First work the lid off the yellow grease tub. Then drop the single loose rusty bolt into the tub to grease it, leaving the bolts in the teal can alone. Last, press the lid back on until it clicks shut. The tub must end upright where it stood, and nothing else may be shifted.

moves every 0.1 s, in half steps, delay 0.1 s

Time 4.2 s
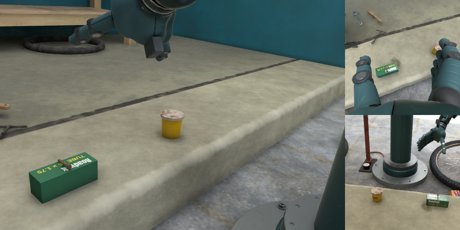C522 R479518384457549576587499550126t500424645i535574647m512574647r488574647l465574647

hold
Ri500503499l500503499
Ri500511495l500511495
Ri500517491l500517491
Ri500521487l500521487
Ri500516489l500516489
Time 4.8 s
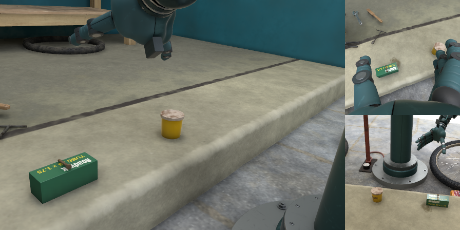C522 R479518384457549576587499550126t500424645i535586641m512574647r488574647l465586641

Ri500511492l500511492
Ri500507495l500507495
Ri500505496l500505496
hold
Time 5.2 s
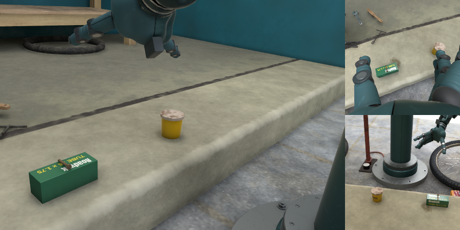C522 R479518384457549576587499550126t500424644i535602630m512574647r488574647l465602630

R501500503496506505500t500504500m500496500r500496500
R503502508490514513500t500507500i500501499m500493500r500493500l500501499
R505504515483522519500t500510500m500491500r500491500
R506506518480526522500t500510499m500490499r500490499
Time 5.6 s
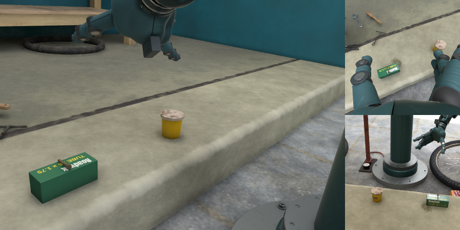C522 R479518384459550576589506545121t500429645i535600631m512568647r488568647l465600631

R506504518480528522500t500505500m500499500r500499500
R508506516482530523500t500511503i500500499m500492502r500492502l500500499
R508504518481530525500t500498500i500502498m500498500r500498500l500502498
R506504518481528525500t500501499i500503497m500497499r500497499l500503497
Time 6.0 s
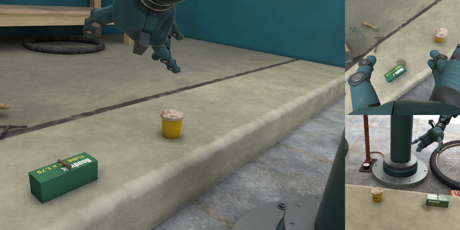C522 R480519388465554577594525525105t500437646i535599633m512560648r488560648l465599633

R506504518481528525500t500501498
R506506518482528523500t500502499
R506506518482530523500t500511501i500502498m500491501r500491501l500502498
R506504518482530523500t500501499i500504496m500500501r500500501l500504496
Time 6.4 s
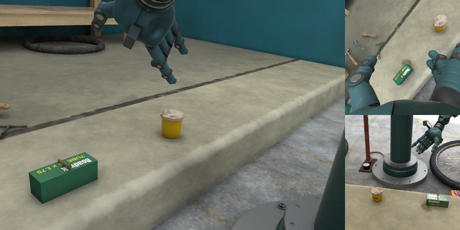C522 R482520391470558576590542503103t500438645i535599633m512559646r488559646l465599633

R506504518484530524500i500504496m500502500r500502500l500504496
R506506518484530524500t500497499i500504496l500504496
R506506518484532524500
R506506518484532524500
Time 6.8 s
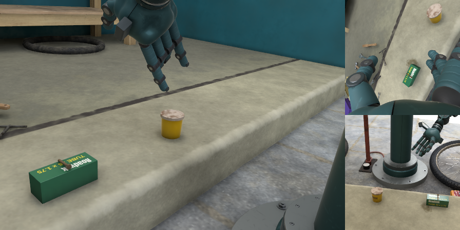C522 R483521395476563574581555479102t500439644i535598633m512559647r488559647l465598633

R508506518486532524500
R506506518486530524500
R506506518486530524500i500504496l500504496
R506506516486532524500
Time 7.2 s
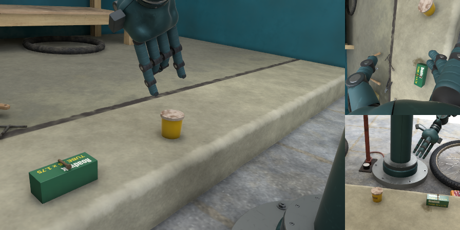C522 R484523398481566572563565458102t500439644i535598633m512559647r488559647l465598633

R508506518488532523500
R506506518488532523500
R506506518488532523500i500504496l500504496
R506506518488532523500
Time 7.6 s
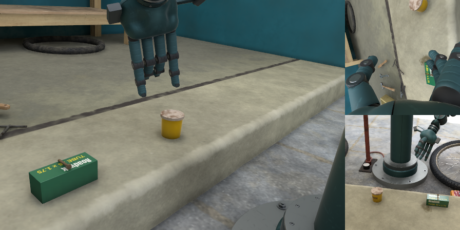C522 R486524402486569570541569440102t500439644i535597634m512559647r488559647l465597634

R508506518488532523500
R506506518488532523500
R506506516488532523500i500504497l500504497
R506506516488534523500
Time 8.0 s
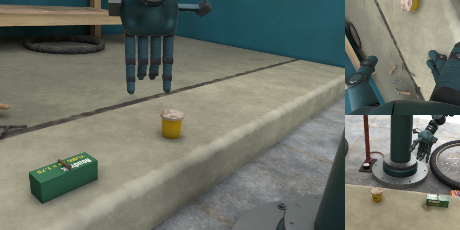C522 R487525405489573568516569429102t500439644i535597634m512559647r488559647l465597634

R508506518488534523500
R506506518489534521500i500504496l500504496
R508506518491534522500
R506506518491534522500i500504497l500504497
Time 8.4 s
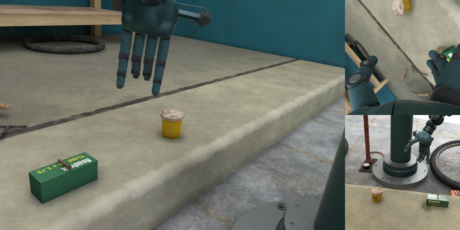C522 R488526408493576564488563424102t500439644i535600632m512559647r488559647l465600632

R508508518491534522500i500503498l500503498
R506508518491534522500i500503497l500503497
R506508516491534522500
R506506516492534520500i500502498l500502498
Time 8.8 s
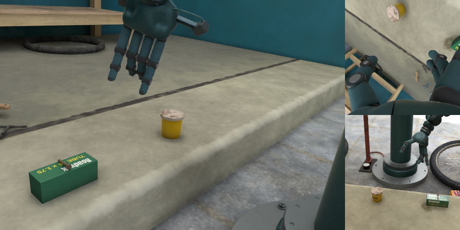C522 R490528412496579561460555426102t500439644i535601631m512559647r488559647l465601631

R508506518492534520500
R508506518491536522500
R508508518491536522500
R506508516492536520500
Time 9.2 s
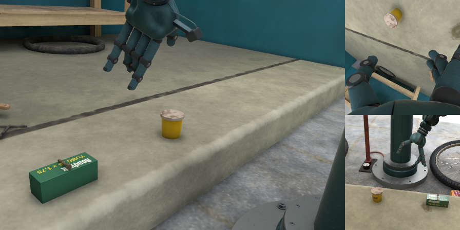C522 R491529415498582557436543436102t500439644i535601631m512559647r488559647l465601631

R506508518493536521500
R506508518493536521500
R508508518493536521500
R508508518493536521500
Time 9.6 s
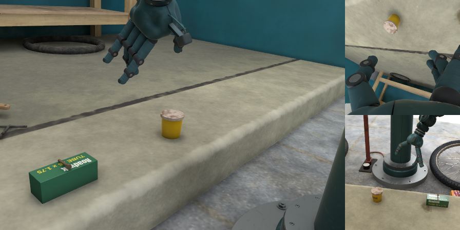C522 R493531418500584554417530452102t500439644i535601631m512559647r488559647l465601631

R508508516492536518500
R506508516492536518500
R506508518494536519500
R506508518493536521500
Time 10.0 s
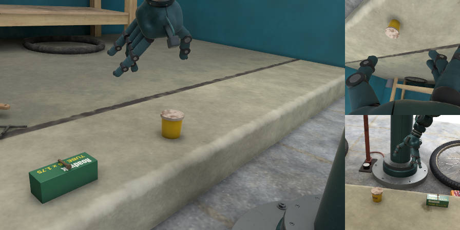C522 R494533421501587550405516473102t500439644i535601631m512559647r488559647l465601631

R508508518494536519500
R508508516494536519500
R506508516494536519500
R506508518494536519500
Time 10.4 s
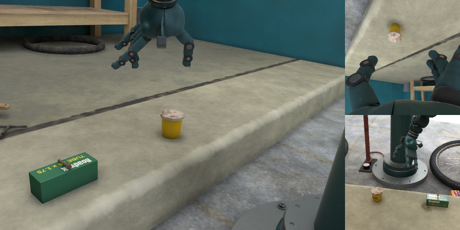C522 R496534425501589546400503498102t500439644i535601631m512559647r488559647l465601631

R506508518494538519500
R508508516494536519500
R508508516495536517500
R508508516493536517500
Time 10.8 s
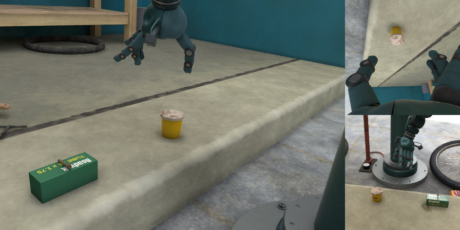C522 R497536428500590543403490523102t500439644i535601631m512559647r488559647l465601631

R508510518493538517500
R506510518495538517500
R506510518495538517500
R506508516495538517500
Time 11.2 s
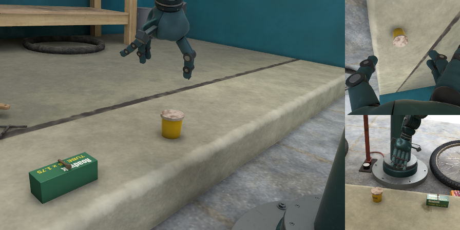C522 R498538431500592539414480547102t500439644i535601631m512559647r488559647l465601631

R508508516495538517500
R508508516495538517500
R508510516495538517500
R506510516493538517500
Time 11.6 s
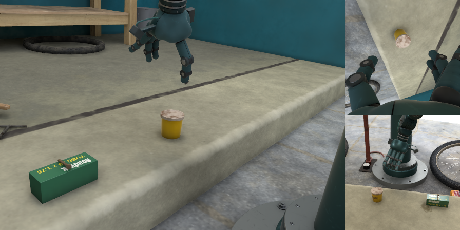C522 R500539434499593536432473568102t500439644i535601631m512559647r488559647l465601631

R508510518493536517500
R506510518495538517500
R508510518495538517500
R506510516495538517500
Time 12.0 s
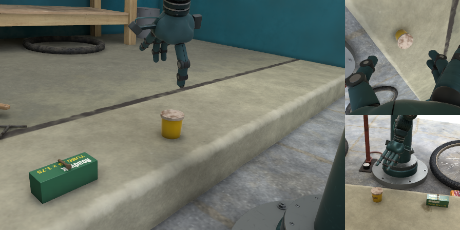C522 R501541438497594533455469584102t500439644i535601631m512559647r488559647l465601631

R508508516494538515500
R506508516494538515500
R508510518494538515500
R508510516496538516500
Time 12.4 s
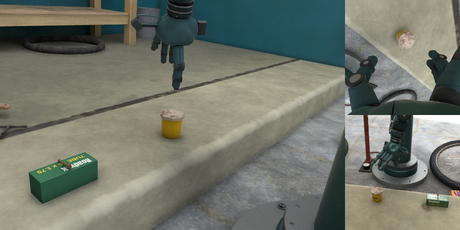C522 R503543441495595530482470594102t500439644i535601631m512559647r488559647l465601631

R506510516495538517500
R506510516493538517500
R508510518494538515500
R508510516494538515500
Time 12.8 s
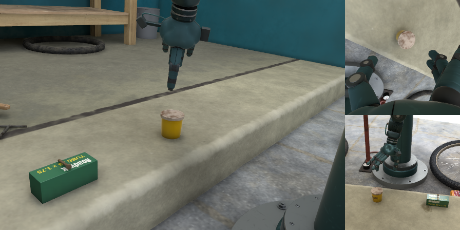C522 R504545444493596528510473596102t500439644i535601631m512559647r488559647l465601631

R508512516494538515500
R508512516494538515500
R506510518494540515500
R506510518494538515500
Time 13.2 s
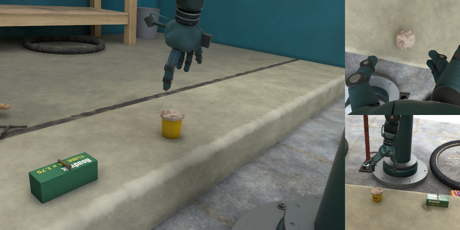C522 R506548447490596526538479590102t500439644i535601631m512559647r488559647l465601631

R505508513495530513500
hold
hold
hold
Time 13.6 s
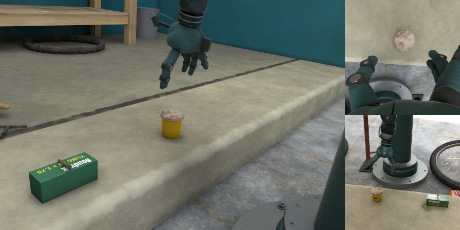C522 R506549449488596525553485583102t500439644i535601631m512559647r488559647l465601631

R502504505498514506500
R505508513494530510500
R508512516492538514500
R508512516492538514500
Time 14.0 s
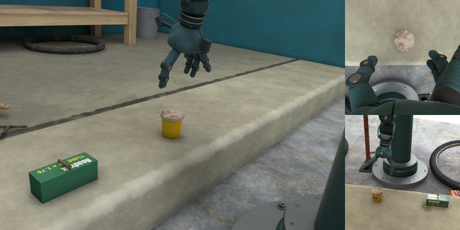C522 R507550451487596525564489576102t500439644i535601631m512559647r488559647l465601631

R508512516494538515500
R506510516494538515500
R506510516494540515500
R506510518492538514500
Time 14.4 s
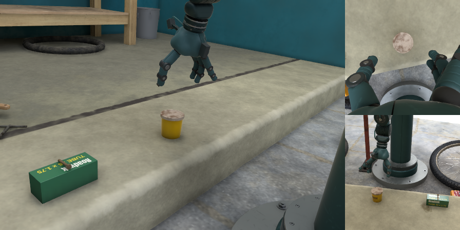C522 R508552454484596524582500557102t500439644i535601631m512559647r488559647l465601631

R506510516492536514500
R507510514493532512500
R506506507496520509500
hold
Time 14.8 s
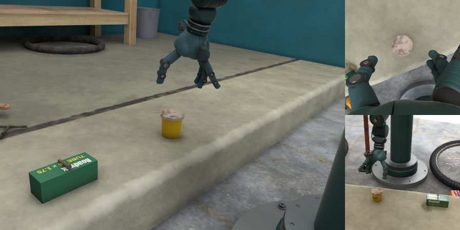C522 R510554457481595524593510536102t500439644i535601631m512559647r488559647l465601631

R499500502
hold
hold
R497516501494500493500t500503500i500501499m500497500r500497500l500502498
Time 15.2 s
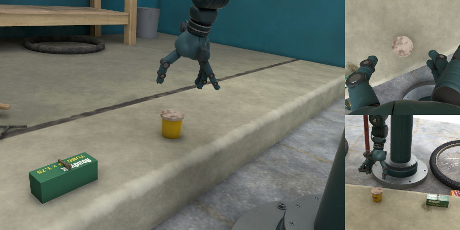C522 R510554457480595524593511535102t500439644i535601631m512559647r488559647l465601631

R492536503488500488500t500505500m500495500r500495500
R484558506481498483500
R482570506478498480500i500502498m500496500r500496500l500502498
R482574506476498479500
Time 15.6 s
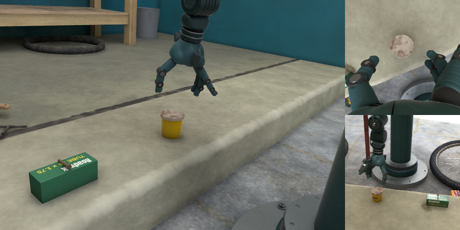C522 R508562458488598515594507534094t500442644i535600631m512555647r488555647l465601631

R485574505477498482500t500501500m500499500r500499500
R488570504484498487500t500504501i500502498m500496500r500496500l500501499
R493564501490500492500t500499500i500503497m500499500r500499500l500502498
R496554500495500496500t500501500m500499500r500499500
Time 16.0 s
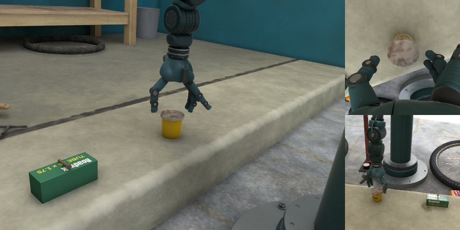C522 R505576458499600501594501535090t500444645i535600632m512552647r488552647l465600632

R497544501t500501500m500501500r500501500l500504496
R500526500i500504496
hold
Rl500503498
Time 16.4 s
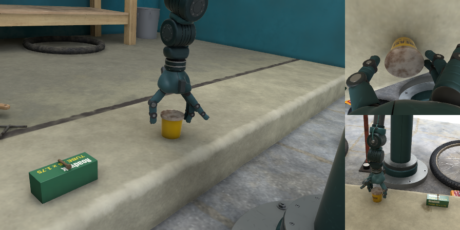C522 R505584458500600500594500535090t500444645i535600632m512552647r488552647l465600632

R500500500
hold
R500502500t500504500i500503497m500497500r500497500
Rt500505500m500495500r500495500
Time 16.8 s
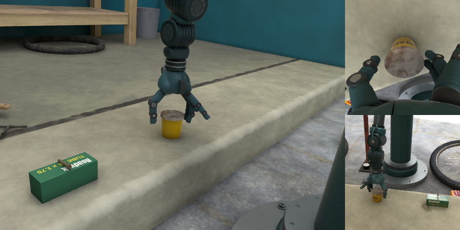C522 R505584458500600500594500535090t500444645i535600632m512552647r488552647l465602630

R500504500t500505500
Rm500495500r500495500
Rt500503500m500495500r500495500
Rt500503500m500495498r500495498
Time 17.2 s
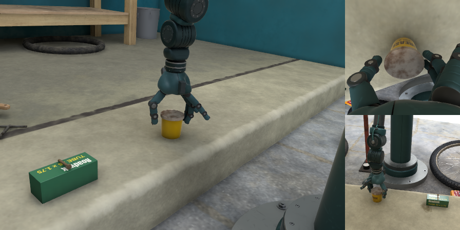C522 R505584458500600500594500535080t500448645i535599632m512547647r488547647l465602629

Rt500503500m500495496r500495496
Rt500504500m500495494r500495494
Rt500504499m500496493r500496493
Rt500505498m500496493r500496493
Rt500504497m500495493r500496493
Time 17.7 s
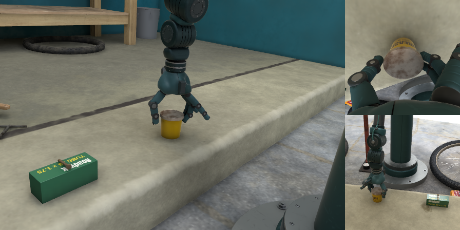C522 R505584458500600500594500535069t500452644i535599632m512539641r488539641l465602629

Rt500505494m500495493r500495493
Rt500506499i500503497m500498500r500498500
Rt500515500i500501499m500492501r500492501l500496504
Rt500524499i500498502m500486500r500486500l500494505
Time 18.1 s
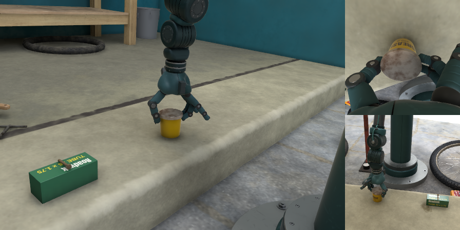C522 R505584458500600500594500535061t500456641i535599632m512535634r488535634l465602629

Rt500525497i500495504m500483497r500483497l500494505
Rt500525493i500494504m500481492r500482492l500494505
Rt500525491i500494504l500494505
Ri500495504m500482492l500493505
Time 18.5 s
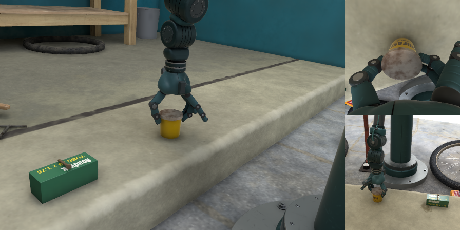C522 R505584458500600500594500535056t500460643i535594637m512534636r488534636l465596635

Rt500526491i500493504m500484494r500485494
hold
Ri500496502r500485495l500496502
Rt500525492i500496502l500496502
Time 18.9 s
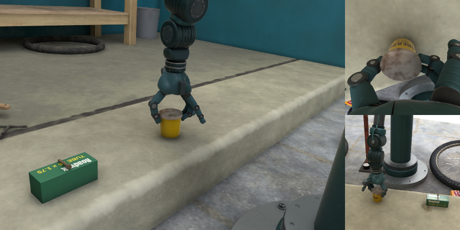C522 R505584458500600500594500535056t500459641i535585642m512534634r488533634l465589640

Ri500495502l500495503
Rl500495503
Ri500495502l500495502
Ri500495501l500498501
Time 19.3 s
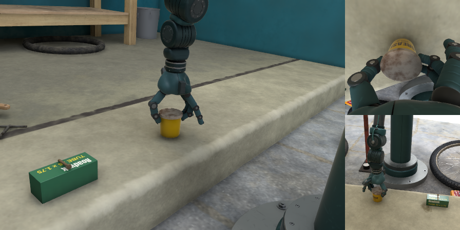C522 R505584458500600500594500535056t500459641i535580644m512534634r488533634l465583643

Ri500485506l500491504
Ri500484506l500484506
Ri500483505l500484506
Ri500483504l500483505
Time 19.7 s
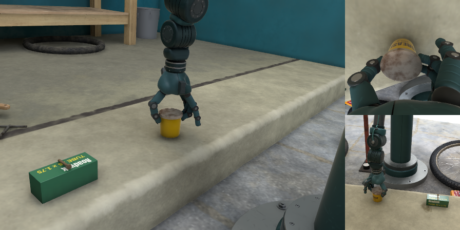C522 R505584458500600500594500535056t500459641i535565650m512534634r488533634l465571648

Ri500483503l500483504
Ri500483502l500483503
Ri500483501l500483502
Ri500483500l500483501
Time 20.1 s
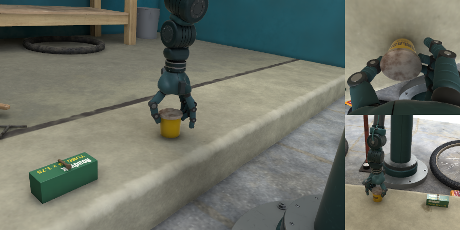C522 R505584458500600500594500535056t500459641i535545653m512534634r488533634l465551653

Ri500483499l500483500
hold
hold
hold
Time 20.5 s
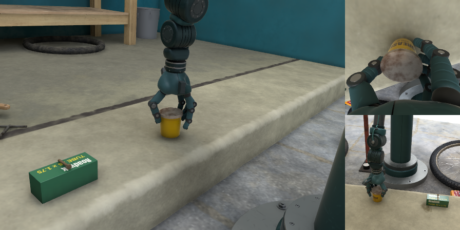C522 R505584458500600500594500535056t500459641i535527652m512534634r488533634l465533653

R500500500t500513497i500493499m500491498r500492498l500493499
R500502500t500500501i500502500m500499500r500499500l500502500
Rt500499502m500500501r500499501
Rm500500502r500499502
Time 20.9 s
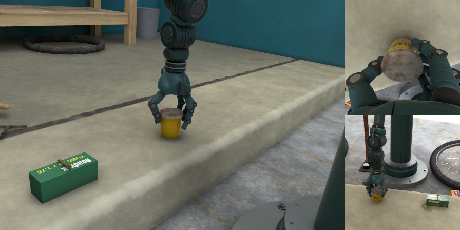C522 R505585458500600500594500535059t500458641i535525652m512536635r488535634l465531653

Rt500500503r500500502
R500498500t500500503i500506501m500500503r500500503l500505500
R502488501501500498500t500494503i500537498m500506511r500504510l500531497
R502478501t500489502i500548493m500507511r500512512l500544492
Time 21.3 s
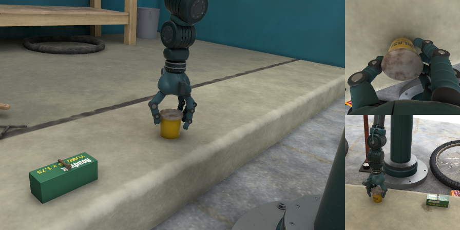C522 R505585458500600500594500535063t500456644i535531653m512538638r488537638l465537653

R502474501502500496500t500484501i500552486m500512507r500511507l500548485
R502476501t500490500i500535485r500509502l500530488
R500484500t500496499i500520489m500505499r500504499l500523487
Rt500501499i500516488l500514490
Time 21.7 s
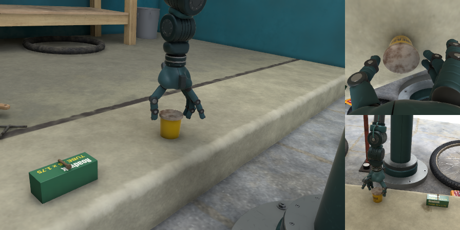C522 R505580459502600501594498535087t500444645i535587641m512550648r488549647l465587641

Rt500502499i500512491l500510492
Ri500509493m500501500l500508493
Rt500501500
R500502500t500503500i500502498m500496500r500497500
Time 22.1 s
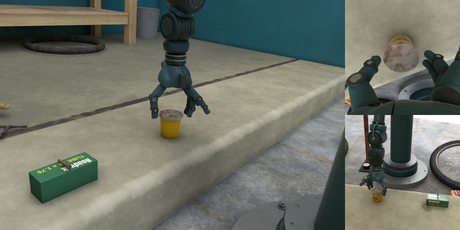C522 R505579459502600501594498535087t500446644i535601630m512551647r488551647l465600631

Rt500505500m500495500r500495500
R500502500m500495500r500495500
Rt500504500m500495499r500495500
R500502500t500503500m500495497r500495497
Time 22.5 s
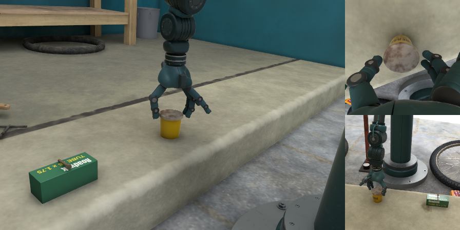C522 R505580459502600501594498535079t500450644i535602629m512546646r488546647l465602629

Rt500503500m500496497r500496497
Rt500503500
Rt500504499
R500492500t500504497
R500480500t500503500m500497500r500497500
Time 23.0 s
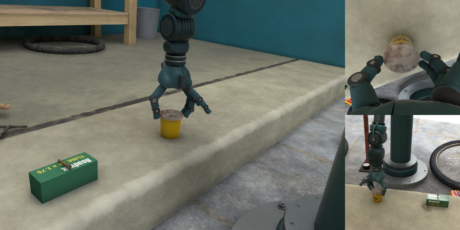C522 R505580459502600501594498535071t500452644i535602629m512542643r488542644l465602629

R499468502t500509500i500496504m500491499r500492499l500497503
R500462500t500514501i500494505m500487499r500488499l500494505
R500466500t500512500i500494505m500491499r500492499l500494505
Rt500511500i500494505m500492497r500493497l500494505
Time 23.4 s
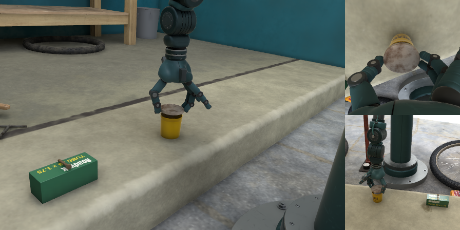C522 R505575459502600501594498535068t500454644i535600632m512540643r488539644l465600631

R500494500t500510500i500494505r500494497l500494505
Ri500493505m500493497l500493505
Rt500509500i500494504m500494498r500495499l500493504
R501500498t500507500m500495499r500497499l500493504
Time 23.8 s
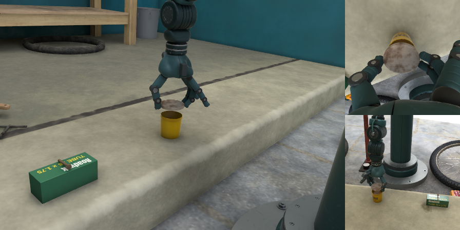C522 R505572459502600501594498535067t500454644i535592638m512540642r488539642l465592637

R501500483t500506500i500496503m500496500r500497500l500493504
R498500462t500505500i500496502r500498500l500493504
R497498440i500499501m500496500l500495502
R496498425500502500500i500502498l500499500
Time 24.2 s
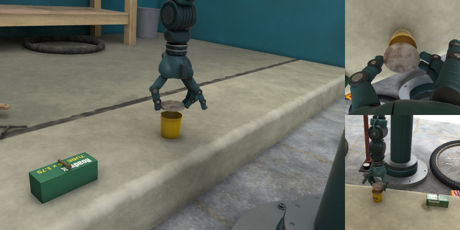C522 R505572455502600501594498535068t500454644i535587641m512540641r488540642l465584642

R498500417i500502499l500502499
R498508415500502500500i500504497
R499532428
R498556447m500496500l500502499
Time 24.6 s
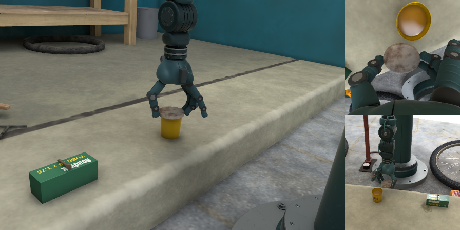C522 R505572440502600501594498534068t500454644i535588641m512540641r488540642l465583642

R499572471
R498574488
R501568498
R500558500
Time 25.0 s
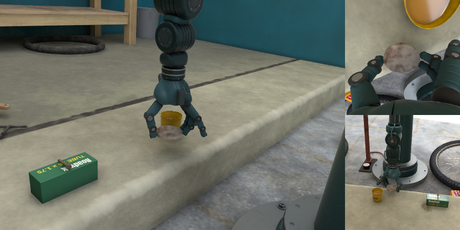C522 R504585433502600501594498534068t500454644i535589640m512540642r488540642l465585642

R500544500
R500534500
hold
R502508501
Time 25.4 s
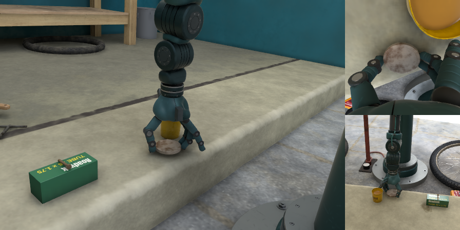C522 R504594433502600501594498534068t500454644i535589640m512541642r488540642l465585642

hold
hold
R500504500502502496500t500502500i500502499m500498499r500498499
R500500500t500501500i500501500m500500501r500500501
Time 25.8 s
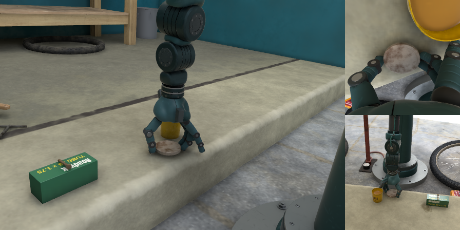C522 R504595433500600500594500534068t500454644i535589640m512541642r488540642l465585642

Rt500499500m500501501r500501501
R500498500m500501502r500501502
R500484500t500498500m500501502r500501502
R500470500m500501503r500501503
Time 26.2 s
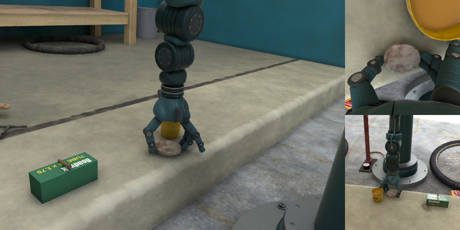C522 R504594433501600500594499533071t500453644i535589640m512543643r488542643l465585642

R500458500t500495500m500504503r500504503l500501499
R500458500i500507495m500505502r500505502l500509494
R500470500t500498500i500505496l500512492
Ri500510493l500513491
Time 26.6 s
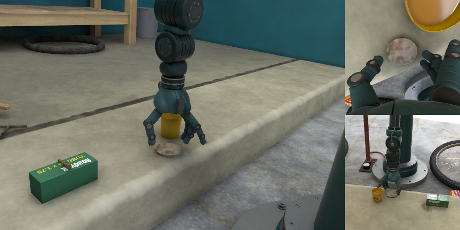C522 R504588433502600501594498533078t500450644i535589640m512547646r488546646l465587640

Ri500506495
Ri500507495l500506495
hold
R493490495500496500500t500504500i500508493m500496500r500496500l500503498
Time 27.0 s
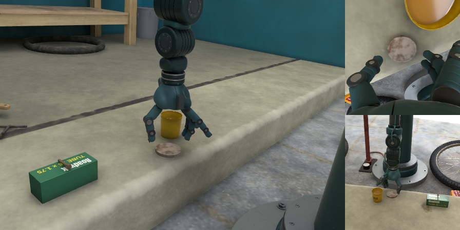C522 R504586433502600501594498533080t500450644i535595636m512548646r488547646l465600631

R481470483501492503500t500508495m500493496r500493495
R463450469502488505500t500511490m500490491r500490490
R447442454504484510500t500510490m500489488r500489487
R435442443507482514500t500509488m500490488r500490489
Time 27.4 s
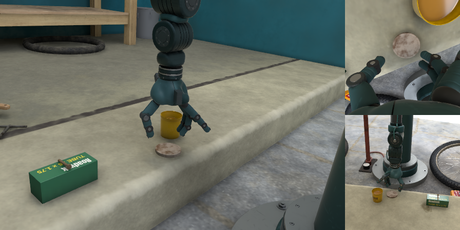C522 R501581430500600502593499537065t500457641i535602629m512541642r488540642l465603629

R426450433508480518500t500510491m500490493r500490494
R420462428509482521500m500490496r500490497
R417474424510482524500m500490499r500494499
R413484423509482521500t500503499m500494499r500494499
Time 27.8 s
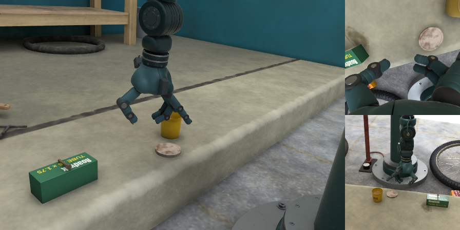C522 R486571418488599506587507549041t500468629i535603629m512528631r488527631l465603629

R411494422507482514500t500503501m500495500r500495500
R412504425503482503500t500506502
R412514425500482496500
R412518429498484490500t500505501
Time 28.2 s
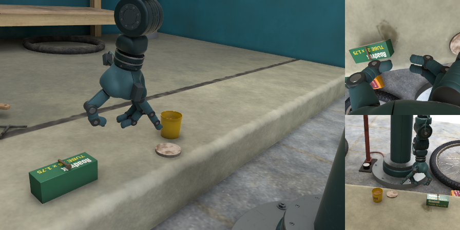C522 R469569403478597509579512559030t500472628i535603629m512521631r488521631l465603629

R415522428496484488500t500499500
R428520440496486488500t500502499i500498502m500497499r500497499l500498502
R442516452498488490500t500501500i500499500m500499500r500499500l500499500
R465510470498492495500t500501500
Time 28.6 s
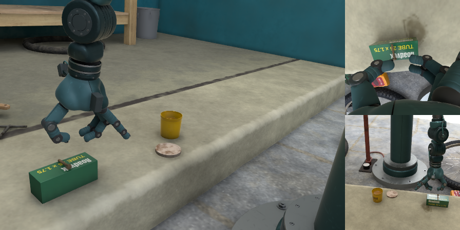C522 R453573390485599505573508568026t500475628i535603629m512519631r488519631l465602629

R485506485t500502500i500501499m500501500r500501500l500501499
R495502496498500499500t500502500l500502498
hold
Rl500504496
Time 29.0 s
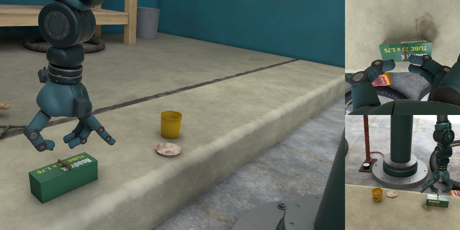C522 R448575386487599504571506570024t500477628i535603629m512519630r488519631l465599632

R502502501l500504496
R504518502501496498500
R507536503502492496500
R507546503500490496500
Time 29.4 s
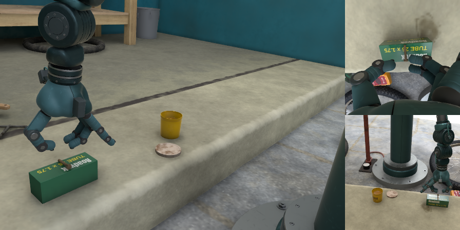C522 R448576386488599504571506570023t500478628i535603629m512519630r488519631l465599632

R507546503500492496500
R506540502
R504532502501498498500
R502520501
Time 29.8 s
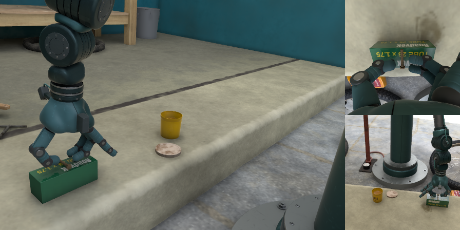C522 R450584386491600503567504574023t500478628i535603629m512519630r488519631l465599632

hold
Rr500501502
hold
Rt500501500
Rt500504500m500497500r500498502l500504497
R500502500t500505500m500495500r500497502
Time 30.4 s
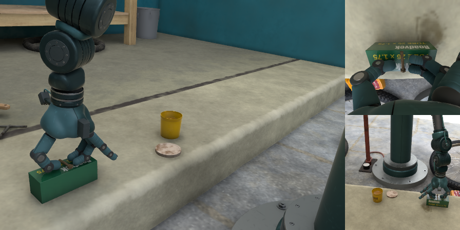C522 R450586386491600503567503574023t500478628i535603629m512519630r488519629l465599632

Rt500505500
Rt500504500m500495500r500497501
Rt500504500m500495500r500496501
Rm500495500
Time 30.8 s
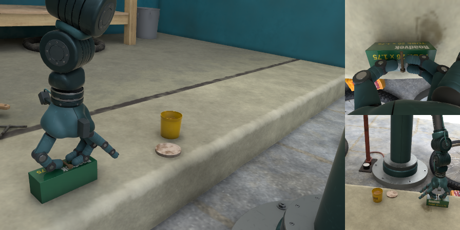C522 R450586386491600503567503574014t500483629i535603629m512514630r488515629l465602629

Rt500504500m500495500r500496501
Rt500504500m500495500r500496501
Rt500504500m500495500
Rt500504500m500496500r500496501
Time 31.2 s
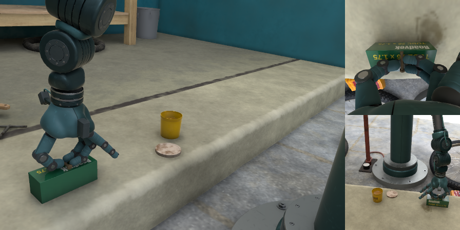C522 R450586386491600503567503574005t500486629i535603629m512508631r488511629l465603629

Rt500504500m500497500r500496501
Rt500499500m500499500r500499501
Rt500501499i500498501m500498499l500499501
Rt500502498i500494505m500497498r500500499l500495504
Ri500494505l500494505
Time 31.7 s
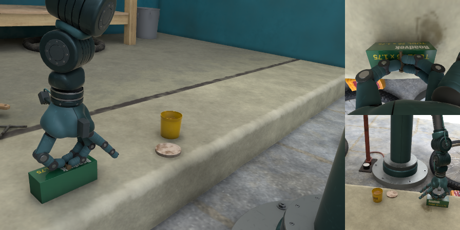C522 R450586386491600503567503574001t500488629i535602629m512506631r488508630l465602629

Rt500503498i500494505m500497498r500499500l500494505
Ri500494505l500494505
Ri500493505l500494505
Ri500493504l500494504
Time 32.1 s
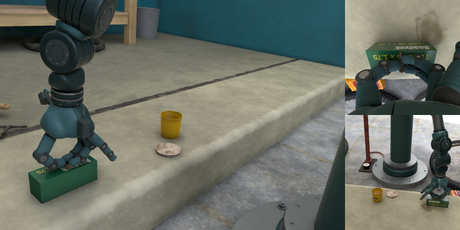C522 R450586386491600503567503574001t500488628i535595635m512505630r488509629l465596635

Ri500493504l500497502
R501500498i500493504
R501492498l500497502
R501484498
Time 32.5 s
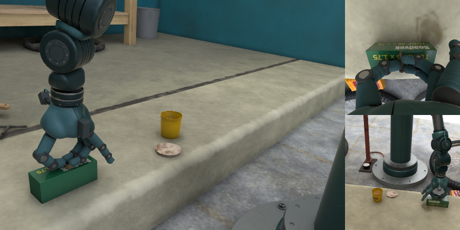C522 R450586386491600503567503574001t500488628i535587640m512505630r488509629l465591639

R500478500i500497502
R500474500
R499470502
R500474500
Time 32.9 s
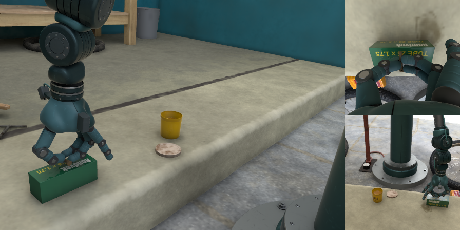C522 R450583386491600503567504574000t500488628i535583643m512505630r488509630l465588641

R500484500
hold
hold
hold
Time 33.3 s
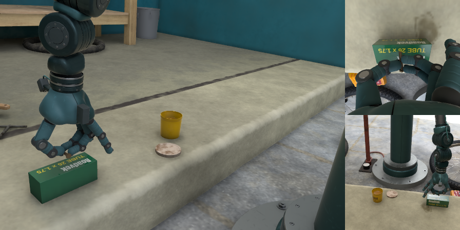C522 R450579386491600503567504574000t500488628i535582643m512505630r488509630l465588641

R511486515500504500500
R526472532501508503500
R537460552502512505500
R546458560502514505500t500502499m500497499r500498499
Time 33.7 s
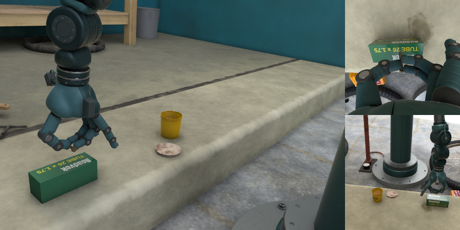C522 R453576390490599504569504572000t500488628i535582643m512505630r488509630l465588641

R554460572503518508500
R564468581504518510500
R569480589507518514500
R574488593506518516500
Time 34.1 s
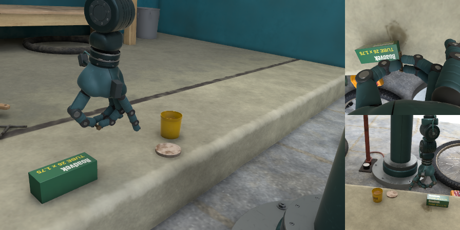C522 R464569404484598508577507564000t500488628i535582643m512505631r488508630l465588641

R573494595506520518500
R573496595506520516500
R572498593504518510500
R572500593503518503500
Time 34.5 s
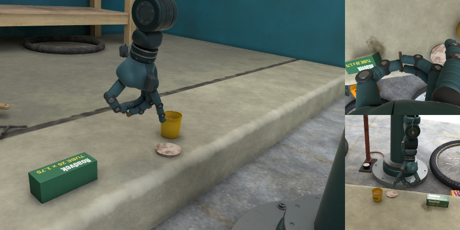C522 R478567423475596515583513554000t500488628i535582643m512505631r488508630l465588641

R571504594499518497500
R571506594499516493500
R569506594498516490500
R568508591496516490500
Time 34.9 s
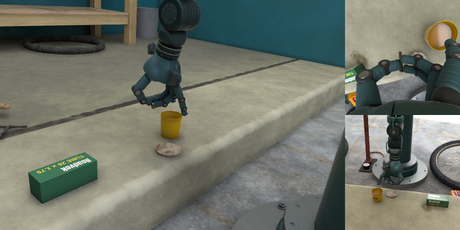C522 R492568441479596517589512544000t500488628i535582643m512505631r488508630l465588641

R561514584495516491500
R553524572497512492500
R534534549498508495500
R516536524
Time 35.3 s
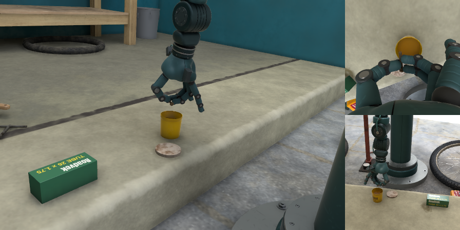C522 R504571457486598516593508535000t500488628i535582643m512505631r488508630l465588641

R506526507
hold
hold
hold
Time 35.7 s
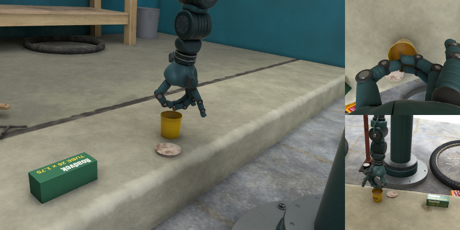C522 R505576459486598515594508534000t500488628i535582643m512505631r488508630l465588641

hold
Rt500502500r500498499
Rt500497505i500503498m500503503r500503503l500502498
Rt500476518i500510494m500525517r500526517l500507495
Rt500454519i500516490m500554518r500550519l500510493
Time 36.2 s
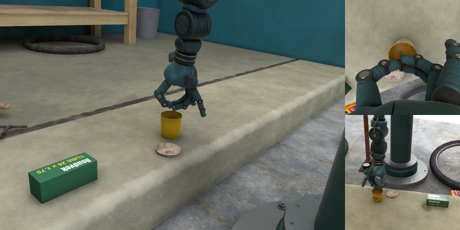C522 R505576458486598516594508534003t500487631i535583643m512507633r488510632l465588640

Rt500444512i500515490m500562510r500557512l500512491
Ri500511491m500543500r500542500l500509492
Rt500472497m500521497r500521497
Rt500486496i500504497m500508497
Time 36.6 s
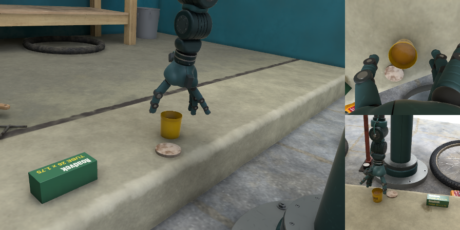C522 R505576458486598516594508534114t500436648i535599632m512568648r488569648l465600631

Rt500492497i500502498m500504499r500503499
Rt500493497i500504496
R499498497t500497499i500502498m500499500r500499500
R499484482497500497500t500502499m500494500r500495500
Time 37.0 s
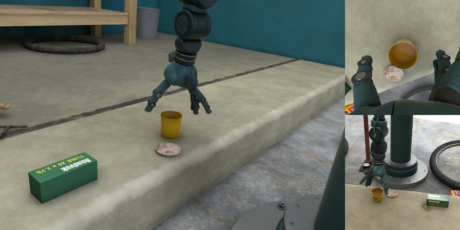C522 R505576458486598516594508534126t500427645i535602630m512574647r488574647l465602629

R499472465492500492500t500507500m500491500r500492500
R497474445489500489500t500510499m500490499r500490499
R498488428488500486500t500510499m500490499r500490499
R498498417486500486500t500508499m500490500r500490500
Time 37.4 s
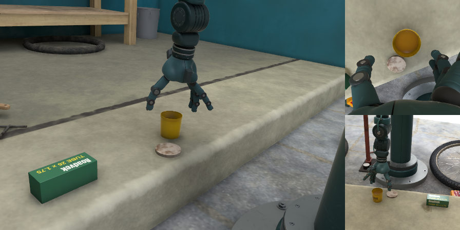C522 R505571450491599511594505534111t500434645i535603629m512562647r488563647l465602629

R497502419486500486500t500506499m500495500r500490500
R496502431488500486500t500506499m500494500r500495500
R497502445491500490500t500507500m500495500r500496500
R500502470494500493500t500500501r500497500l500500501
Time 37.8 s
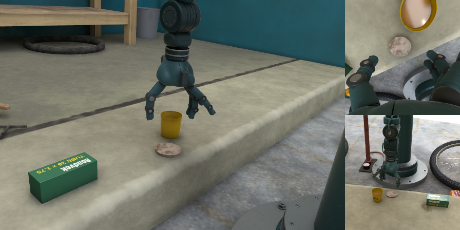C522 R504572435501600503594499533095t500441645i535603629m512554646r488553647l465602629

Rt500509501i500496504m500489500r500488500l500498502
R501500498t500500499i500501500m500499500r500499500l500500501
Rt500503499
Rt500501499i500501499r500505500
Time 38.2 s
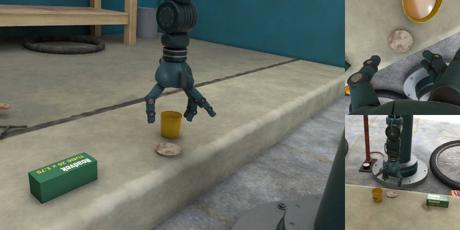C522 R505572433503600501594497534085t500445645i535602630m512548647r488548647l465602630

R499510502i500501499
R499526502
R500542500t500501500m500501500
R501550498
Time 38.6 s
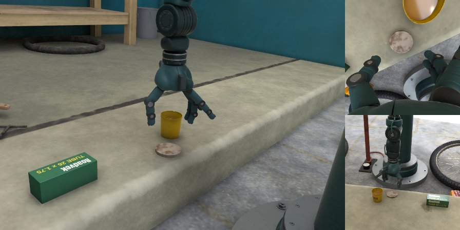C522 R504575433503600501594497534087t500446644i535601630m512551647r488551647l465603629

R500554500
R500558500
R500556500
R500552500
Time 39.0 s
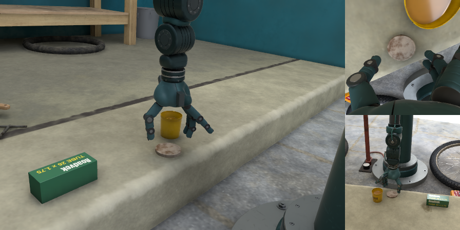C522 R504586433503600501594497534087t500446644i535601630m512551647r488551647l465603629

R500544500
R502538501
R500526500
R500512500
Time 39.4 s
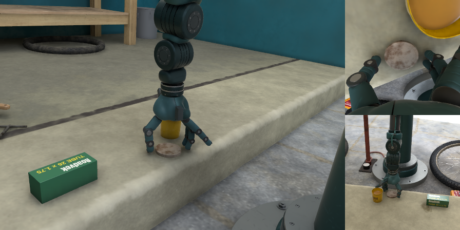C522 R505594433503600501594497534087t500446644i535601630m512551647r488551647l465603629

hold
hold
R500504500t500503500m500496500r500497500
R499504502501502498500t500505500m500495500r500493500
Rm500495500r500495500
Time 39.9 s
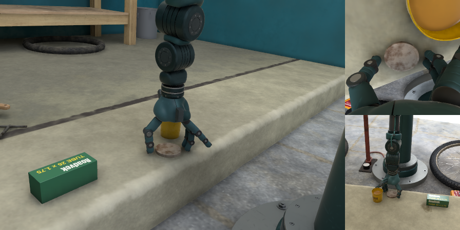C522 R504594433501600500594499534086t500447644i535601630m512551647r488551647l465603629

Rm500495500r500495500
Rm500495500r500495500
Rt500505500m500495500r500495500
Rt500506500
R503502499
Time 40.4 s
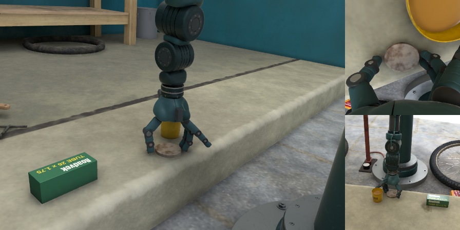C522 R504594433502600500594498533077t500448644i535601630m512543646r488544647l465603629

R503494499t500506500
R501482498t500506501
R498468499t500505501r500499500
R500460500t500505501i500501499m500496500r500495500
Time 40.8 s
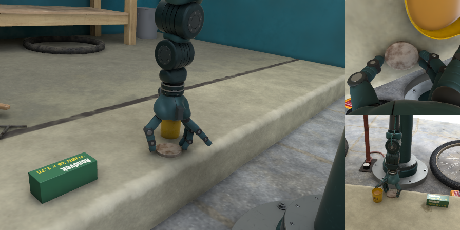C522 R504592433502600501594498533071t500453644i535601630m512542647r488542647l465603629

R499460502t500513499i500498501m500489499r500488499l500495504
R500464500t500501500i500501499m500499500r500499500l500500499
R500478500t500499500i500504497m500504500r500504500l500501499
Ri500503498
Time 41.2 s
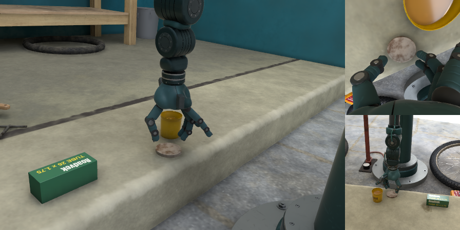C522 R504585433502600501594498533059t500459644i535599633m512536646r488536646l465600631

Ri500503497
hold
Ri500502498
R501506498t500497500m500503500r500503500
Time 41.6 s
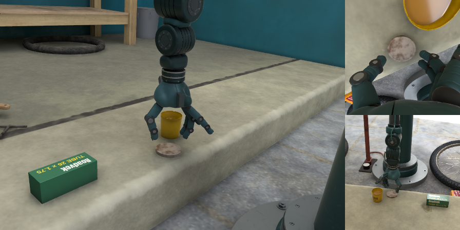C522 R504585433502600501594498533066t500457645i535600631m512541646r488541646l465603629

R501516498t500493500m500507500r500507500
R503526499t500493500m500507500r500507500
R503530499t500494500
R502530501
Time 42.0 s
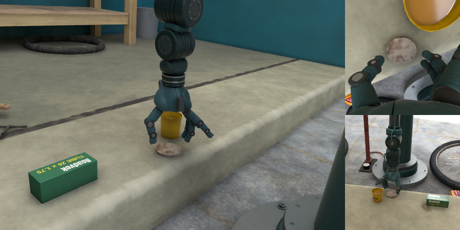C522 R505588433502600501594498533077t500452645i535601631m512547646r488547647l465603629

R501526498
R500522500
R500522500
R500516500
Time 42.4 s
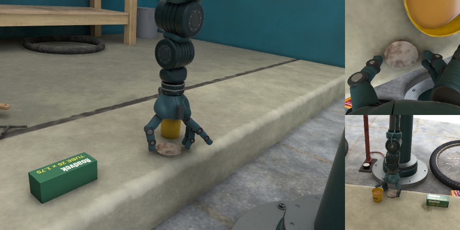C522 R505593433502600501594498533080t500450645i535601631m512548646r488548646l465603629

R500508500
hold
hold
Rt500505500i500502498m500496500r500496500
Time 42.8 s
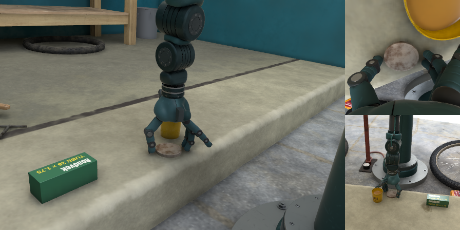C522 R505594433502600501594498533081t500450644i535601631m512548646r488548646l465603629

Rt500506500m500495500r500495500
Rm500495500r500495500
Rt500505500m500495500r500495500
Rm500496500
hold
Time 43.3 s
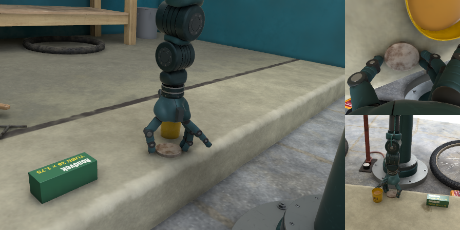C522 R504594433501600501594499533073t500451644i535600631m512542646r488542646l465603629

Rt500505500
Rt500506500
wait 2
Rt500508500i500501499m500494500r500494500l500498502
Rt500516499i500498501m500488499r500488499l500494505
Rt500521498i500495504m500485498r500485498l500494505
Rt500518499i500494505m500488499r500489499l500494505
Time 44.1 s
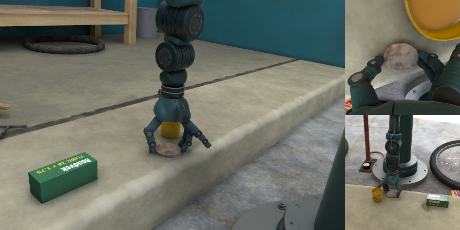C522 R505594433501600501594498533067t500453644i535597634m512539646r488539647l465599632

Rt500516499i500495503m500489499l500494505
Rt500513499i500497502m500491499r500492499l500493505
Rt500511499i500497502m500493499r500493499l500493505
Rt500510500i500494503m500494500r500494500l500493504
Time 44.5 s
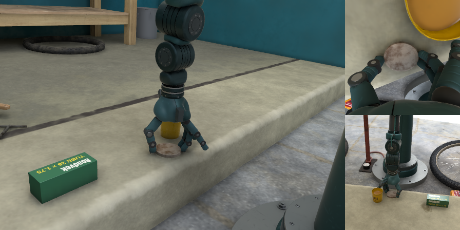C522 R505594433501600501594498533067t500453644i535591639m512539647r488538647l465592638

Rt500509500i500495503m500495500r500495500l500493504
Rt500508500i500496502l500494503
Ri500495502l500494503
Rt500509500i500496502m500494499l500495503
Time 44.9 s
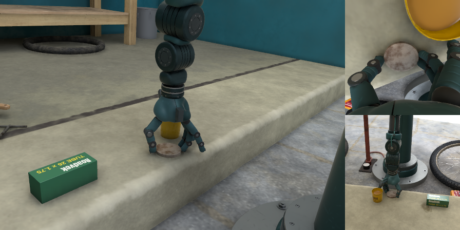C522 R505594433502600501594498533068t500453644i535585642m512539647r488539647l465584642

Ri500496502l500495502
Ri500496502
R501494498
R503484499
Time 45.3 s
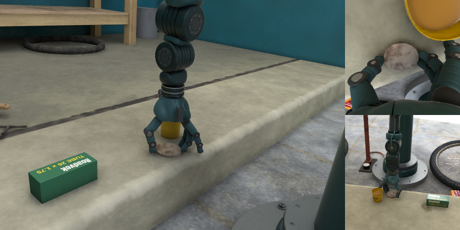C522 R505594433502600501594498533068t500453644i535580644m512539646r488539647l465578645

R500466500
R500454500
R497448501
R500454500
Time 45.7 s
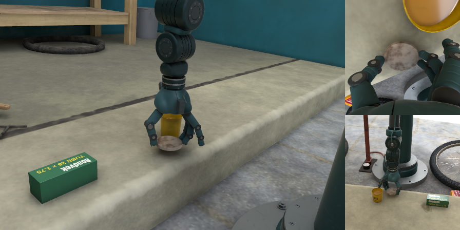C522 R505588433502600501594498533068t500454644i535578645m512539646r488539647l465578645

R500470500
hold
hold
hold
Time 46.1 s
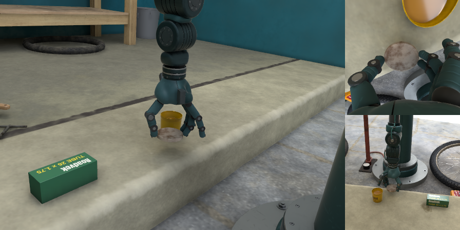C522 R505582433502600501594498533068t500454644i535578645m512539646r488539647l465578645

R500478504
R500456511
R497440527
R500442541500498500500
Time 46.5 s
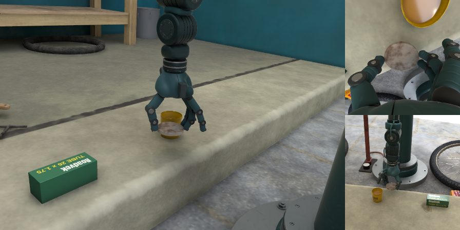C522 R505577434502600501594498533068t500454644i535578645m512539646r488539647l465578645

R500460563
R502482579
R501500587498498499500
R500504584
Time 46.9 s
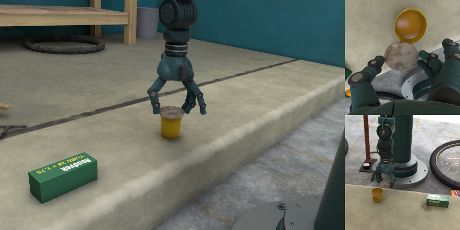C522 R505570447502600501594498534068t500454644i535578645m512539646r488539647l465578645

R499506565
R499504543
R500502522
R501500509502500501500
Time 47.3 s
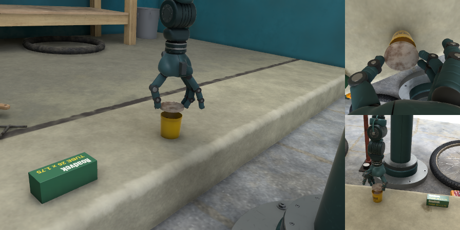C522 R505571458502600500594498535068t500454644i535578645m512539646r488539647l465578645

hold
R500500500
hold
R500508500
R500524500
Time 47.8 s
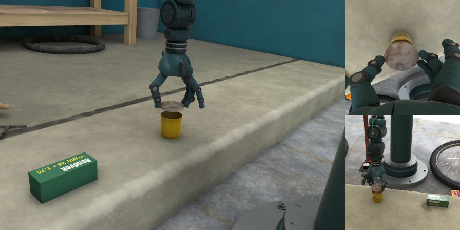C522 R505571459502600501594498535068t500454644i535578645m512539646r488539647l465578645

R498534499
R498534499
R500522500
R501512498
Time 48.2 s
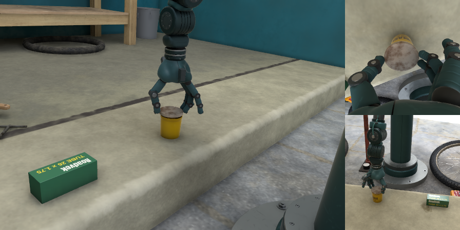C522 R505577459502600501594498535068t500454644i535578645m512539646r488539647l465578645

R500504500
hold
hold
Rt500505500m500496500r500496499
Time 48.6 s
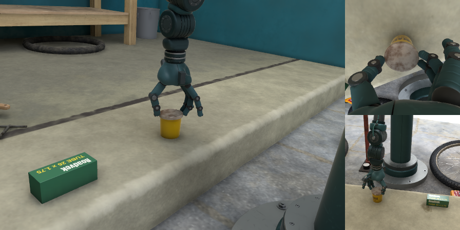C522 R505578459502600501594498535067t500454644i535578645m512539646r488539647l465578645

Rt500502500m500499500r500499500
Rt500499500m500501500r500501500
hold
Rt500499500
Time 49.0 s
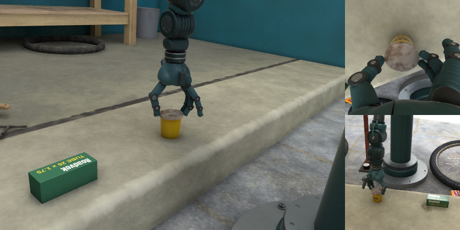C522 R505578459502600501594498535069t500453644i535578645m512541646r488541647l465578645

R500500500t500498500m500501500r500501500
Rt500496500m500503500r500503500
Rt500493500i500508496m500508500r500508500l500508496
Ri500514492m500507500l500513493
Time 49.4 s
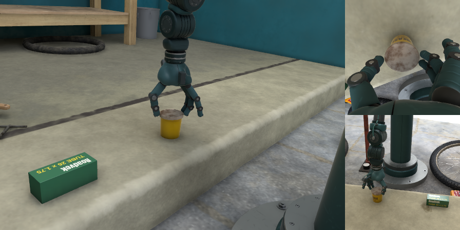C522 R505578459502600501594498535073t500452644i535579645m512543646r488543647l465578645

Rt500497500i500518488m500504500r500504500l500514492
R500498500t500501500i500513491l500513492
R500488500i500510492l500511493
R500476500l500509493
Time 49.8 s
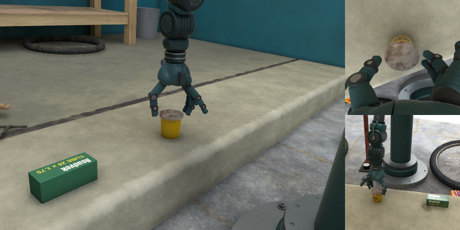C522 R505578459502600501594498535082t500448644i535596634m512548646r488548647l465595635

R500480500i500505497
Rl500503497
Ri500502499l500503497
Rl500504497
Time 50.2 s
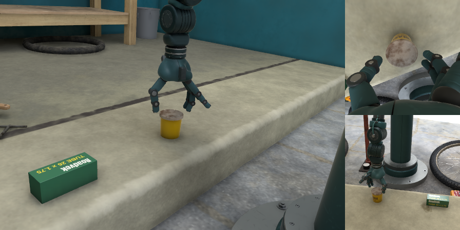C522 R505575459502600501594498535081t500449644i535602629m512548646r488548647l465600632

hold
Rt500503500m500496500r500497499l500502498
R499498497t500507500m500493500r500494499
Rt500510500m500490500r500491500
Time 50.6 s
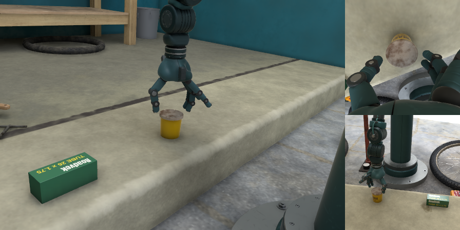C522 R505575459502600501594498535078t500450644i535603629m512546646r488546646l465602629

Rt500511500m500489500r500490500
Rm500488500r500489500
Rt500508500m500488500r500488500
R500502500t500509500m500495500r500495500
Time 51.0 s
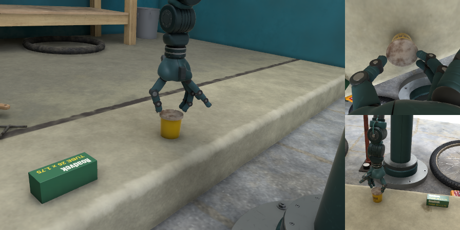C522 R505575458502600501594498535056t500460644i535603629m512533647r488535646l465602629

Rt500510500m500496500r500495500
R500504500t500505500r500496500
R500504500t500505500m500498500
R500506500t500502500m500498500r500498500
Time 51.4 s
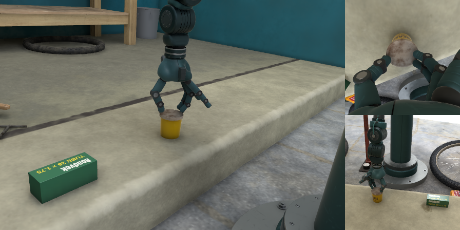C522 R505575459502600501594498535043t500467644i535603629m512528647r488528646l465602629

R500510500t500508499i500498502m500493499r500495499l500496503
R500514500t500502500i500500499m500499500r500500501l500501500
R501516498t500504500i500499500m500498500r500497500l500501500
R503522499t500501501i500502498m500503501r500502501l500503498
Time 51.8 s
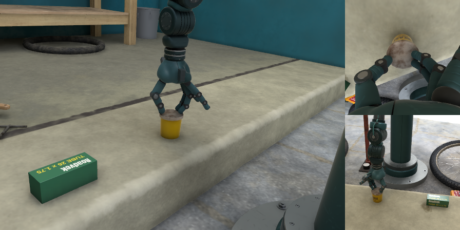C522 R504576459502600501594498535037t500470644i535601631m512525646r488526646l465601630

R503528499i500502498
R503532499
R504538500m500503501r500502501
R504540500
Ri500504496m500502501
R500500500500500500500t500503500i500503497m500498500r500498500l500499501
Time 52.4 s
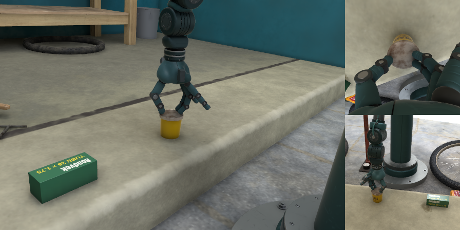C522 R504577459501600500594499535038t500471643i535598633m512527645r488527646l465603629

Rt500506499i500499500m500495500r500495500l500495504
Ri500496503l500493506
Rt500505499i500495504r500495499l500494505
Ri500497502m500498500r500497500l500494505
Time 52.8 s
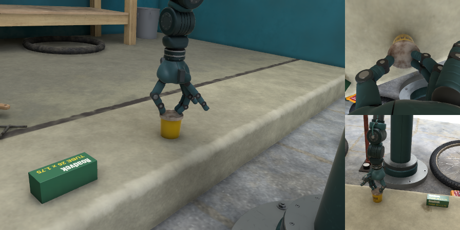C522 R504576459501600500594499535031t500474643i535594636m512524646r488524646l465599632

R502498501t500501500i500501500m500501500r500500501l500496503
R502492501t500491502i500505496m500510502r500511502l500501499
R502488501501500498500t500479502i500509492m500522501r500522501l500504497
R504488502502500496500t500475501i500509493m500524500r500524500l500506495
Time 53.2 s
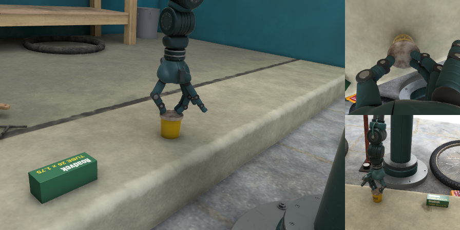C522 R504576458501600500594499535032t500474643i535593637m512525646r488524646l465593637

R506494500
Rm500509500l500504497
Rr500504500l500505496
Rt500496500i500504496l500504496
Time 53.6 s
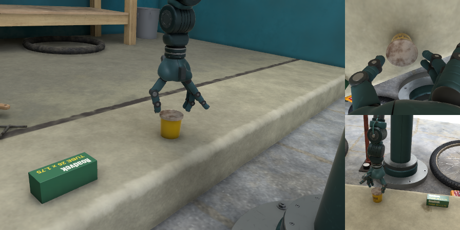C522 R505575459502600501594497535076t500453645i535599632m512548646r488547647l465596635

Rl500504497
Rl500504496
Ri500504496l500503497
Ri500504496
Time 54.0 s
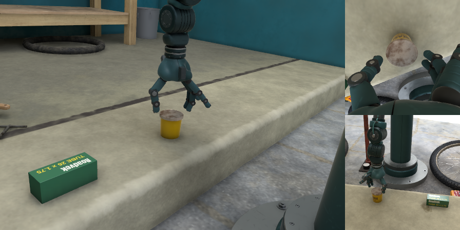C522 R505575459503600501594497535081t500450645i535600632m512549647r488549647l465601631

R500504500
R503516499
R503526499
R503530499
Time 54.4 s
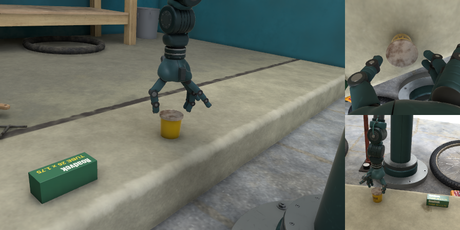C522 R505576459502600501594497535081t500450645i535600632m512549647r488549647l465602629

R499522502
R502514501
hold
hold
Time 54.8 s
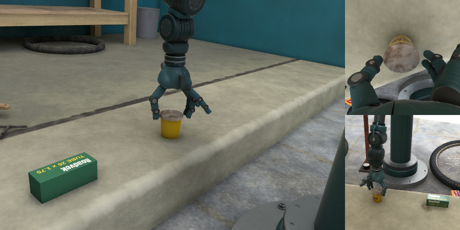C522 R505580459503600501594497535081t500450645i535600632m512549647r488549647l465602629

hold
Rt500503500i500503497m500497500r500497500
Rt500505500m500496500r500495500
R498498499t500504500m500496500
Ri500503497m500495500r500495500
Rt500498500m500495500r500495500
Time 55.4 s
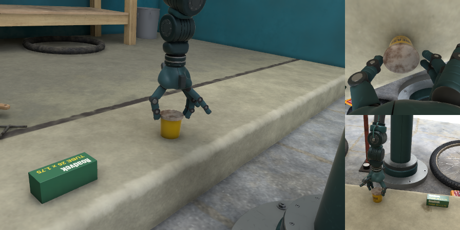C522 R505580459503600501594497535075t500452645i535599632m512546647r488545647l465602629

Rm500500499r500500499
Rt500506500i500503498m500495500r500495500l500499502
Rt500517499i500500499m500488499r500488499l500497503
Rt500501499i500503497m500499500r500499500l500501500
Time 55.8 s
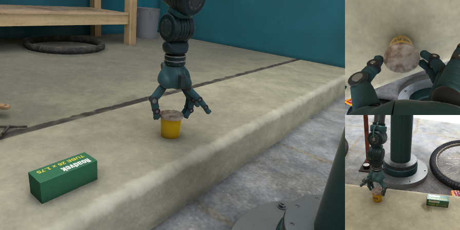C522 R505580459503600501594497535070t500453645i535600632m512541647r488541646l465602629

Rt500504500i500502498m500496500r500496500l500501500
Rt500512499i500497502m500490499r500490499l500497503
Rt500518498i500494505m500486498r500485498l500493506
Rt500516498i500494505m500488498r500487498
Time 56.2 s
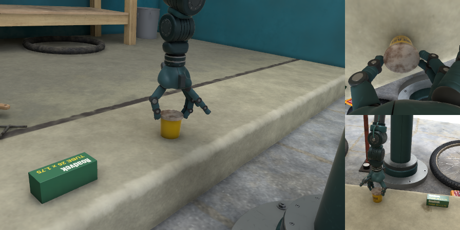C522 R505580459503600501594497535067t500454644i535599632m512540647r488539647l465600631

Ri500494505m500488499l500494505
R500500500t500512499i500493505m500490499r500490499l500493505
Rt500510499i500493504m500492499r500491499l500494504
Rt500509499i500493504r500492499l500496503
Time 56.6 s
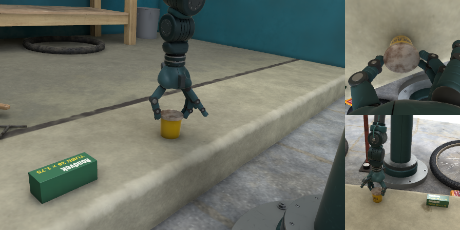C522 R505580459503600501594497535067t500454644i535591638m512540646r488539646l465592638

Rt500508500i500493504m500493500r500493500l500495503
R500498500i500493504m500494500r500494500
R500494500t500508500i500493504l500498501
R500490500i500494503m500493499r500493499l500498501
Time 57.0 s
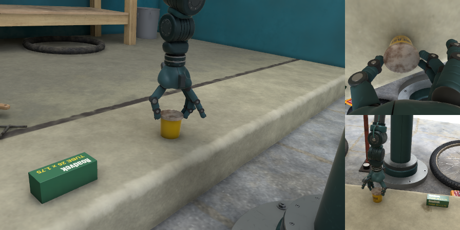C522 R505580459503600501594497535068t500454644i535583643m512540647r488539647l465586641

R499486502t500509500m500492499r500492499l500497501
R500488500t500510500l500497502
R500492500l500497502
Rl500497502
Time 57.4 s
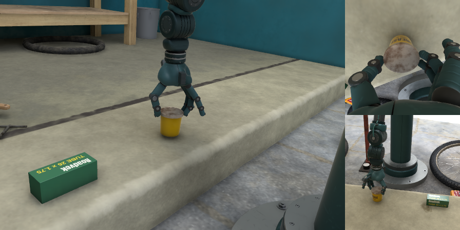C522 R505578459502600501594497535068t500454644i535578645m512540647r488539647l465584643

Rl500499500
R500498500
hold
Ri500499500l500498501
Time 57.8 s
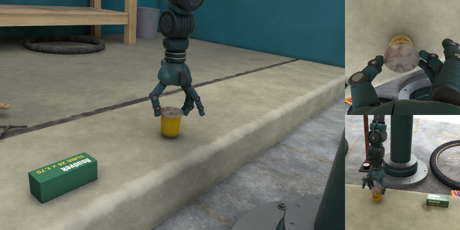C522 R505578459503600501594497535067t500454644i535578645m512540647r488539647l465582643

hold
R502504501
R503510499
R504512500
R503512499
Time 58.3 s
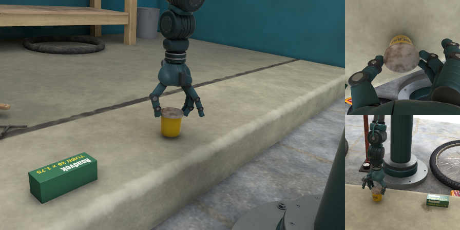C522 R506579459503600501594497535067t500454644i535577645m512540647r488539647l465580645

R502506501
hold
hold
R500502500t500508499m500494499r500494499l500499500
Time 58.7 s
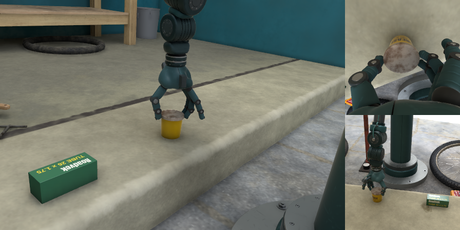C522 R506580459503600501594497535067t500454644i535577645m512540647r488539647l465579645

Rt500503500m500498500r500498500
Rt500499500m500501500r500501500l500501500
Rl500501500
Rt500499500m500501500r500501500
Rt500499500m500501500r500501500
Rt500497500i500502499m500503500r500503500l500501499
Rt500493500i500508496m500508500r500508500l500507496
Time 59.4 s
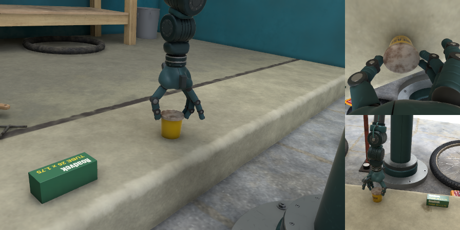C522 R506580459503600501594497535071t500452644i535577645m512541647r488541647l465580645

Rt500491500i500516491m500511500r500512500l500513492
Rt500489500i500517490m500512500r500513500l500514492
Rt500488500i500512492m500512500r500512500l500513491
Ri500509494r500508500l500510492
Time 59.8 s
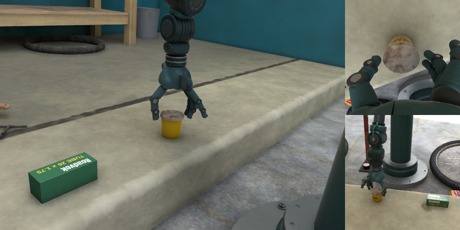C522 R506580459503600501594497535089t500445645i535591638m512552647r488552647l465591638

Rt500496500i500507495l500507494
Rt500499500i500505496
Rl500503498
Ri500501499
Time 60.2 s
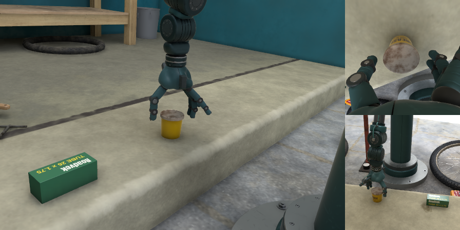C522 R506580459503600501594497535103t500438645i535601631m512560647r488559647l465601630

Ri500503497
Ri500503497
R500498500
R500482500i500503497
R500462500502500501500
R504440495505500504500
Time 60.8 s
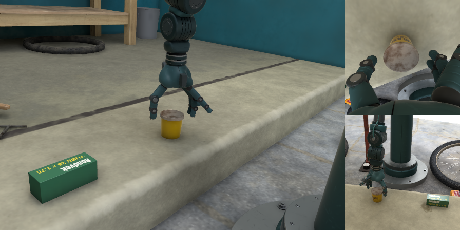C522 R506578459502600501594497535104t500438645i535600631m512560647r488559647l465603629

R511428489508500508500
R517422481514500512500
R521422474520500519500
R526428468523500523500
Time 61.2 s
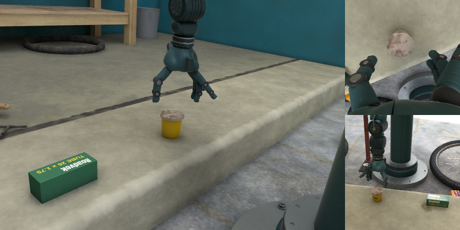C522 R508564456496600509594501535104t500438645i535600631m512560647r488559647l465603629

R528432468523500523500
R524442473519500521500
R519454480517500518500
R512472488511500511500
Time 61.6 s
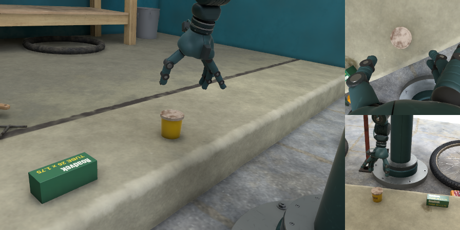C522 R513551451481595523593510536104t500438645i535600631m512560647r488559647l465603629

hold
hold
hold
hold
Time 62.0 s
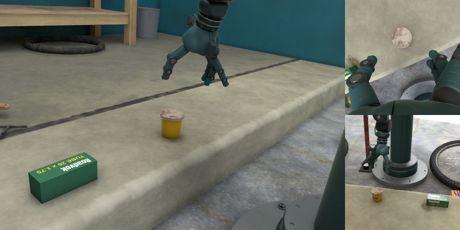C522 R514549450478594526593511536104t500438645i535600631m512560647r488559647l465603629

hold
hold
hold
hold
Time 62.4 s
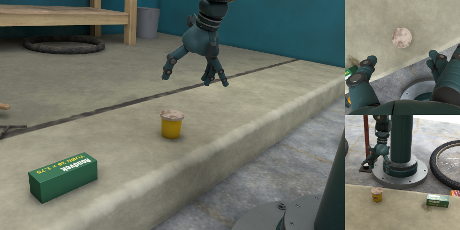C522 R514549450478594526593511536104t500438645i535600631m512560647r488559647l465603629

hold
hold
hold
hold
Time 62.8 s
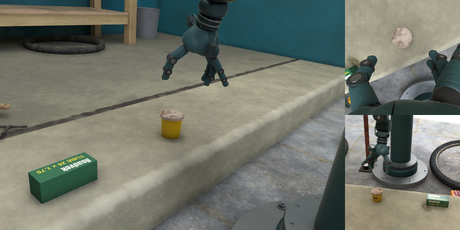C522 R514549450478594526593511536104t500438645i535600631m512560647r488559647l465603629

done
